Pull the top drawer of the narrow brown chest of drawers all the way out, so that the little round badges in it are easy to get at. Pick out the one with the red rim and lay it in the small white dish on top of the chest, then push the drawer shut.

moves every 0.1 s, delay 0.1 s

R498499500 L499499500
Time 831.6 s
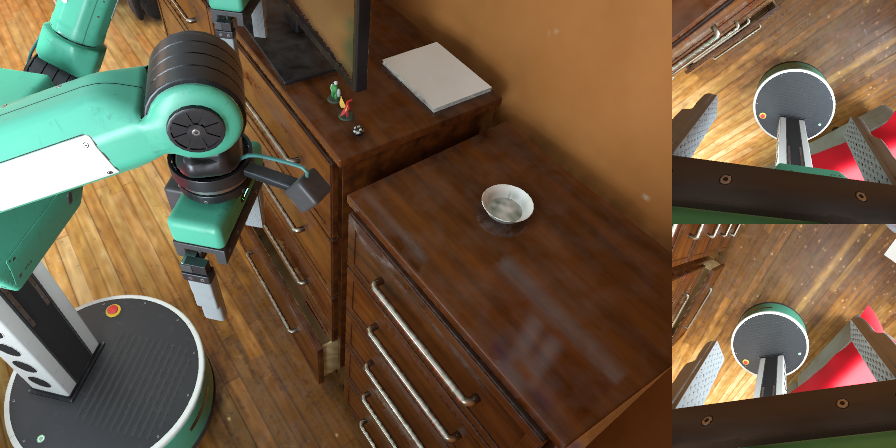C551 R473619332501600501478501403110e384593321 L465623434500600500478500402110e409587507

R500503501501501499500
R503508504503501498495
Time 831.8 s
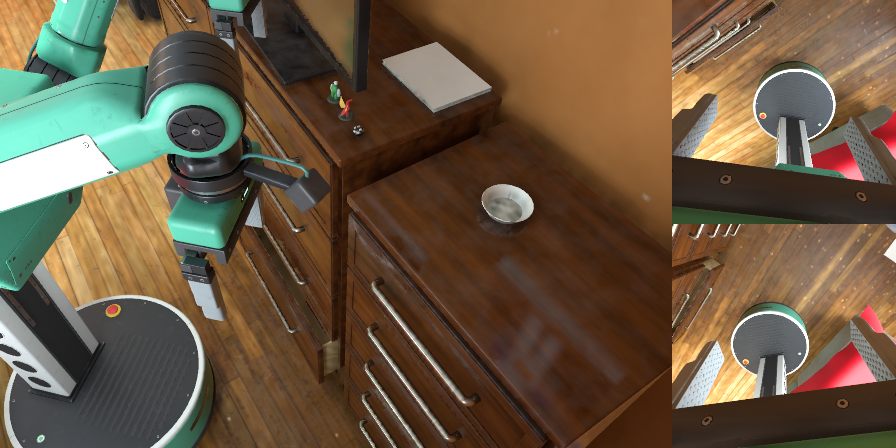C551 R472619333501600501477501403110e384593321 L465622434500600500478500402110e409587507

R507518508506503495500e503511482
R512528512509505492489e503520469
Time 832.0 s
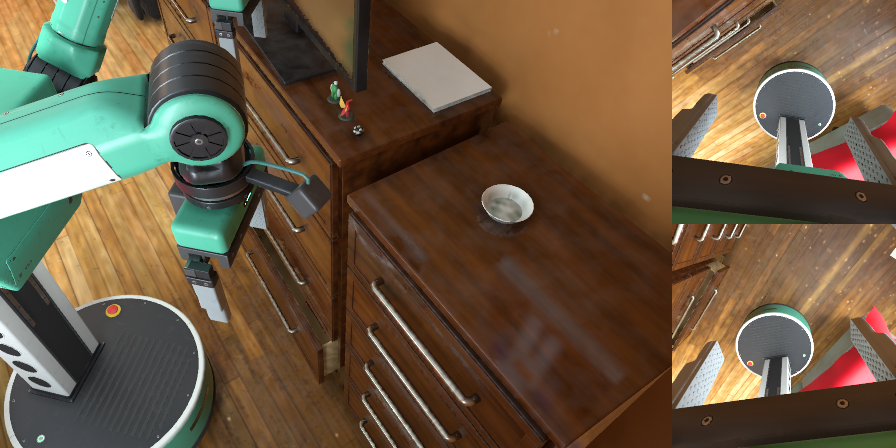C551 R474621334502600503476504403105e384593320 L465622434500600500478500402110e409587507

R517537514511507490500e505528461
R520542517513507489493e505530463
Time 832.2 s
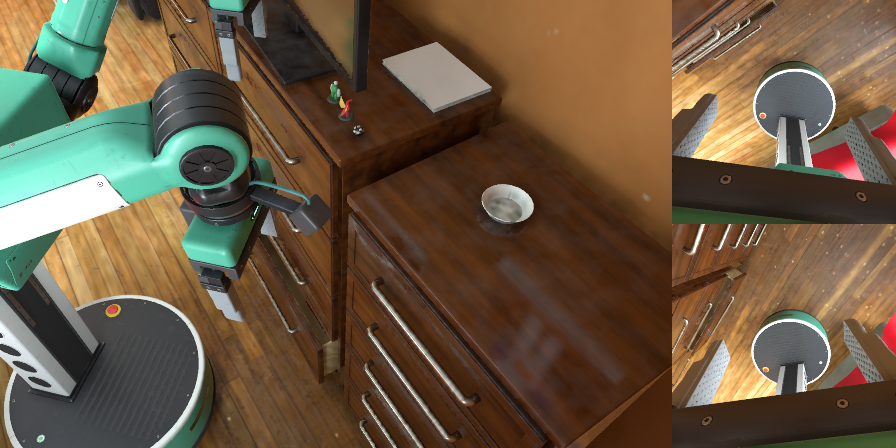C551 R477628336509599510473512405099e383596314 L465623434500600500478500402110e409587507

R520543519514508488500e502526469
R520543521515508488491e500523474
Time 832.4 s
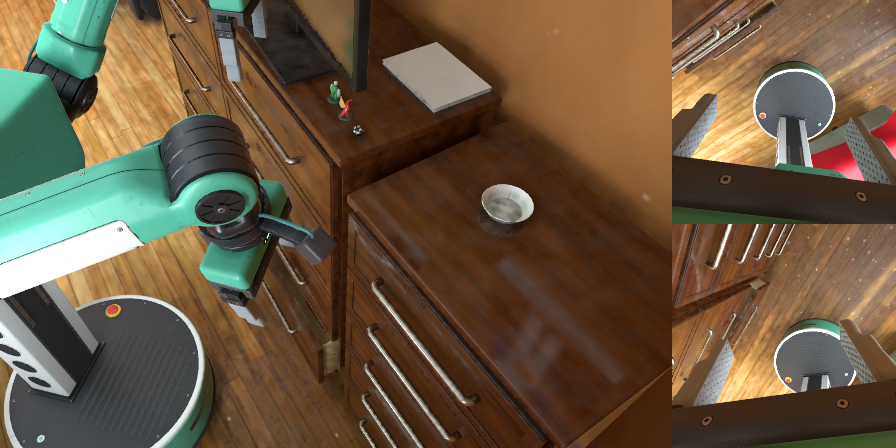C551 R482637340517597519469523408092e384602306 L465623434500600500478500402110e409587507

R520543521515508488500e502522478
R521543521515509489489e504523481
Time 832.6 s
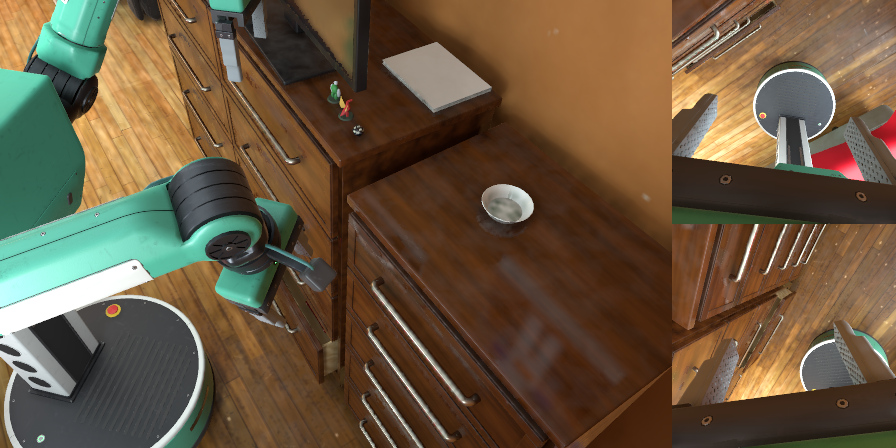C551 R486646344527592527466536413083e384607300 L465622434500600500478500402110e409587507

R521544521514509489500e506523484
R522544522514509489488e508524486
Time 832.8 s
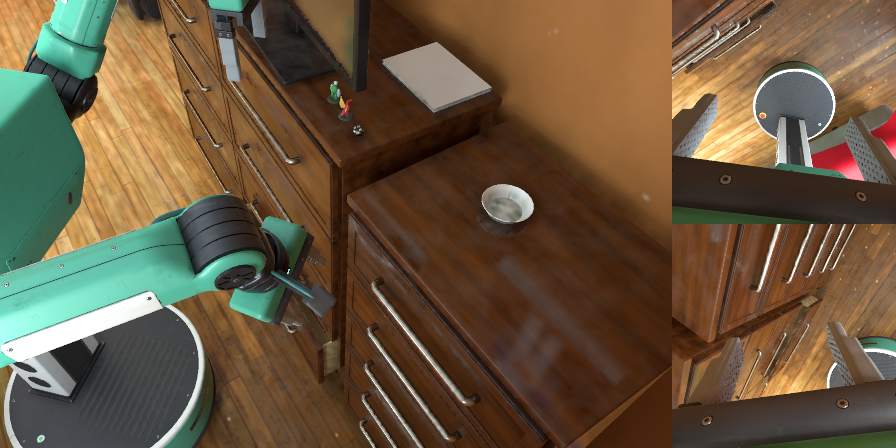C551 R491656348536587535463547420072e384611296 L464622434500600500478500402110e409587507

R521544521515509489500e510524489
R520544521515509489491
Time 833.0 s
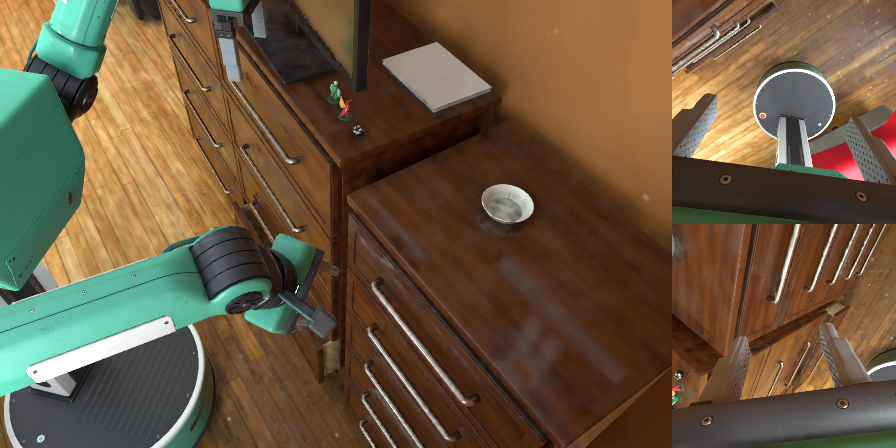C551 R496665353545580540462558427060e385616293 L465622434500600500478500402110e409587507

R519545520515509489500
R519546520515509489493 L498499501
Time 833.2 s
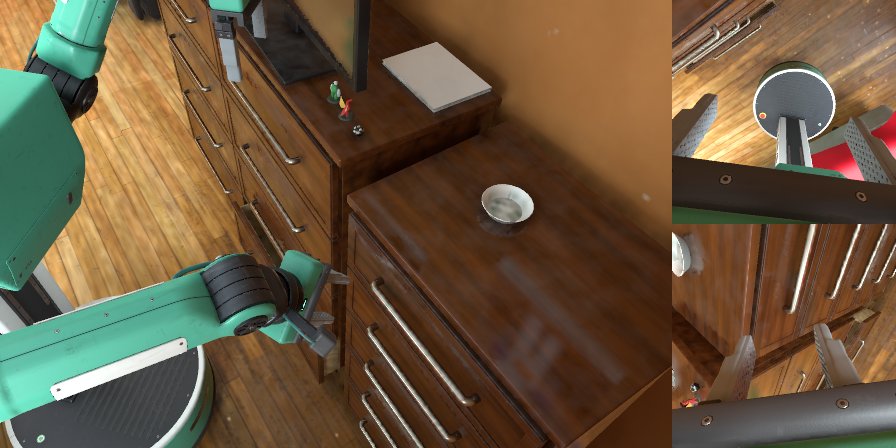C551 R499672356551574544463565434051e387621291 L465623434500600500478500402110e409587507

R519546519515508489500
R518546518514508489496
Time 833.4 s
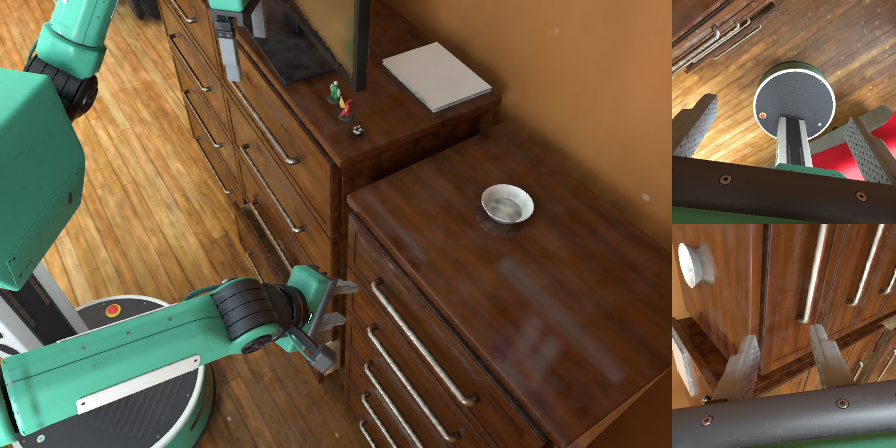C551 R503682360559565548464575444044e390626290 L465622434500600500478500402110e409587507

R518546517514508488500
R517546517515507488500
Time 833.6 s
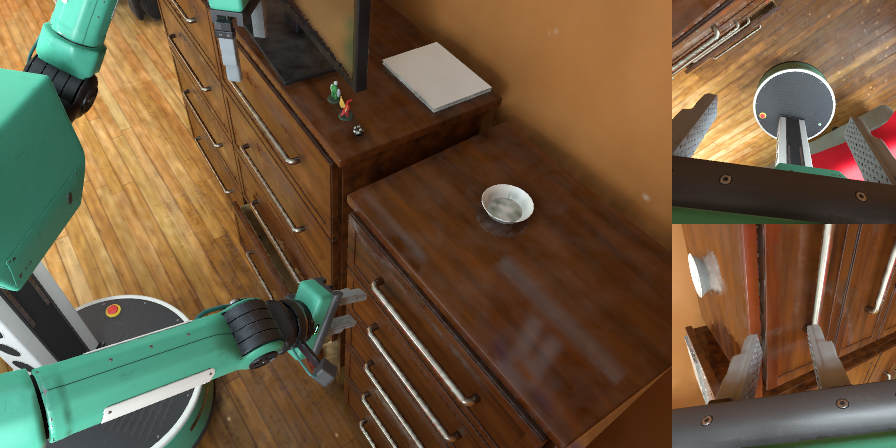C551 R508694364569552551468585457040e394631291 L465622434500600500478500402110e409587507

R517545516515506488500e527547507
R517545514515507488500e525557506
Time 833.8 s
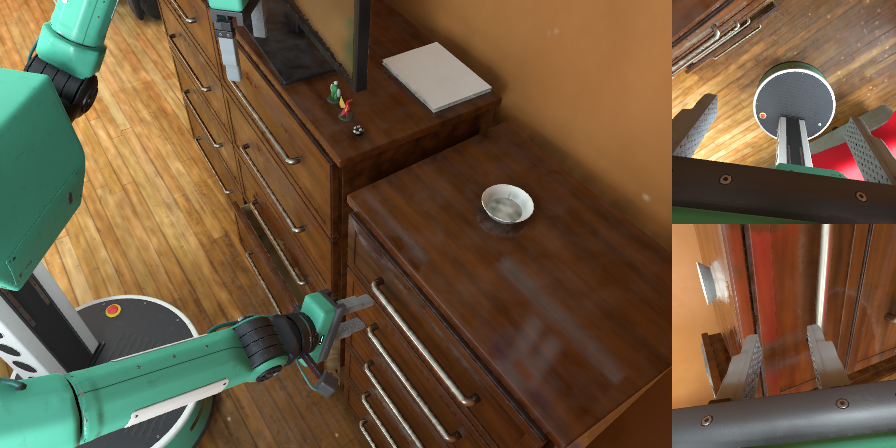C551 R512703368575540553474591468040e399637293 L464622434500600500478500402110e409587507

R516543513514507489500
R514540512513506490500
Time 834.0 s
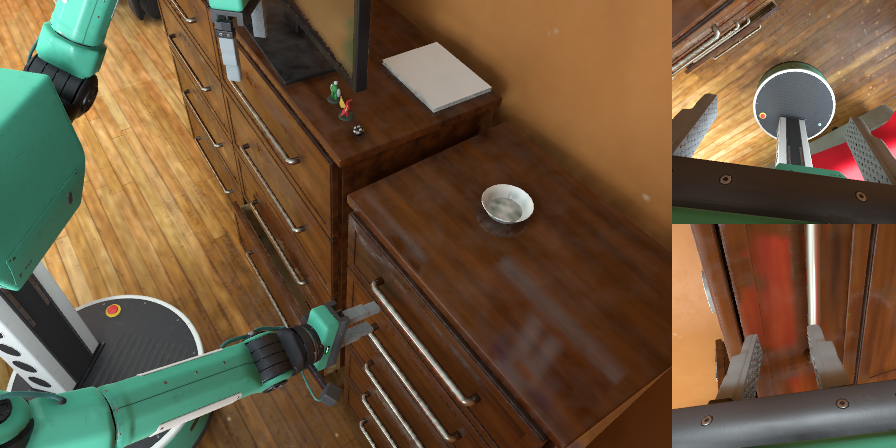C551 R516713371580528553480596480040e405648294 L465623434500600500478500402110e409587507

R511531509510505491500
R507521506507503494500
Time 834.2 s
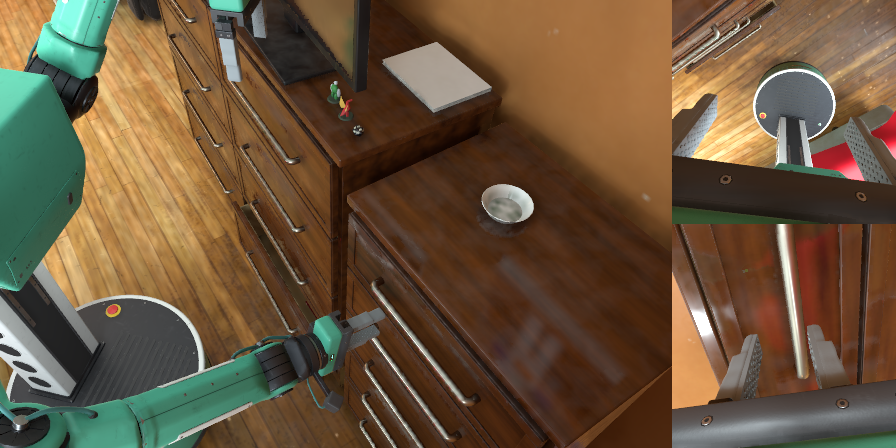C551 R519721373584518551486598489040e408660296 L465623434500600500478500402110e409587507

R503510504504501497500
hold
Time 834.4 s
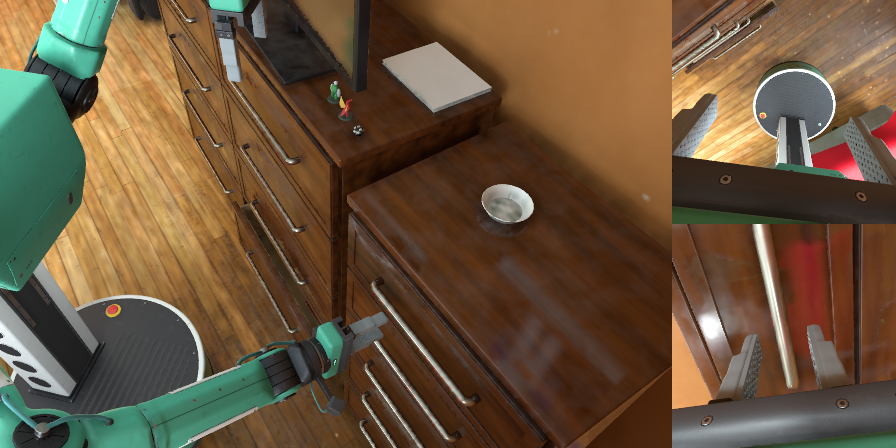C551 R520724374585513551489599493040e410668297 L465623434500600500478500402110e409587507

R499499500500501499500
hold
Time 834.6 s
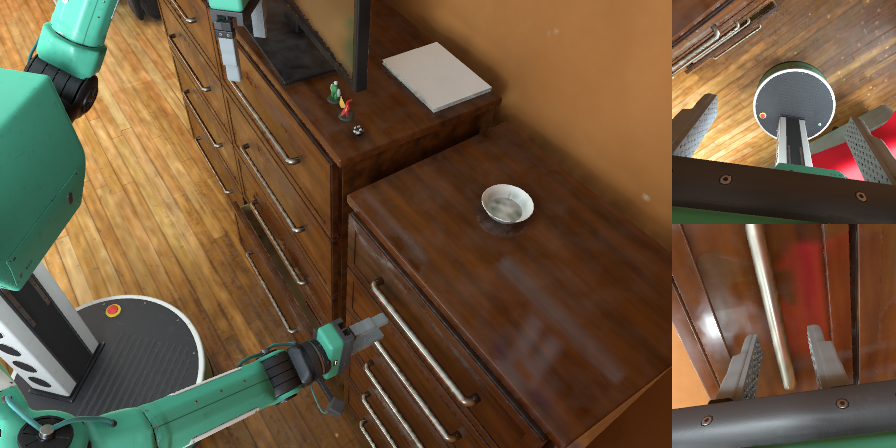C551 R521725374585512551490599494040e410671297 L464622434500600500478500402110e409587507

R499499501500500500500
hold
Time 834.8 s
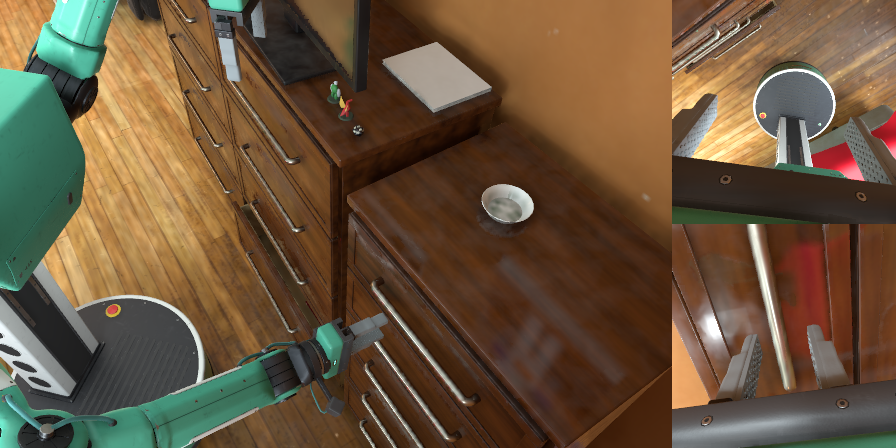C551 R521725374586511550491599494040e410671298 L464622434500600500478500402110e409587507

R499499500500500500497
R502499502
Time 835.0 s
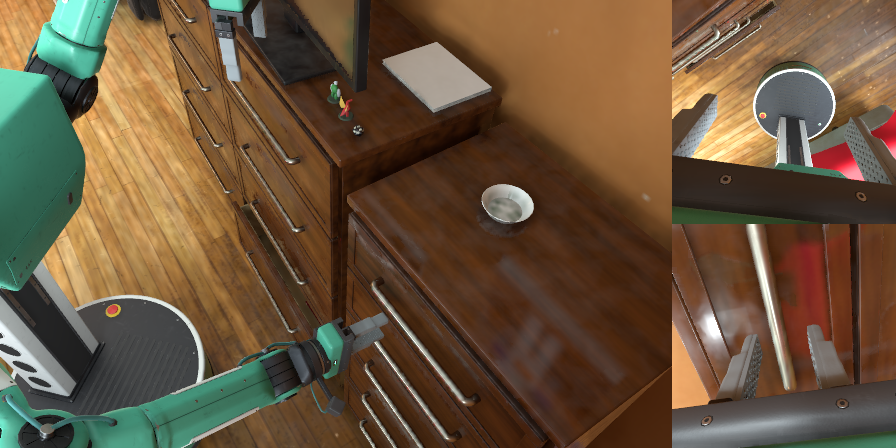C551 R521725374586511550490599494040e410671298 L465622434500600500478500402110e409587507

R506499505500500500492
R513499509
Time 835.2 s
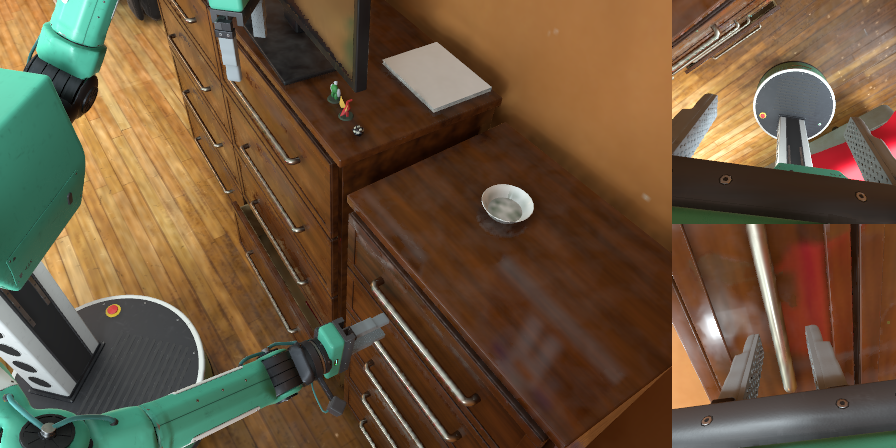C551 R521725374586511550490599494037e410671298 L464622434500600500478500402110e409587507

R520498512500500500497
R520498513
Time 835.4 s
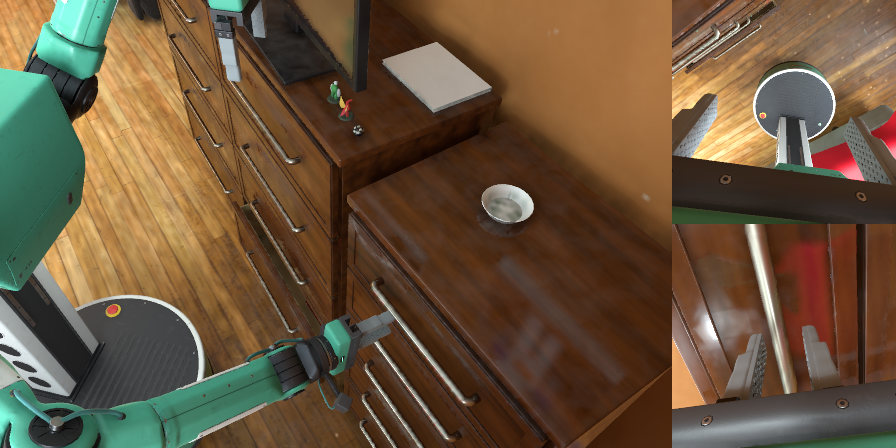C551 R525725377586511550490599494029e412672300 L464622434500600500478500402110e409587507

R516499510500500500471
R508498506 L500503499501501499500
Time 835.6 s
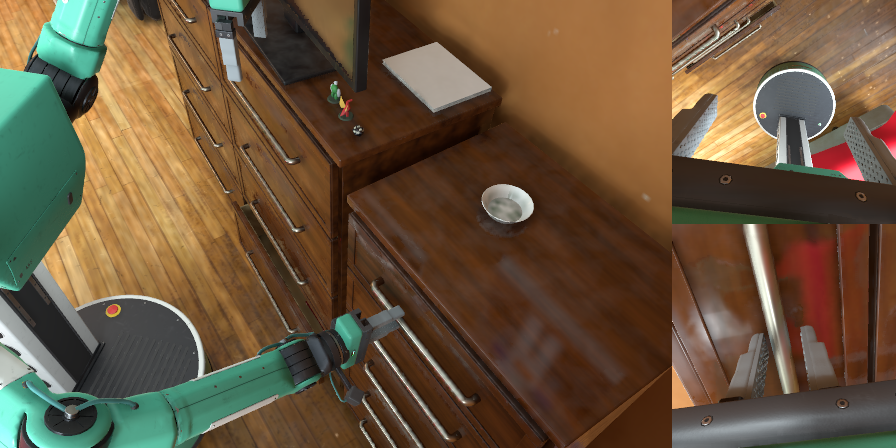C551 R529725379586511550490599494029e415673304 L465623434500600500478500402110e409587507

R503500503 L503509497502502498494e513508499
R500500501 L510520494505504496500e518510495
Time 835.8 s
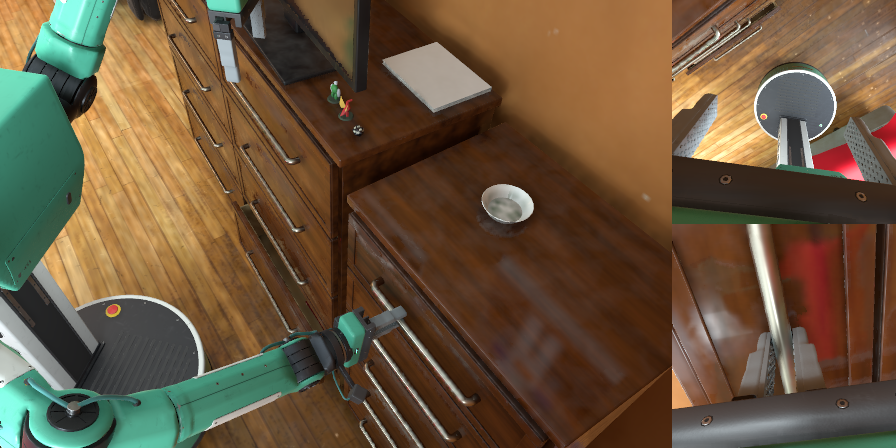C551 R530725380586511550490599494016e415674306 L464623434501600501477501403110e409587507

R495500498 L516532492508507494489e517508488
R484500491 L519540487509509491500e514504482
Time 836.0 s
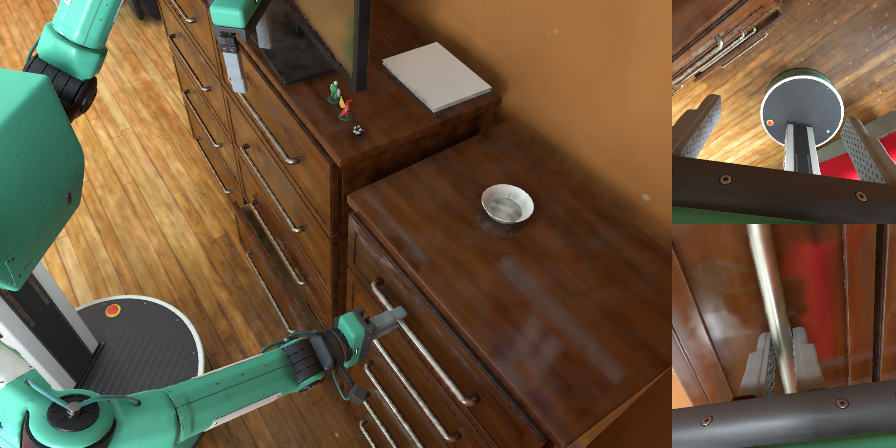C551 R530725380586511550490599494016e415674306 L466627433503600503475504403104e413589506

R470500483500500500500 L519544483510510489492e521510483
R455500475 L517544480509511487500e525515483
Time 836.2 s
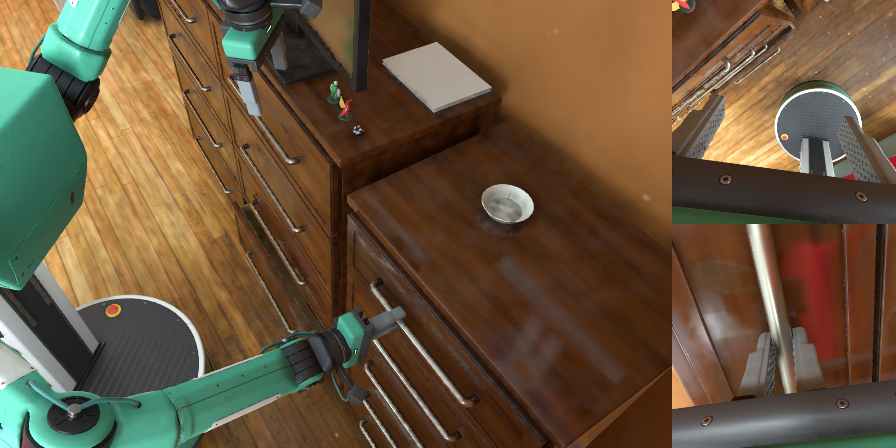C551 R529725379586511550491599494016e415673304 L473638430512599511468514406090e415590503

R447500469 L517544476507512486490e522513481
R444500467 L517544473505512484500e517510478
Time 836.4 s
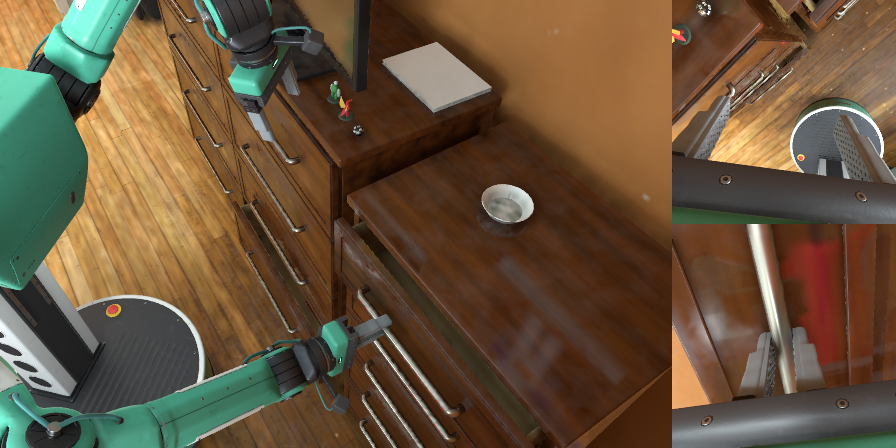C551 R520725374586511550491599494016e411671298 L477648426522596516462524410081e420593500

R445500467 L518543471502511484489e515509478
R446500468e459501462 L518542468498510484500e516510479
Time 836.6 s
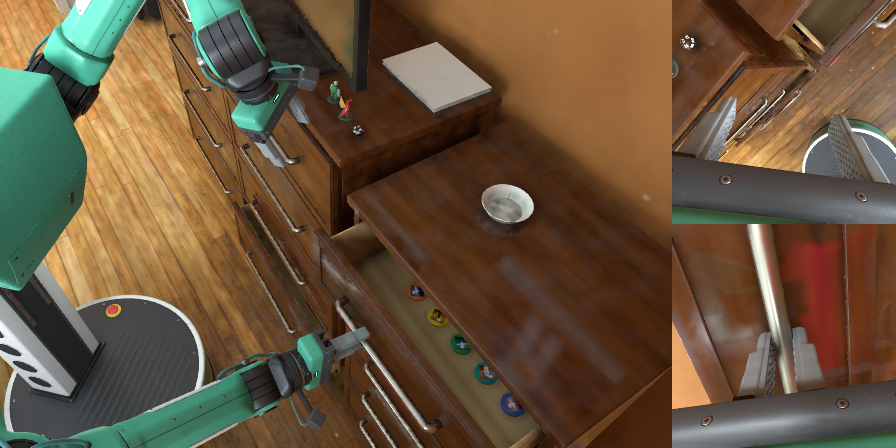C551 R510725367586511550491599494016e404669290 L481657420534592517458531415071e423594496

R447500469e455507462 L519540465494510485491e517512480
R447499469 L517537460489508487500e518515481
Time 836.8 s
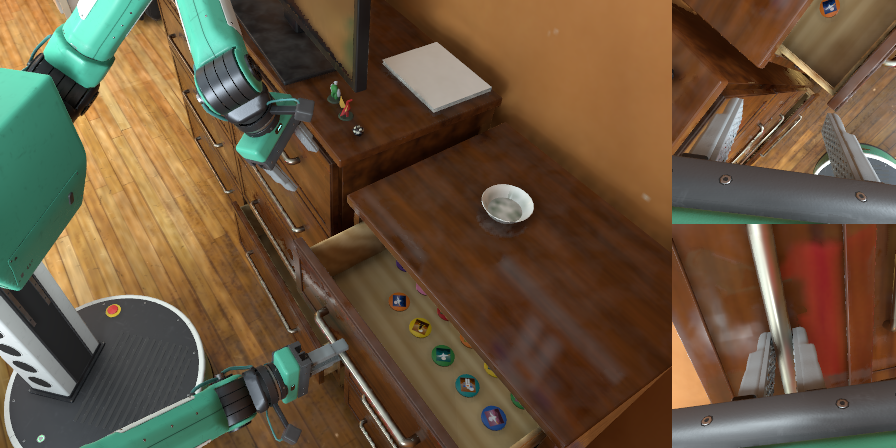C551 R501725361586511550491599494016e396668283 L486666413545588512455534417061e426596492

R447499469 L515534457486506490500e519518481
R448499470 L514532453483504493500e521522479
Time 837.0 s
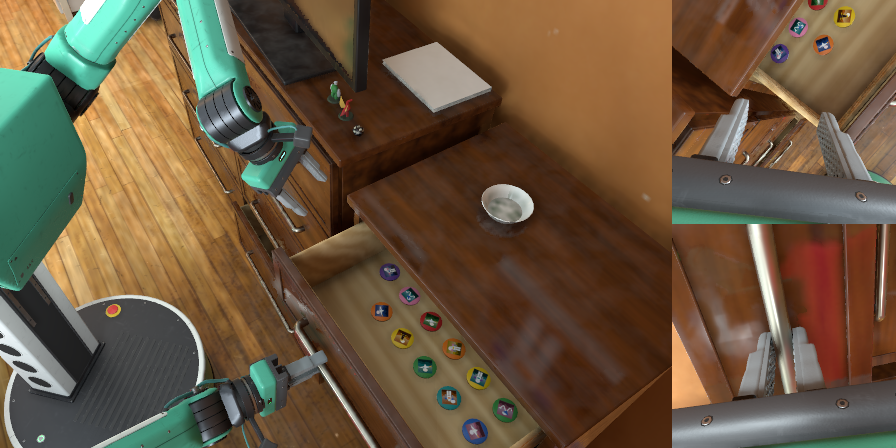C551 R491725355586511550491599494016e387669276 L490674405553585502454531417060e429599488

R451499471e449508474 L514530452482502497500e523526479
R457499475e451512478 L513528453482500501500e524529479
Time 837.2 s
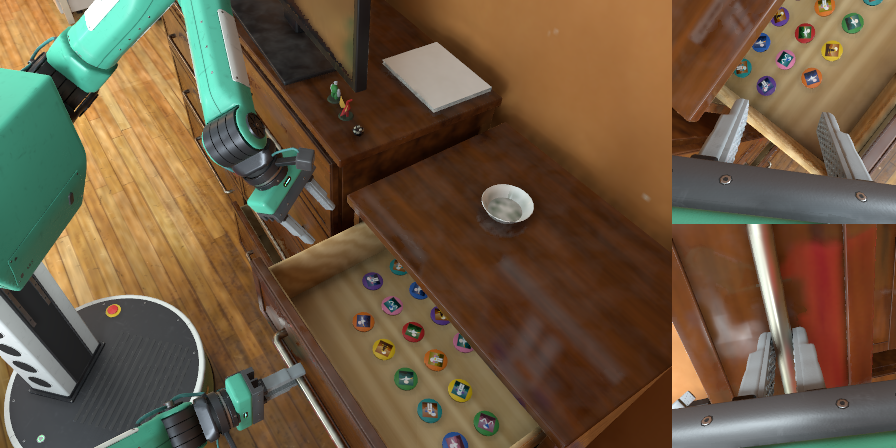C551 R482725350586511550491599494016e378669270 L493681395556582491452523415060e433602484

R464499480 L512525457483499503500e523530480
R472499485 L509519466487499504500e518526484
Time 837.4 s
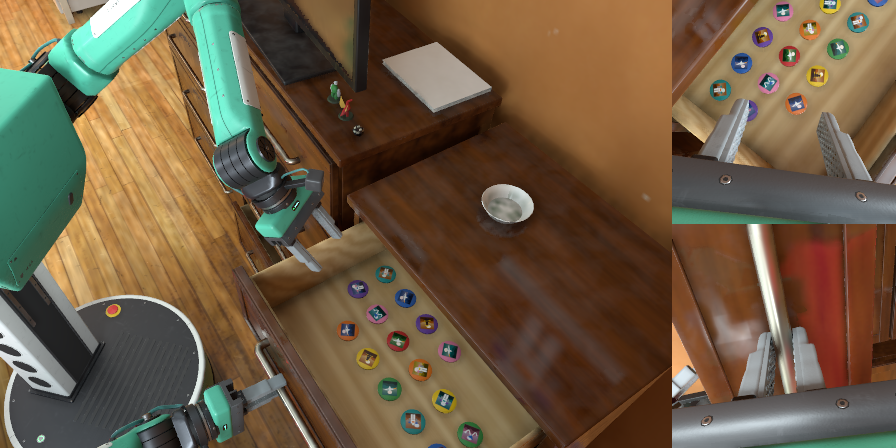C551 R477725346586511551491599494016e368672265 L495686387555582483452515414060e438608479

R477499488 L506512479491499503500
R483499491 L503505489495499502500
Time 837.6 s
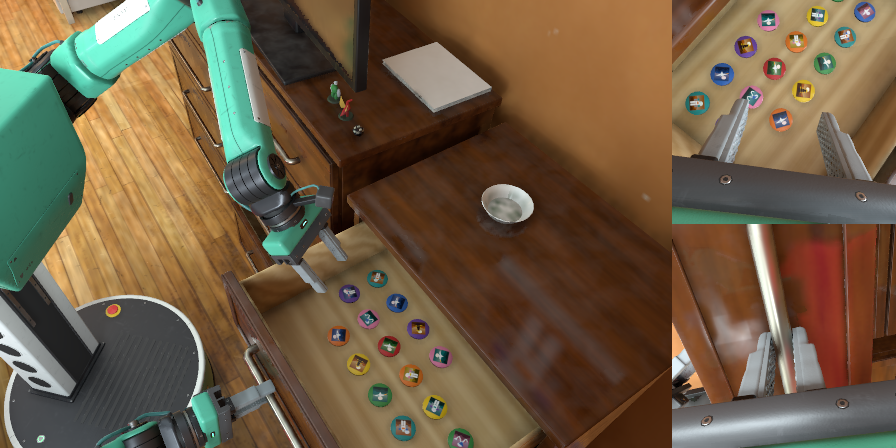C551 R472725343585511551491599494016e363672263 L497691379553581476452505412060e441613476

R488499495
L499499499499500500500
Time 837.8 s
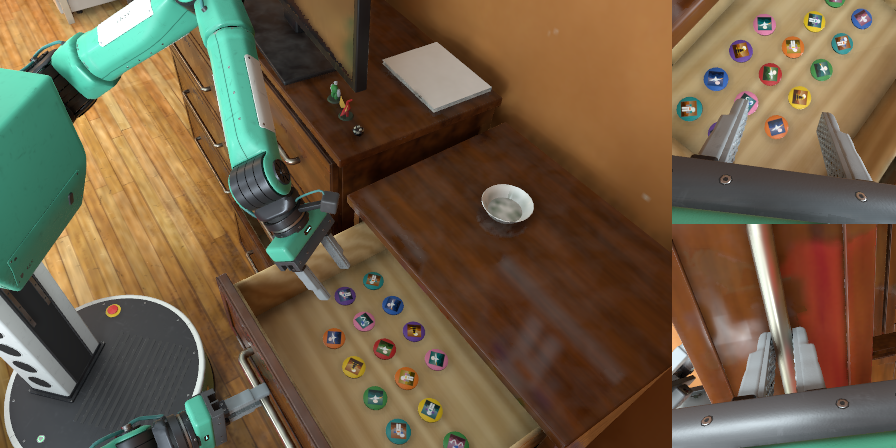C551 R470725342585511551491599494016e360672262 L499693376551581473453500412060e442615475

hold
hold
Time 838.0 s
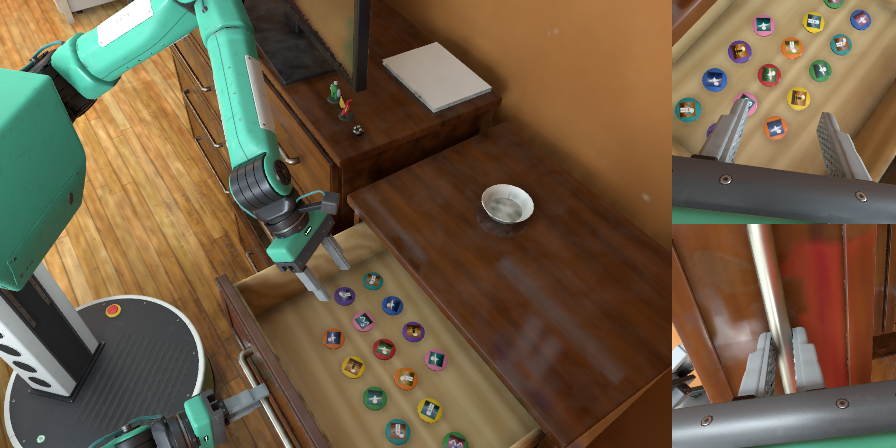C551 R470725342585511551490599494016e360672262 L499693376551581472453500412060e443615474

R494499498 L500501501500499499500
R497499499 L502506500500498499500
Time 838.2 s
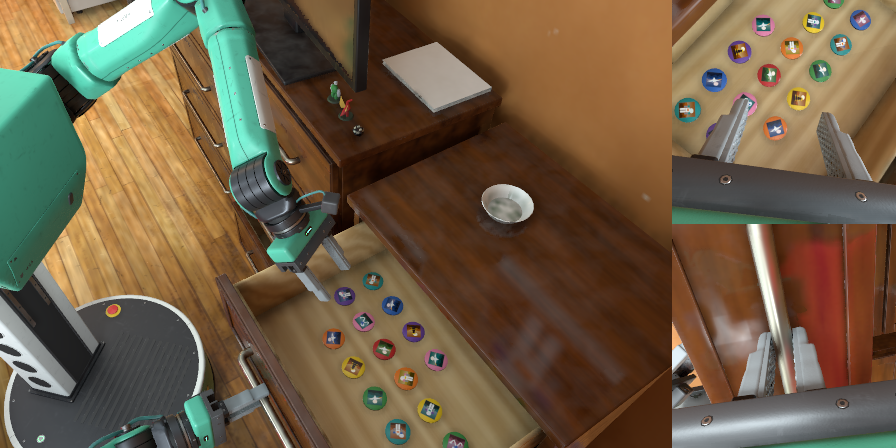C551 R470725342586511551490599494016e360672262 L499693376552581472453500412060e443615474

R499499500 L506516499500497500500
L513526498500495501500
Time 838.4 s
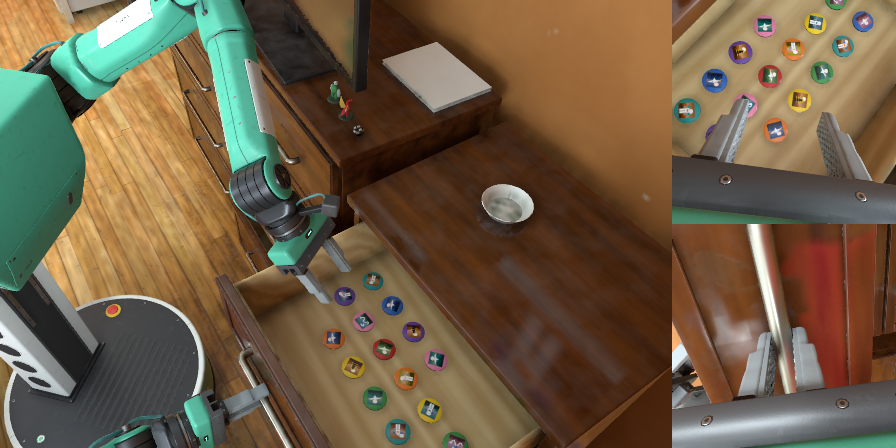C551 R470725342586511551490599494016e360672262 L499695376553581473454500411060e443616473

L519536497500493501500
R498499499 L521542496500492500500e515535479
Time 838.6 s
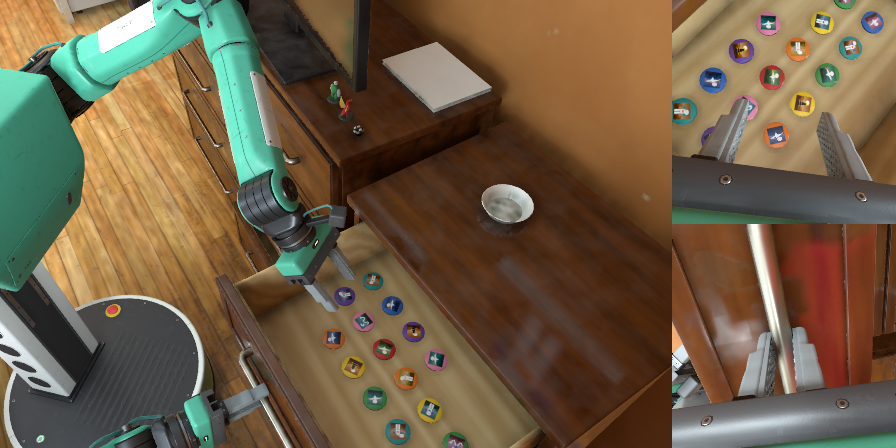C551 R470725342586511551490599494016e360672263 L503701375553581476458500409060e445619471

L521545496500491500500e516541480
L522544496500491500500e514542479
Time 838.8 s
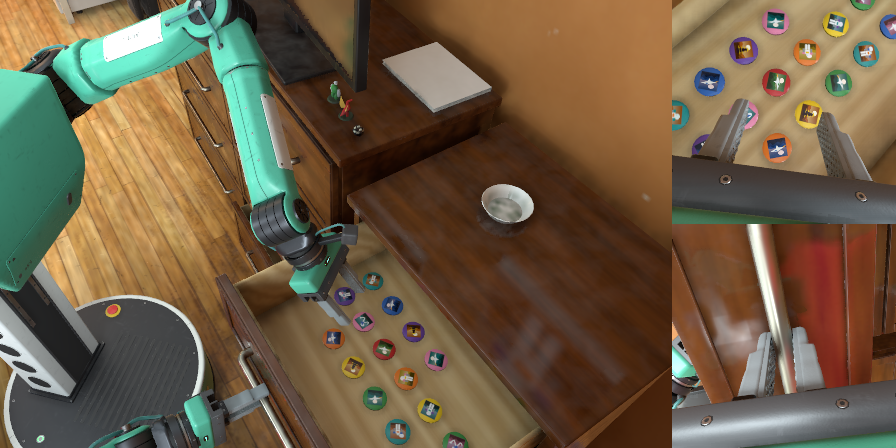C551 R470725342586511551490599494016e360672262 L508711374554582479464500407060e448626467

L521542496500491500500
R499499500 L518537496500492500500e509540482
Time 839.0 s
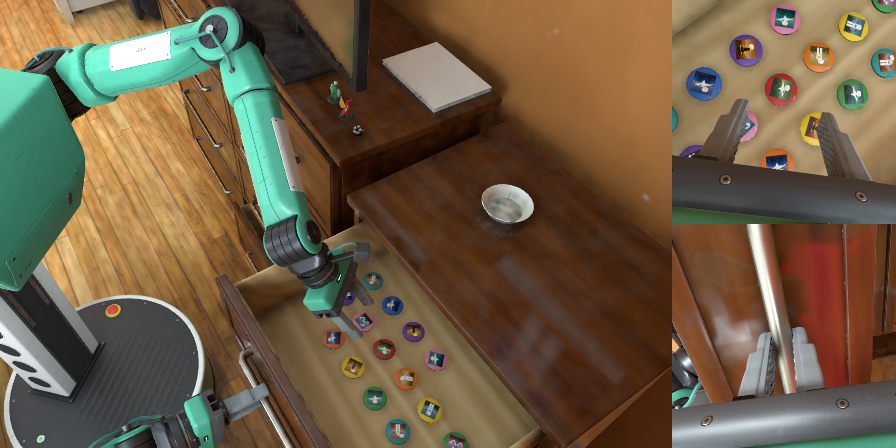C551 R470725342585511551490599494016e360672262 L513720373555582483470500405060e451634463

L514528497500494500500e508538490
L509518499e505526493
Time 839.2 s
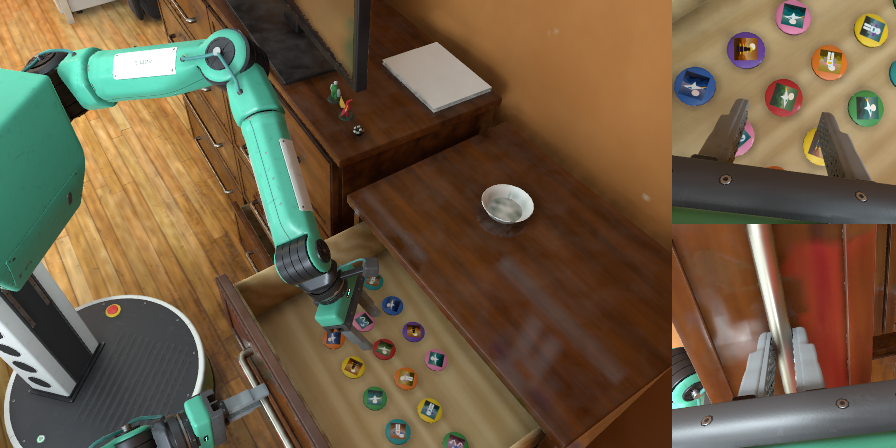C551 R470725342585511551490599494016e360672262 L516726372555582485474500403060e452642459

L505509500500499500500
hold
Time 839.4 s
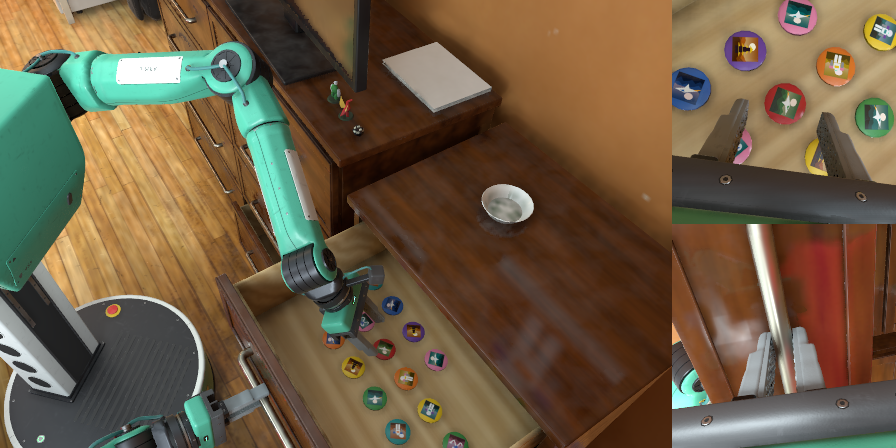C551 R470725342585511551490599494016e360672262 L518731372555582487477500403060e454648457

hold
hold
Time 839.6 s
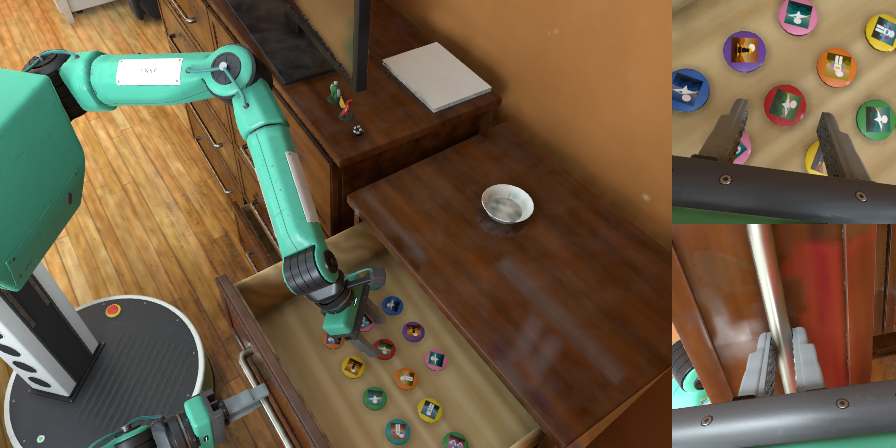C551 R470725342585511551490599494016e360672262 L518732372555582487477500403060e454648457

hold
hold
L499498502
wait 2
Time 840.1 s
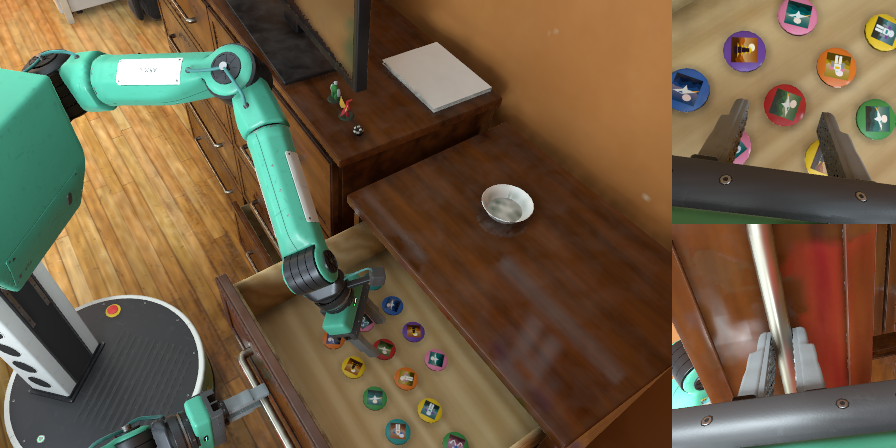C551 R470725342585511551490599494016e360672262 L518731372555582487477500403060e454648457

hold
L501502500
L503507499
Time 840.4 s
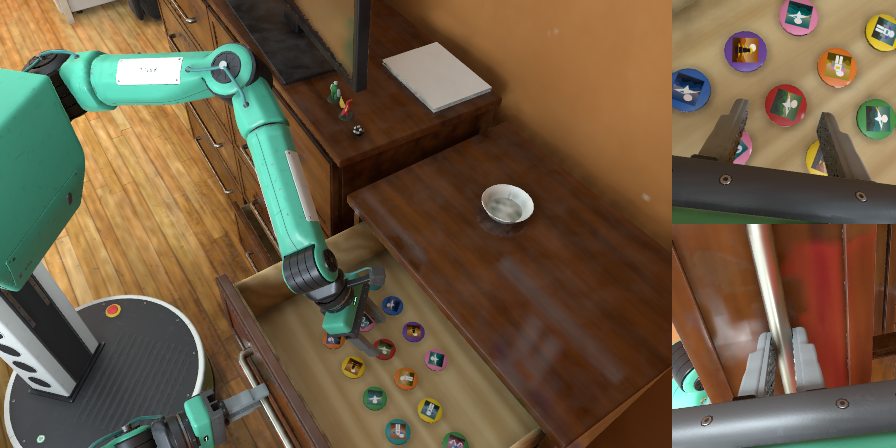C551 R470725342585511551490599494016e360672262 L518731372555582487477500403060e454648457

L506514498
L508517497
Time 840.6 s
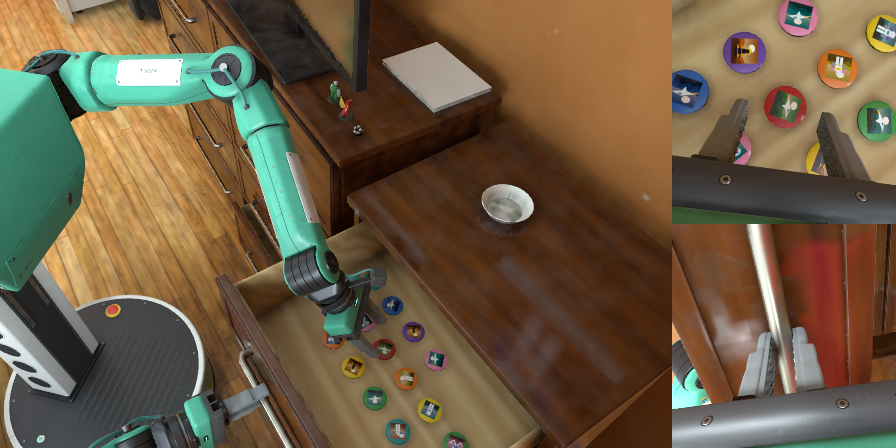C551 R470725342585511551490599494016e360672262 L519733371555582487477500403060e454649456

L508515498
L505510499
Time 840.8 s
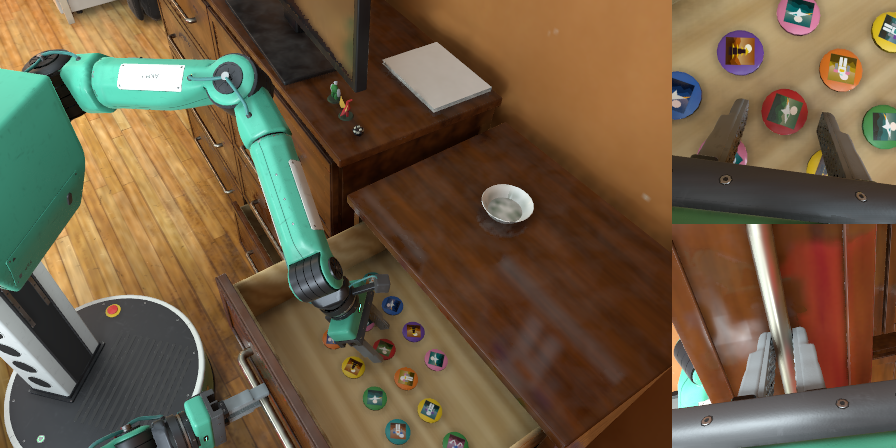C551 R470725342585511551490599494016e360672262 L521737371555582487477500403060e454653455

L502504500
hold
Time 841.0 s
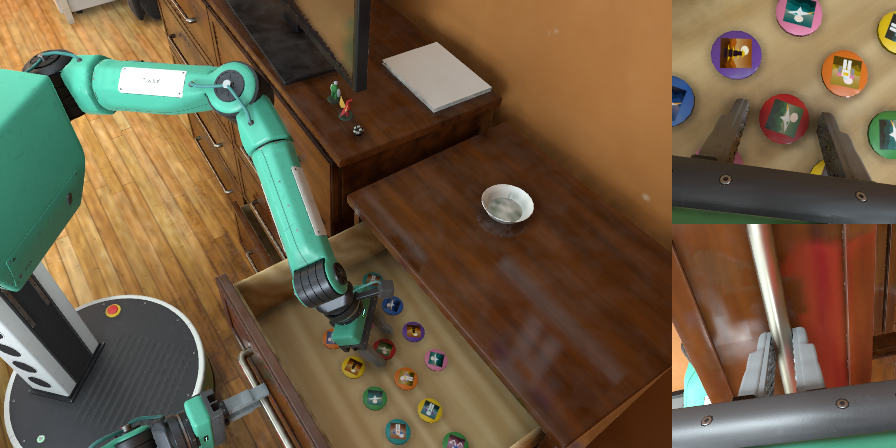C551 R470725342585511551490599494016e360672262 L523739370555582487477500403060e454655454

L500501501500499499460
L500501501500499500460
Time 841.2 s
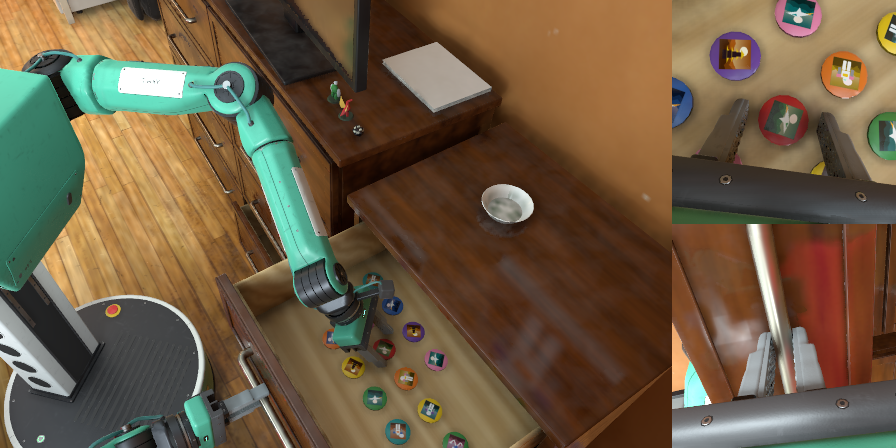C551 R470725342585511551490599494016e360672262 L523739370555582487477500403060e454656454

L499501501500500500460
L499501502500500500490
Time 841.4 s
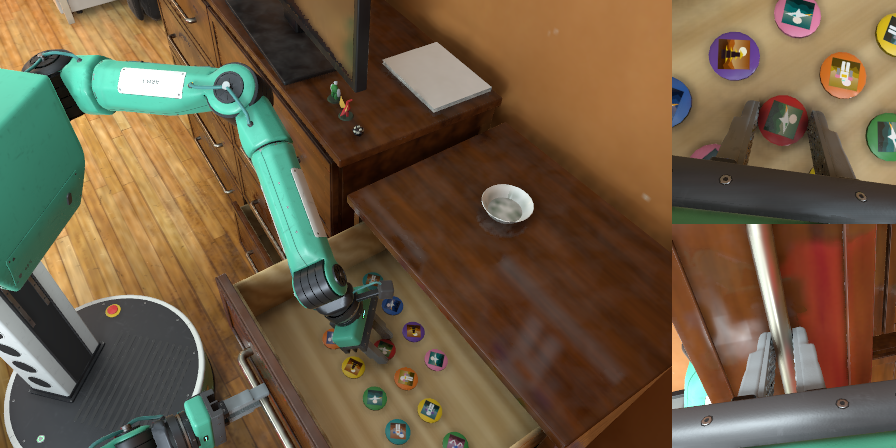C551 R470725342585511551490599494016e360672262 L523739370556582487478500403043e454656453

L499501502500500500490
L499501502500500500490
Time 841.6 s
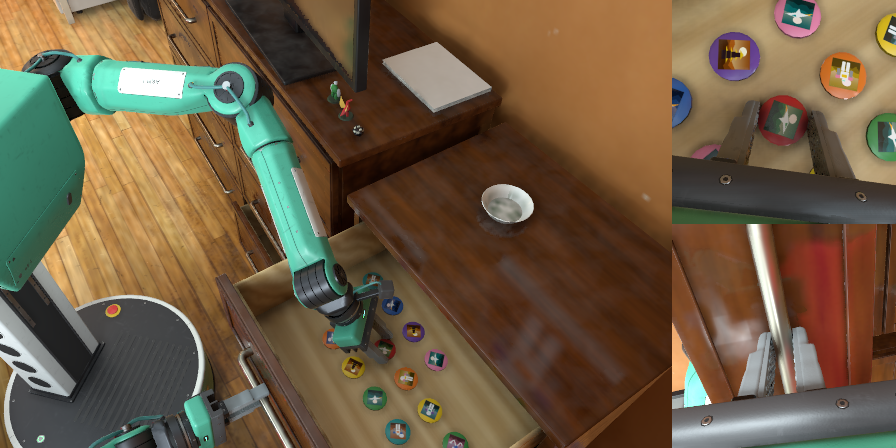C551 R470725342585511551490599494016e360672262 L523739370556582487477500403042e454656453

hold
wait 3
L499495501500499500500
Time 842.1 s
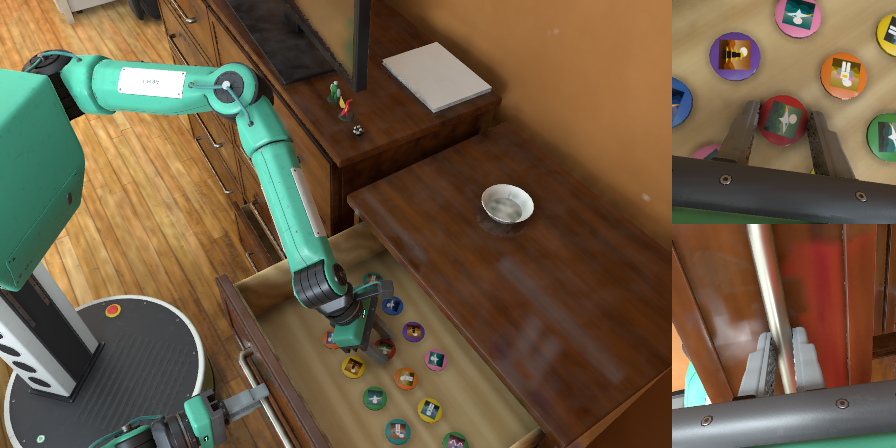C551 R470725342585511551490599494016e360672262 L523739370556582487477500403042e454655453

L498487502500499499500
L497472502500498497500
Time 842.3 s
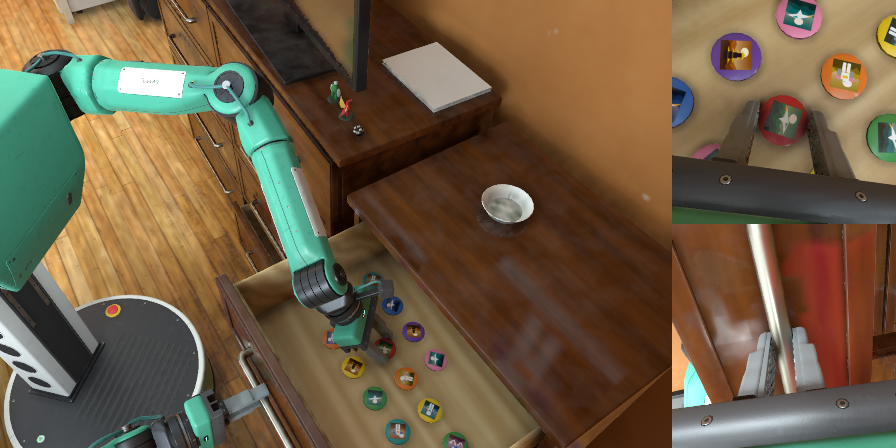C551 R470725342585511551490599494016e360672262 L523738370556582487478500402042e454655453

L496459502500496496500
L496449502500495496500
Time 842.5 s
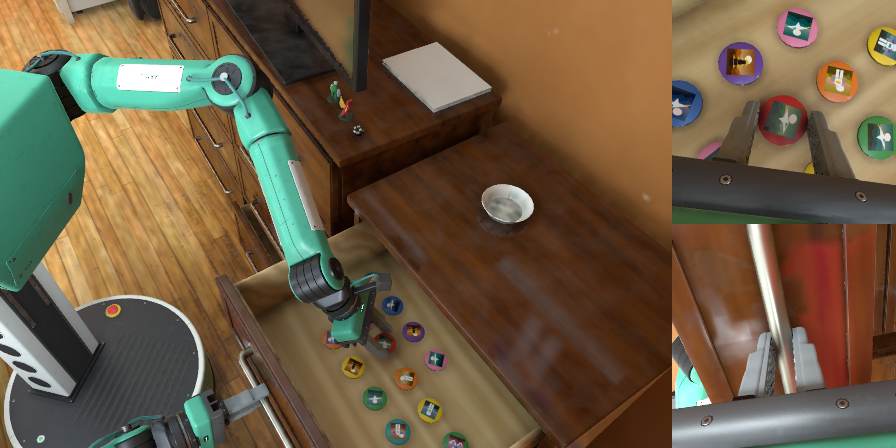C551 R470725342585511551490599494016e360672262 L522732370559580488480500402042e454652454

L497445503500494495500
L499444505499494494500e490466501
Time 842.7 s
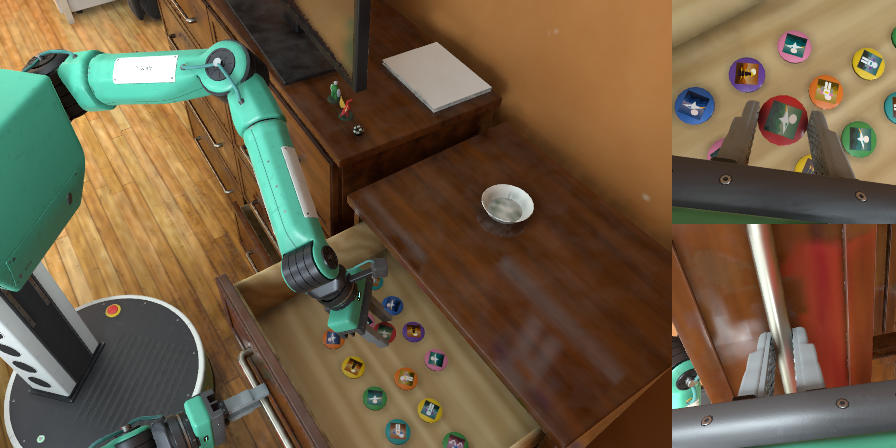C551 R470725342585511551490599494016e360672262 L522724370561579490483501402042e452645455

L501445508499494494500e490469502
L506445512500494494500
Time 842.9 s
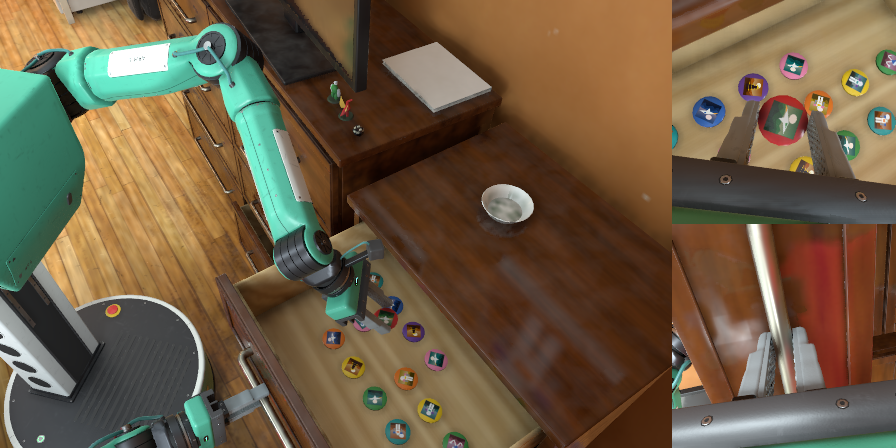C551 R470725342585511551490599494016e360672262 L521712371564576492487501401042e450638456

L512448517500494494500
L520452523499494494500
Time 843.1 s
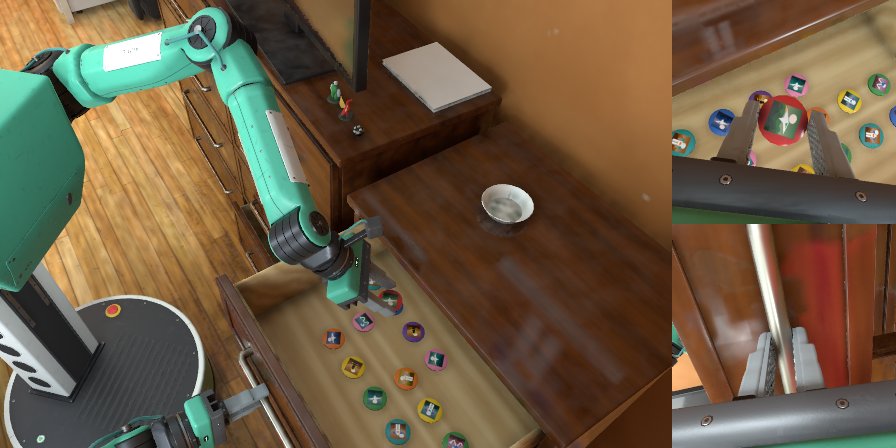C551 R470725342585511551490599494016e360672262 L523698374569573496492501400042e448631457

L526459528499494495500
L532469532500495495500
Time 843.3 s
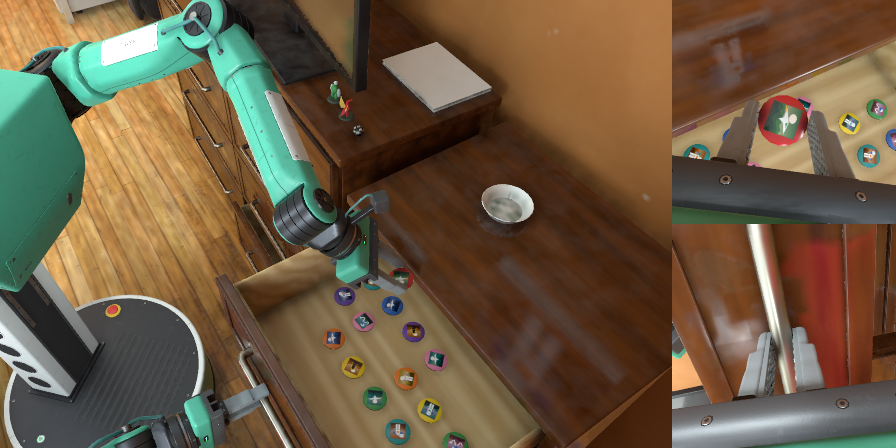C551 R470725342585511551490599494016e360672262 L528688379572570498497501400042e447627460

L537477534500496496500
L539486536500497496500
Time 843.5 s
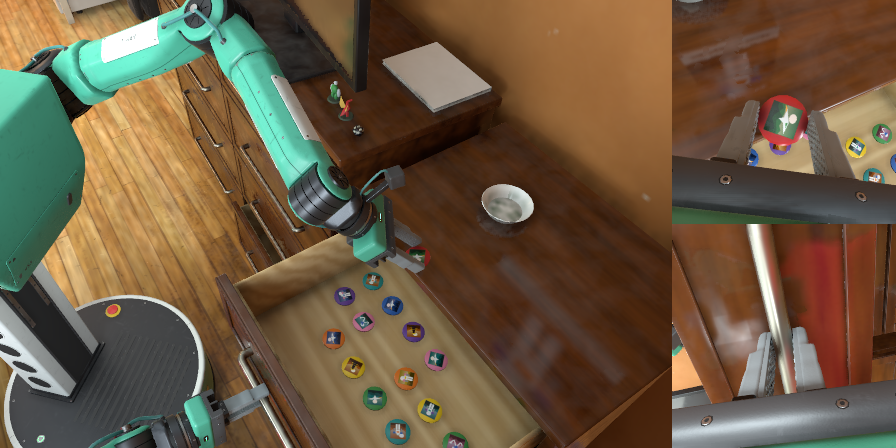C551 R470725342585511551490599494016e360672262 L533684384573568500500501400042e447626463

L540492537500497497500
L541497537500497497500
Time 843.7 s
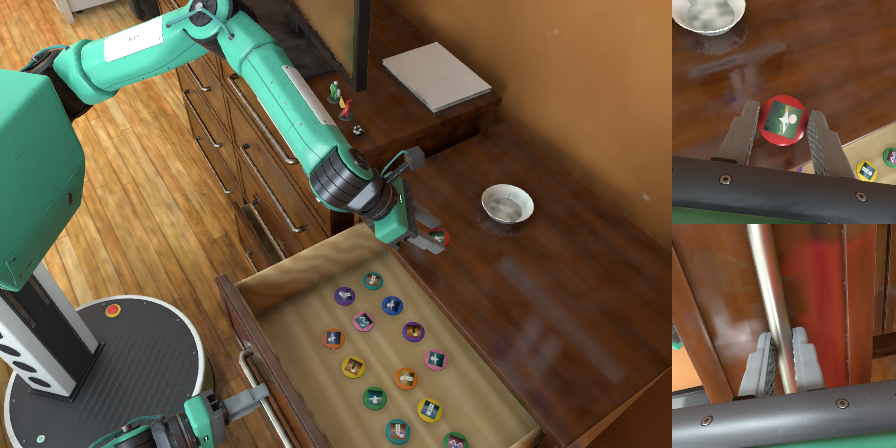C551 R470725342585511551490599494016e360672262 L543680393575566502503501400042e448627466

L542500538499498497500
L540502537499498498500
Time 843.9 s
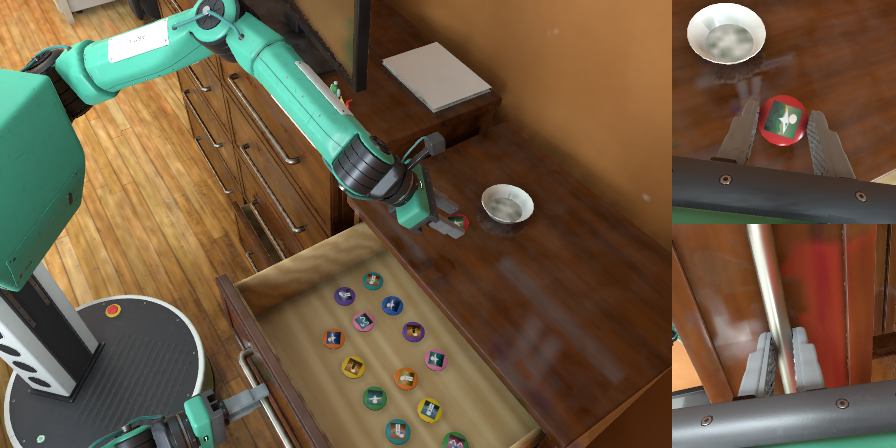C551 R470725342585511551490599494016e360672262 L553680401576565504505501400042e450630468

L540501537500498498500
L537501533500498498500
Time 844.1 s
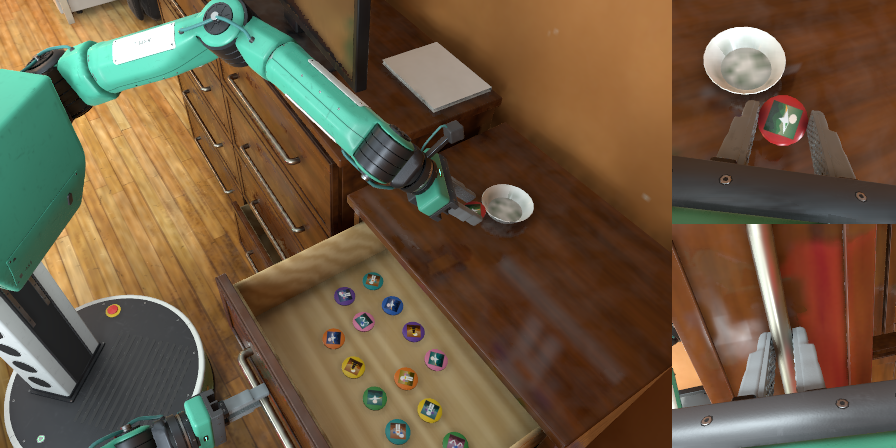C551 R470725342585511551490599494016e360672262 L559680407577564504506500400042e451633470

L533501529500499498500
L523500521500499498500
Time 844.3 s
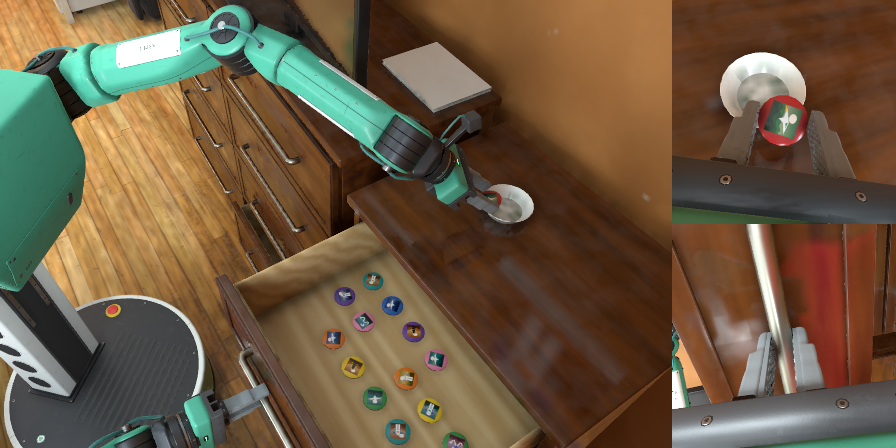C551 R470725342585511551490599494016e360672262 L569681415577563506507500400042e453638470

L513499514
L505499507
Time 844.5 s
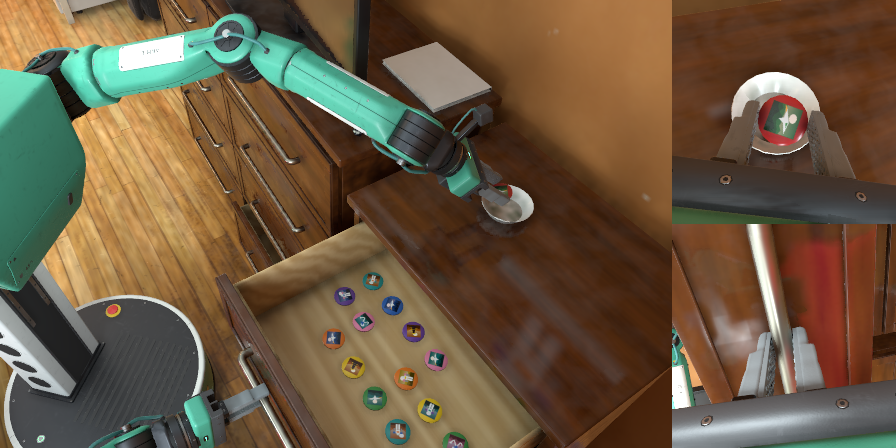C551 R470725342585511551490599494016e360672262 L574681419578562506508500400042e454641469

hold
hold
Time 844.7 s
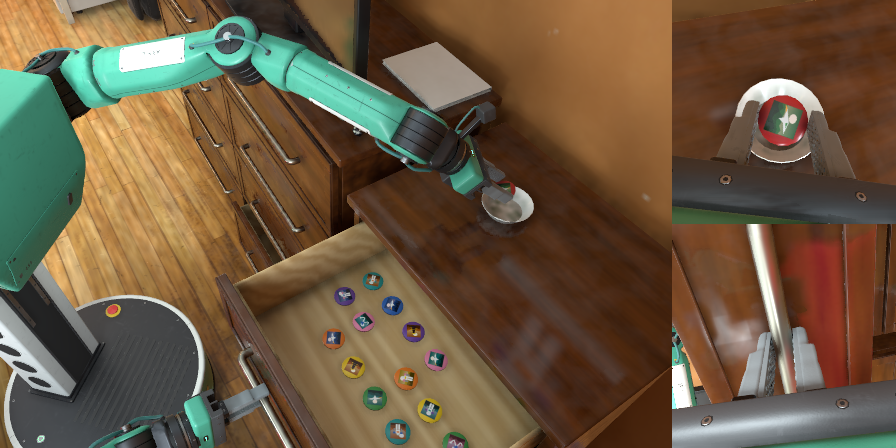C551 R470725342585511551490599494016e360672262 L575681420578562506508500400042e454643469

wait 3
L498499500
hold
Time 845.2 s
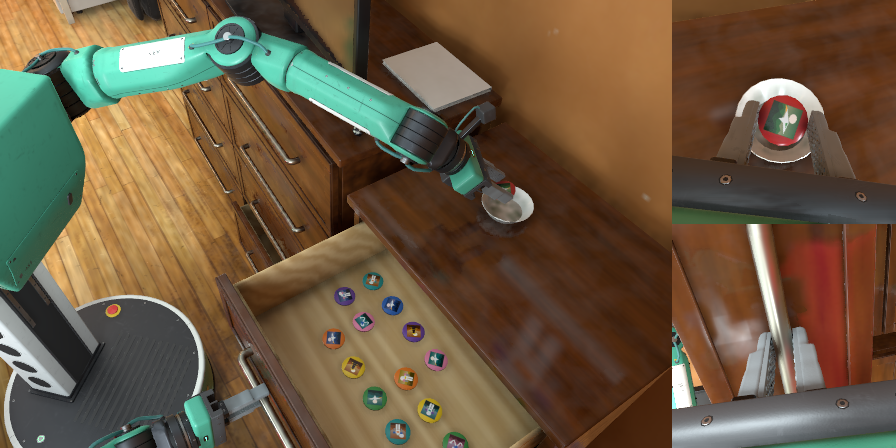C551 R470725342585511551490599494016e360672262 L575681420578562507508500400042e454643469

hold
hold
L500504501
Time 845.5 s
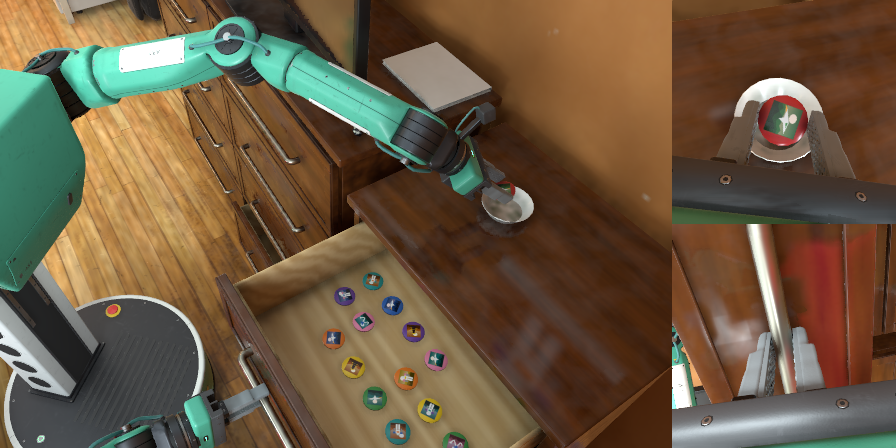C551 R470725342585511551490599494016e360672262 L575681420578562507508500400042e454643469

L502510502
L504517502
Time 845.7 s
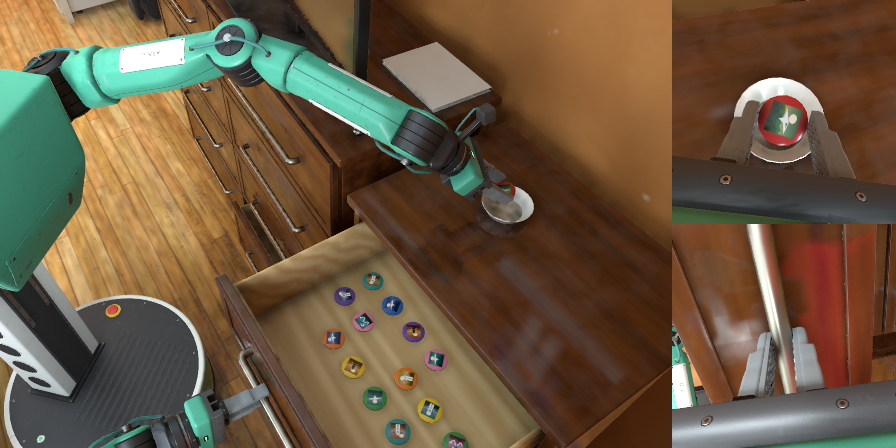C551 R470725342585511551490599494016e360672262 L575682420578562506508500400042e454643469

L505520502
L505517502
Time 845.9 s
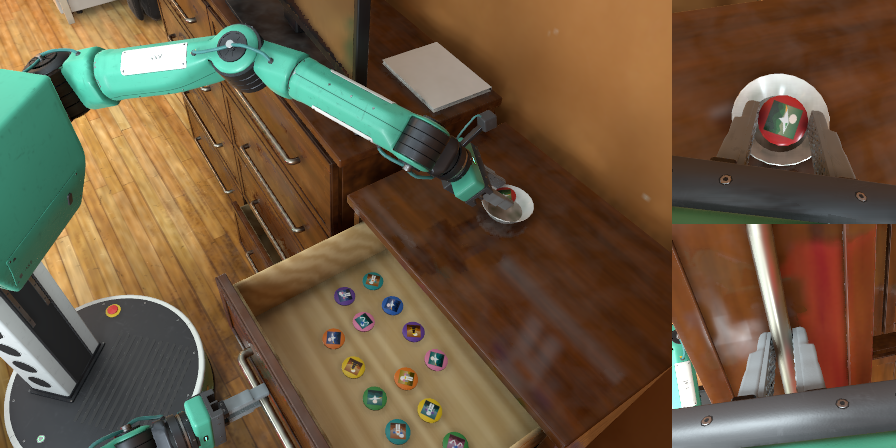C551 R470725342585511551490599494016e360672262 L577686420578562507508500400042e455646468

L503513501500500499510
L501506501500500499504
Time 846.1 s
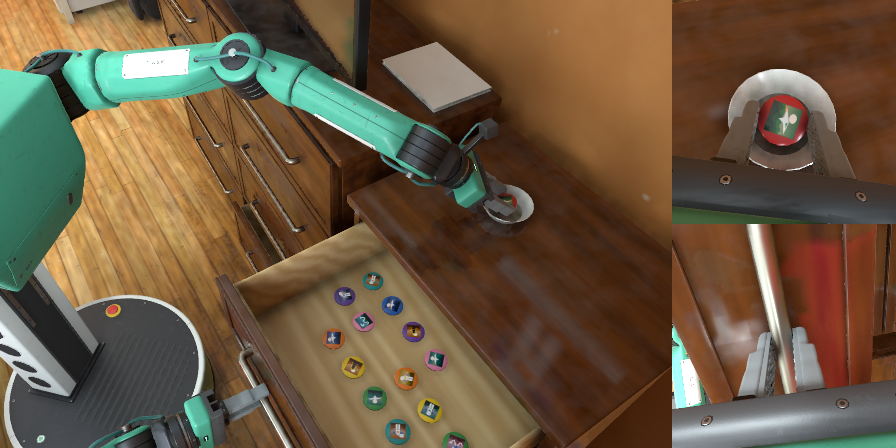C551 R470725342585511551490599494016e360672262 L578690420578562507508500400044e455649466

hold
hold
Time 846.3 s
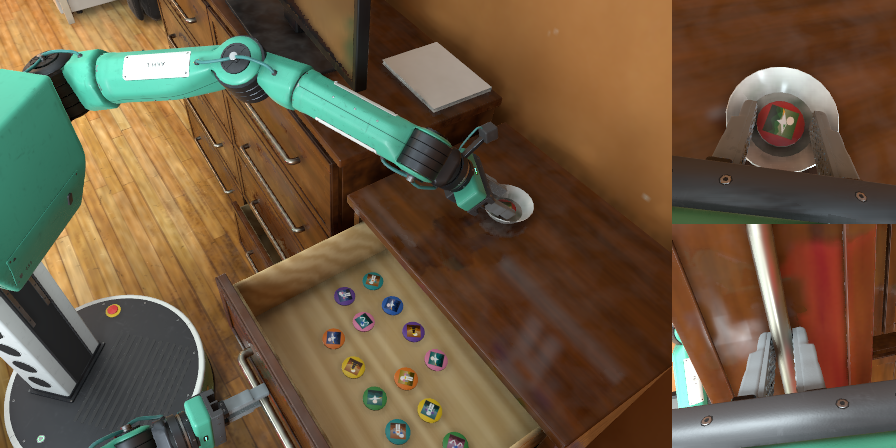C551 R470725342585511551490599494016e360672262 L579691420579561507508500400046e456650466

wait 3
R504499503 L498493501
R510499507 L498486501
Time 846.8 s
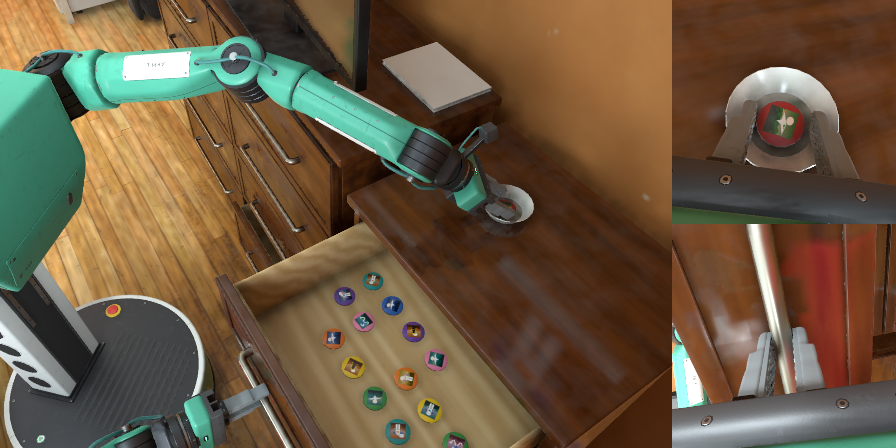C551 R470725342585511551490599494016e360672262 L579691420579561507508500400046e456650466

R523499515 L497475501
R537499523 L495469502499500501511
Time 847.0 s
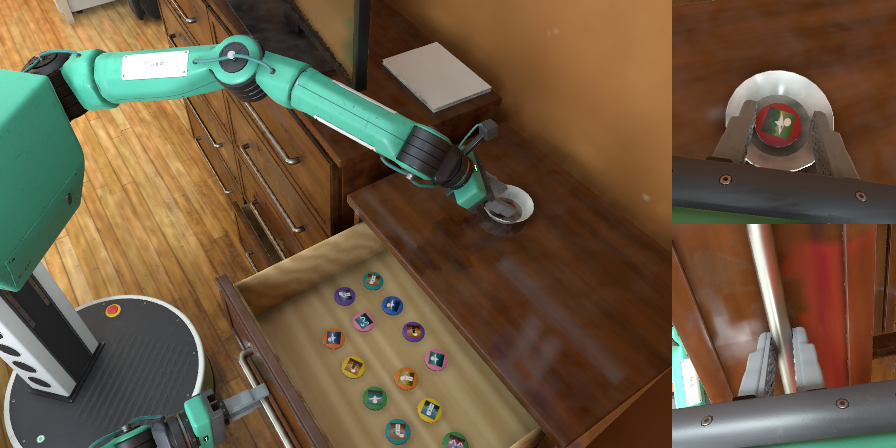C551 R470725342586511551490599494016e361673263 L578688420579561506508500400046e455649465

R548499531 L485465504e494469513
R551499533 L474466503500500500513e491460523
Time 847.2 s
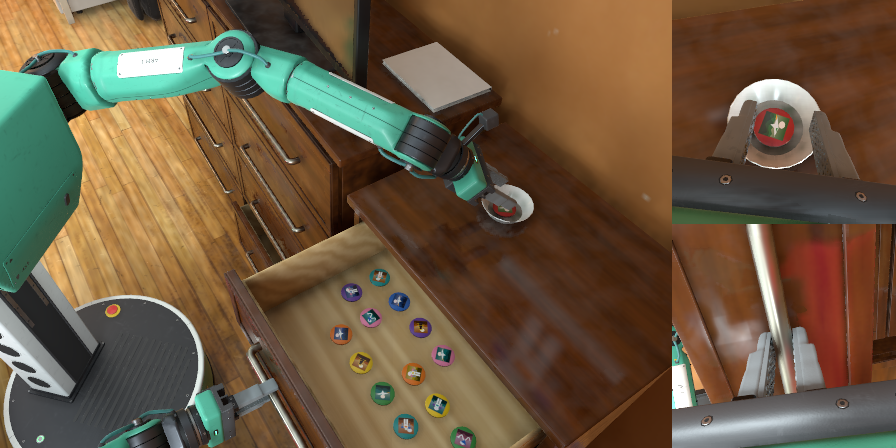C551 R476725345586511550490599494016e368673265 L577681419579561506508500400054e455646466

R551500533 L467469501
R549500531e548502531 L467475497500500500503
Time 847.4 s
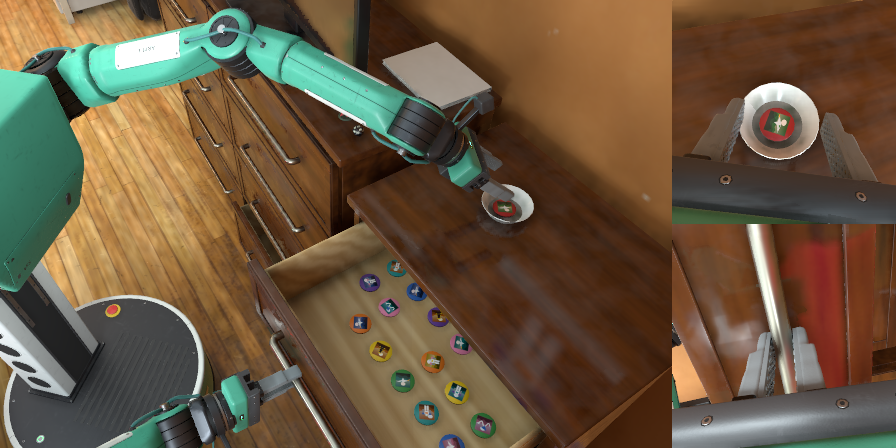C551 R483725350586511550490599494016e378673270 L573676420579562506508500400066e453637471

R549500531e547501534 L475483497
R550500532e543505535 L485490499
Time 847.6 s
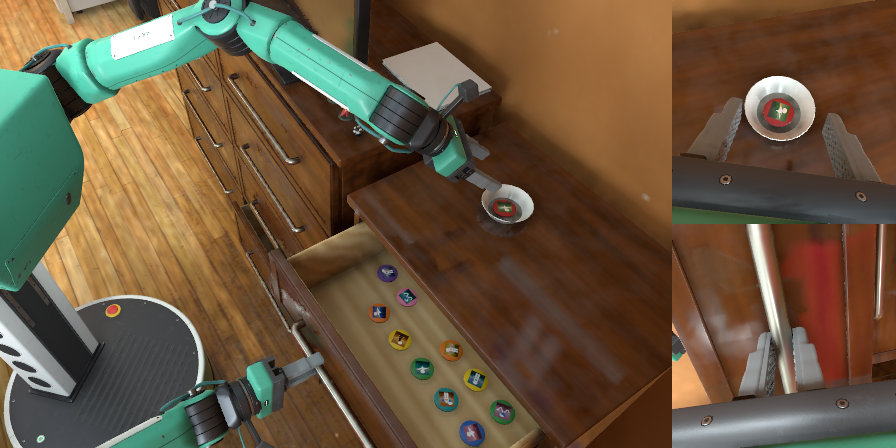C551 R495725357586511550490599494016e387673276 L565669419579561506508500400070e450630476

R552500533e542508538 L494498501
R551500533 L499499502
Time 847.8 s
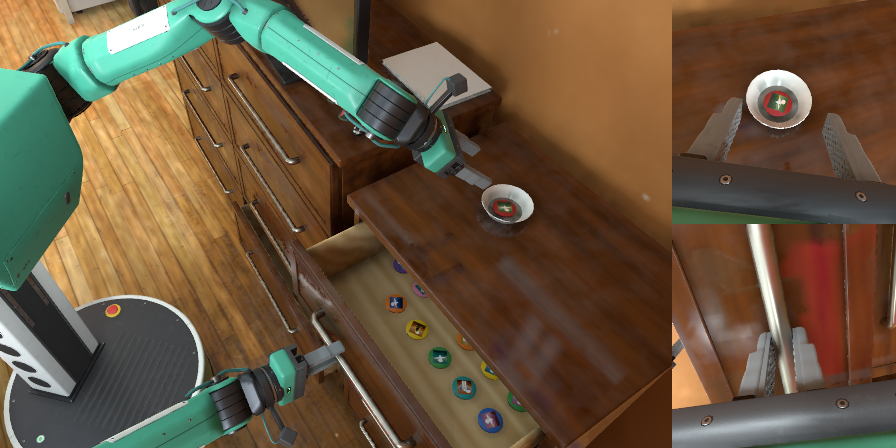C551 R504725363586511550490599494016e396674282 L561666419579561506508500400070e449626478

R548500531
R544500528
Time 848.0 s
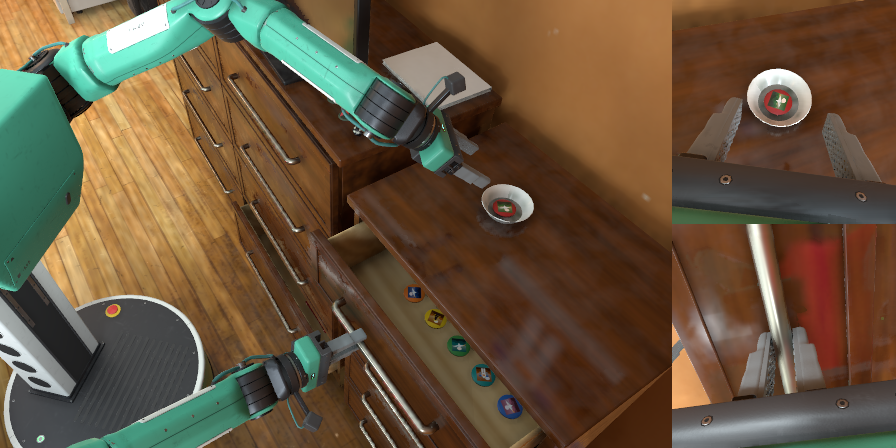C551 R511725368586511551490599494016e403675290 L560666419579561506508500400070e449626478

R537500524
R529500519
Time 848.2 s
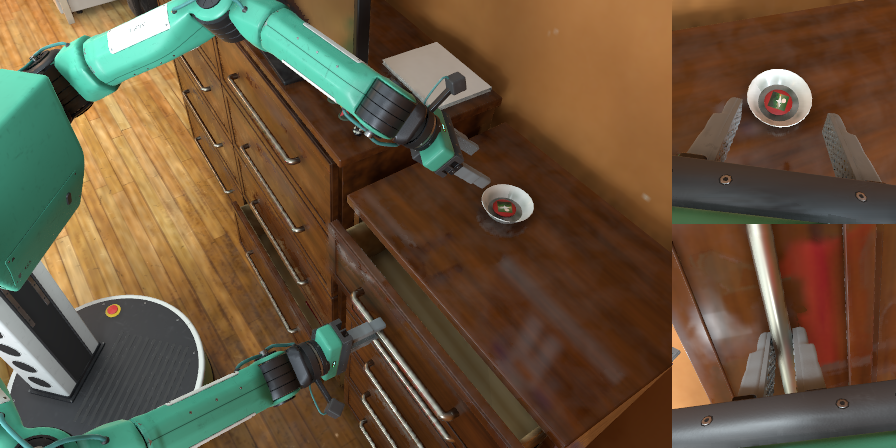C551 R522725375585511551490599494016e409677296 L561666419579561506508500400070e449626478

R522500515
R517500512
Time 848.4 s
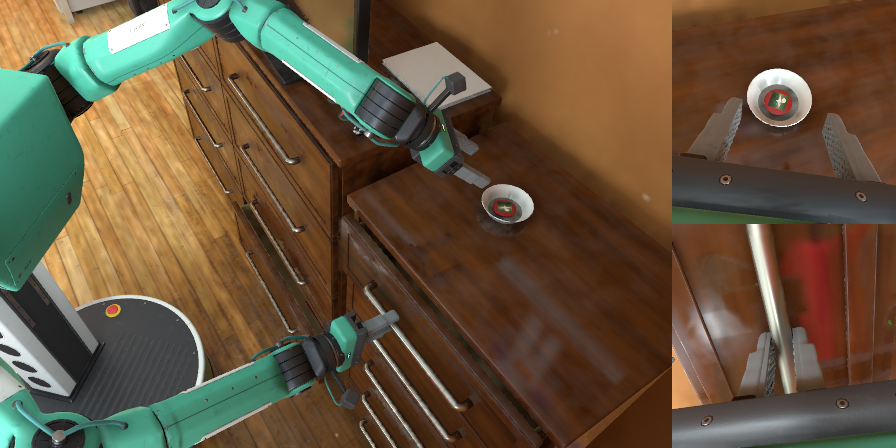C551 R527725378585511551490599494016e412679301 L561666419579561506508500400070e449626478

R512500509
R508500506
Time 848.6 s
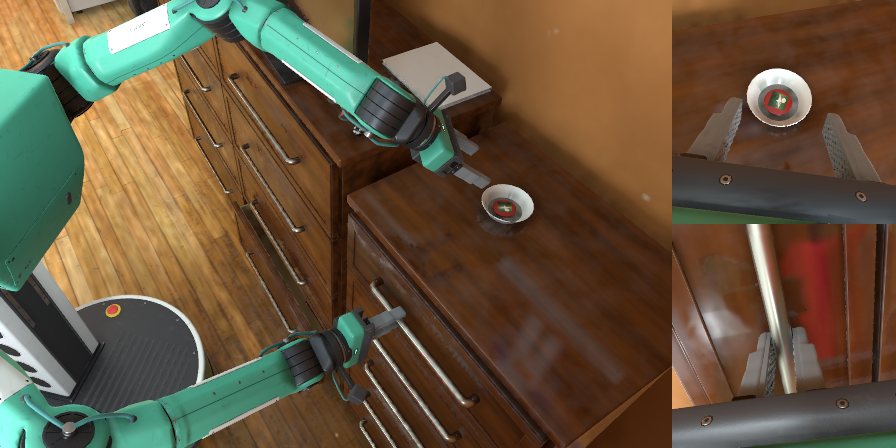C551 R530725380585511551490599494016e413680303 L560666419579561506508500400070e449626479

hold
hold
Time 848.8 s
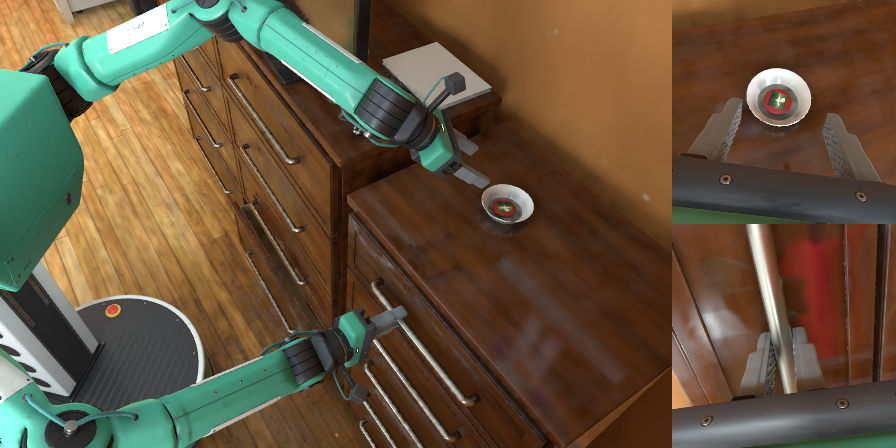C551 R530725380585511551491599494016e414680304 L560666419579561506508500400070e449626478

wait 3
L503501503
hold
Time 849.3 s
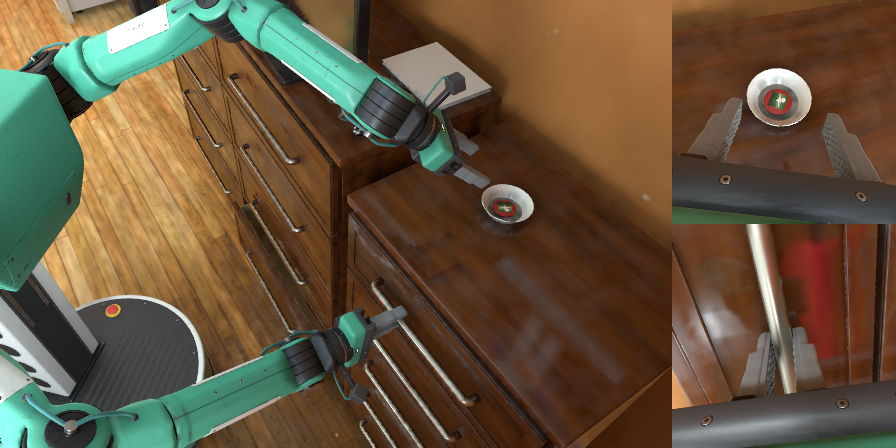C551 R530725380585511551491599494016e414680304 L560666419579561506508500400070e449626478

L502502503
L501501502
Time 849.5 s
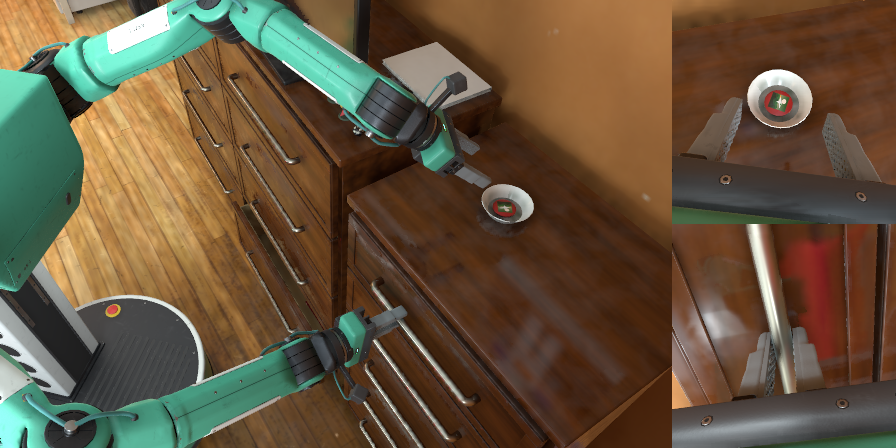C551 R530725380585511551491599494016e414680304 L561666419579561506508500400070e449627478

hold
R507500506500501500508
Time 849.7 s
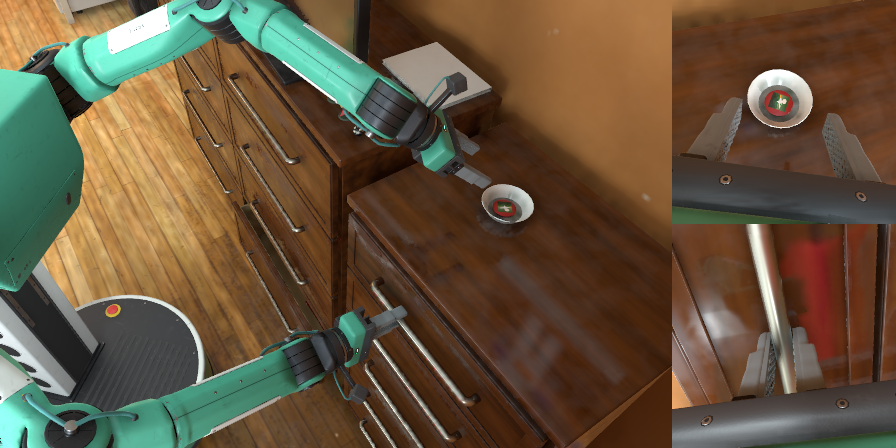C551 R530725380585511551491599494016e414680304 L561666419579561506508500400070e449627478

R506500505
R503500504500500500520
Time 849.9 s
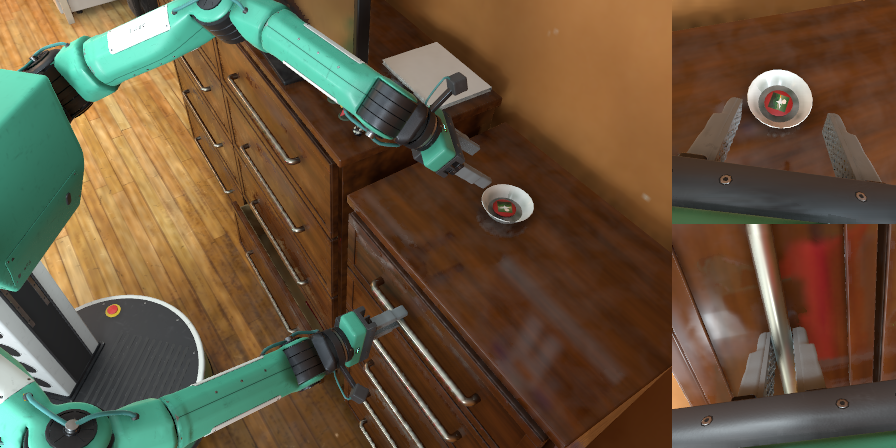C551 R531725380586511550491599494016e414680304 L561667419579561506508500400070e449627478

R500500503 L499499502
R497498501
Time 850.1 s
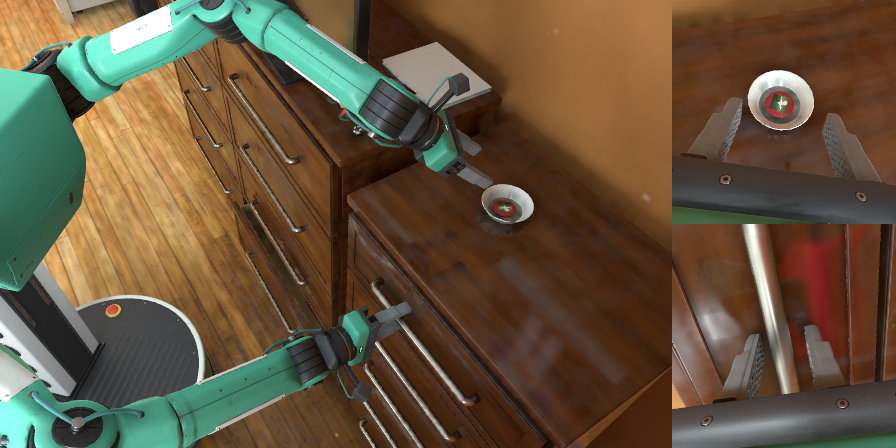C551 R532725381586511551491599494036e414680305 L562667420579562506508500400070e449627479

R494497499 L497497501500500500500
R490497496500500500508 L497498500
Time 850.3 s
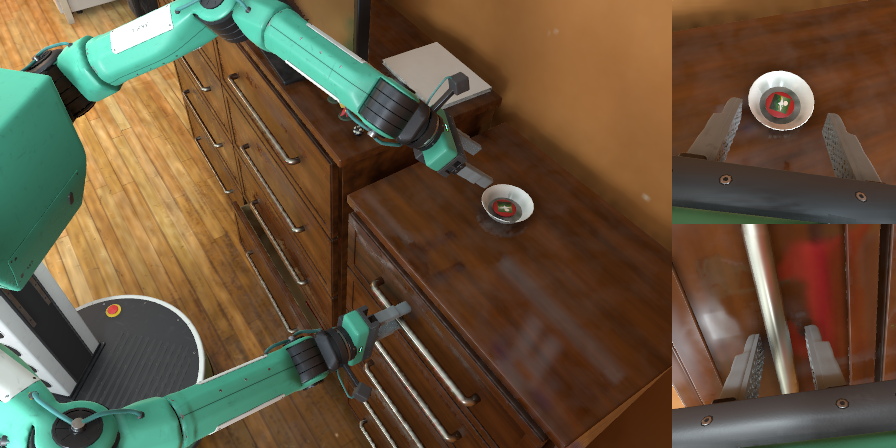C551 R532725381586511551491599494036e414680304 L562667420579561506508500400070e449626479

R483497491
R476496488500500500513 L499500500
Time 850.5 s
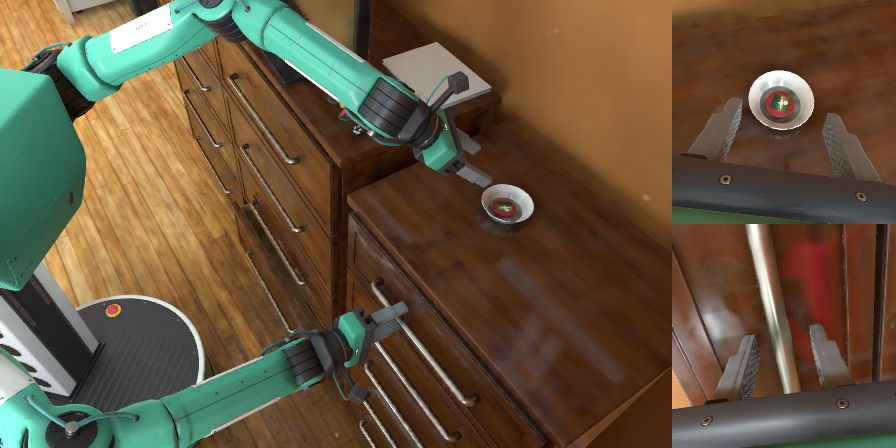C551 R530725380586511550491599494044e413679303 L562667420579562506508500400070e449626479

R468495483 L499499501
R462495479500500500510e477489471
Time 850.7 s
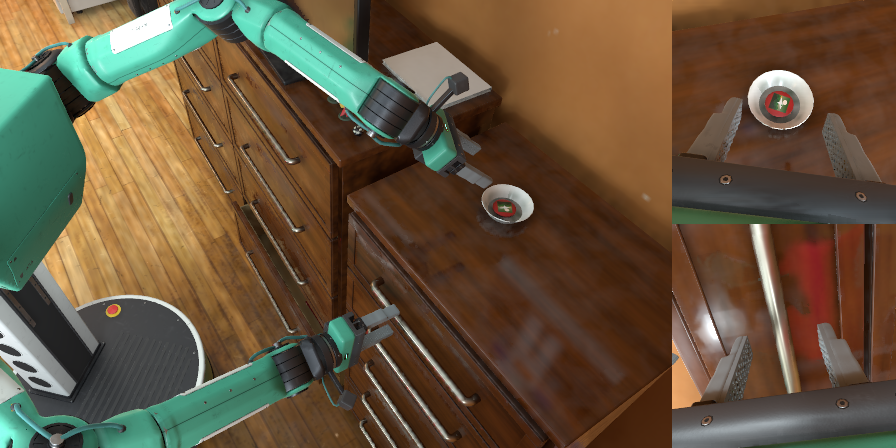C551 R524724376586511550490599494057e410678299 L562667419579562506508500400070e449626479

R462496479e476491472
R467497482500500500503e479495477
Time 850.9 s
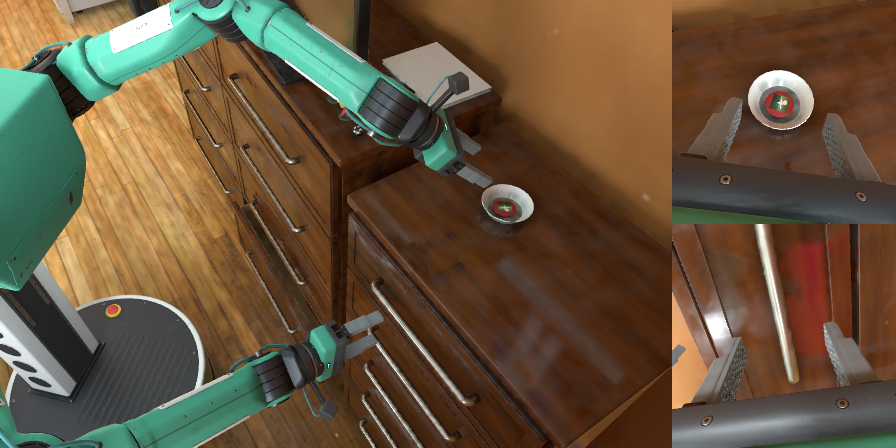C551 R518724372586511550490599494067e406675292 L562667420579562506508500400070e449626479

R475499487e483499483
R484499492e489501490
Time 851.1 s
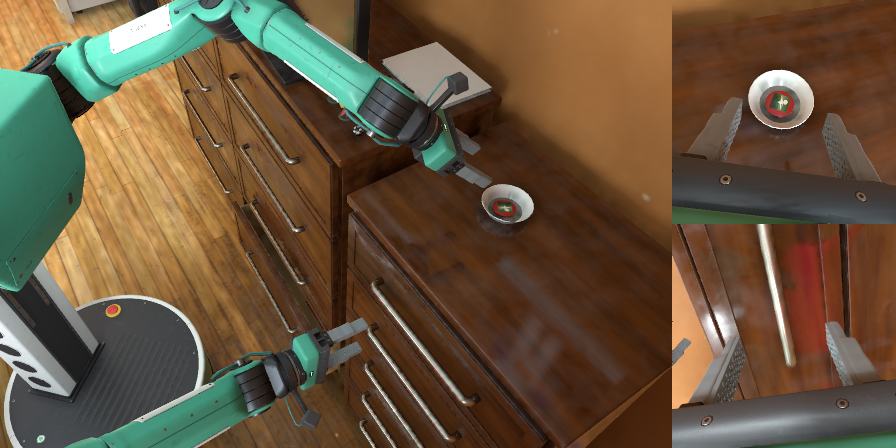C551 R511723368586511550490599494070e401673287 L561667420579562506508500400070e449626479

R492498497e496501496 Le502504496
R496500499e499502499
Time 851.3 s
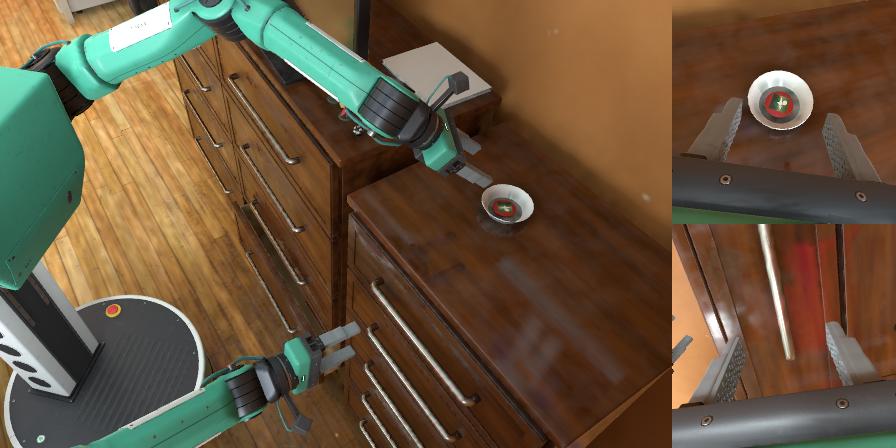C551 R507723366586511550490599494070e398672284 L562666419579562506508500400070e449626479

Re500502500
hold
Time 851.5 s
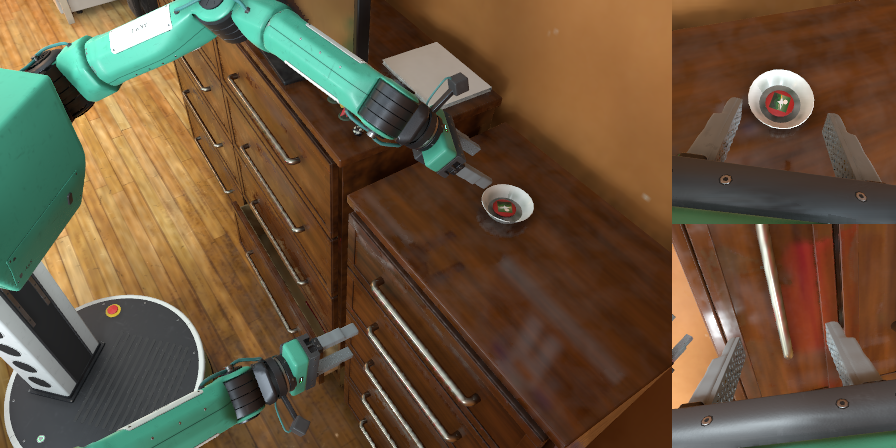C551 R507724365586512550490599494070e397673284 L562667420578562506508500400070e449626479

hold
hold
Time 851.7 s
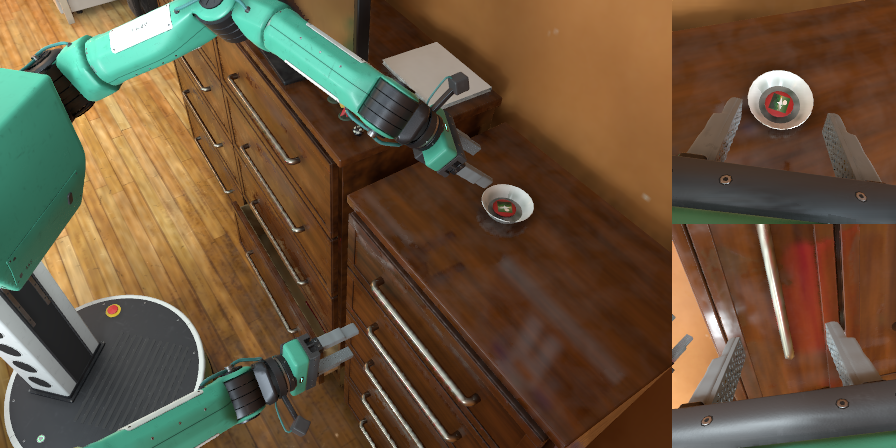C551 R507723365586511550490599494070e397672284 L562667419579562506508500400070e449626479

hold
R499498502
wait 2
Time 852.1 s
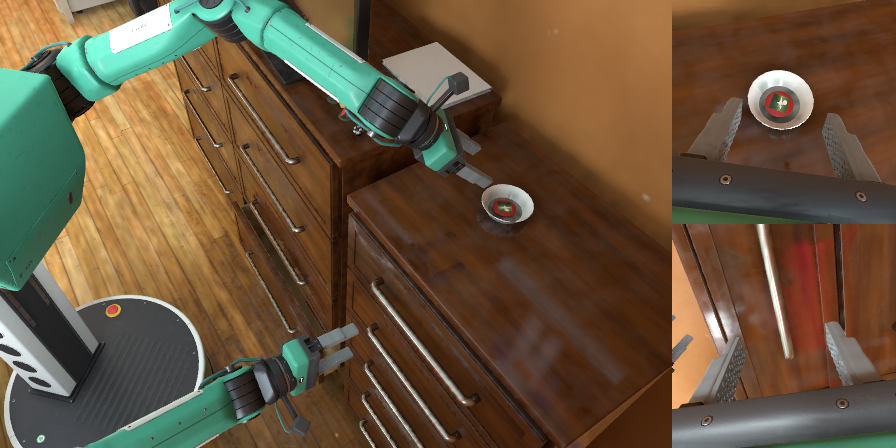C551 R507723366586511550490599494070e397672284 L562667419579562506508500400070e449626479

hold
hold
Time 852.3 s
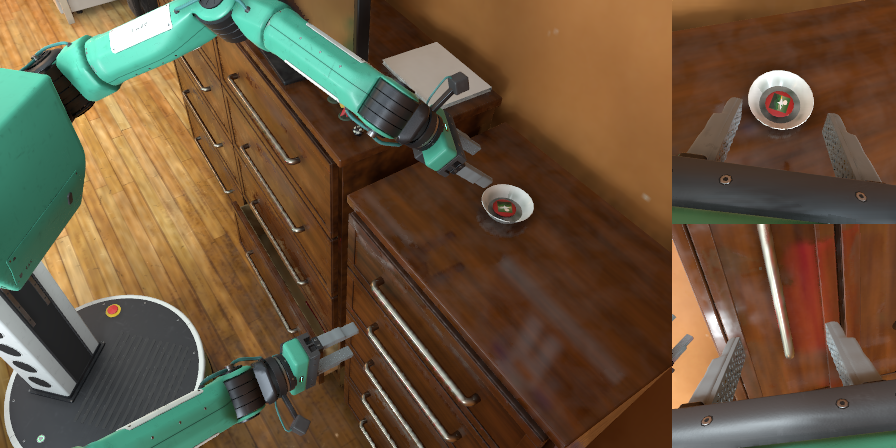C551 R507723366586511550490599494070e398672284 L562667420579562506508500400070e449626479

hold
hold
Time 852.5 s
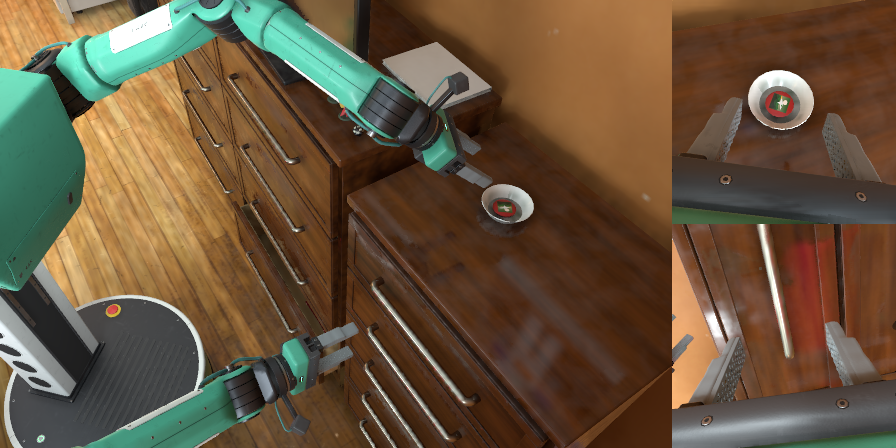C551 R507723366586511550490599494070e398672284 L562667420579562506508500400070e449626479

hold
hold
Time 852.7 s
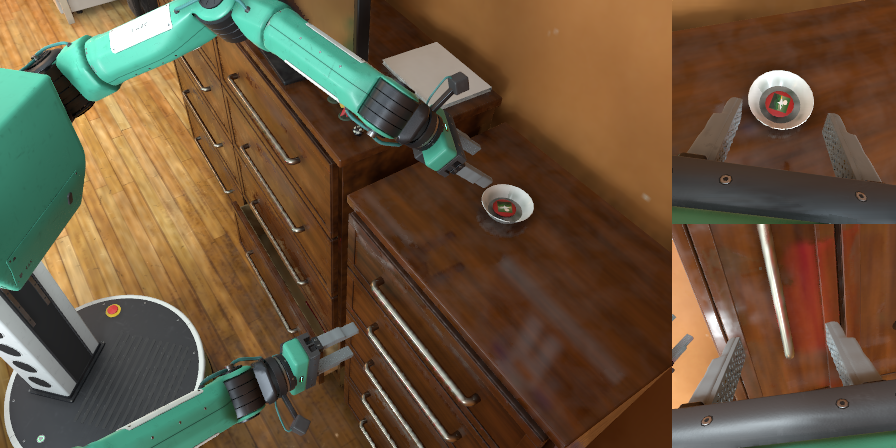C551 R507723366586511550490599494070e398672284 L562667420579562506508500400070e449626479

hold
hold
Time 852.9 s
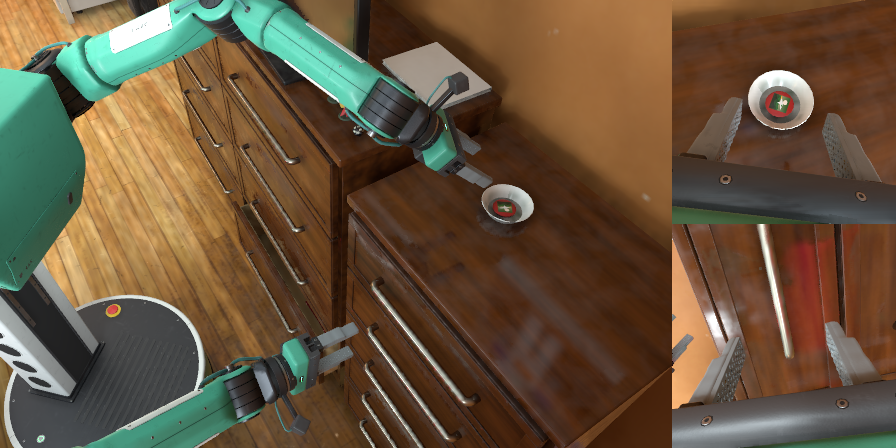C551 R507723366586511550490599494070e398672284 L562667420579562506508500400070e449626479

done
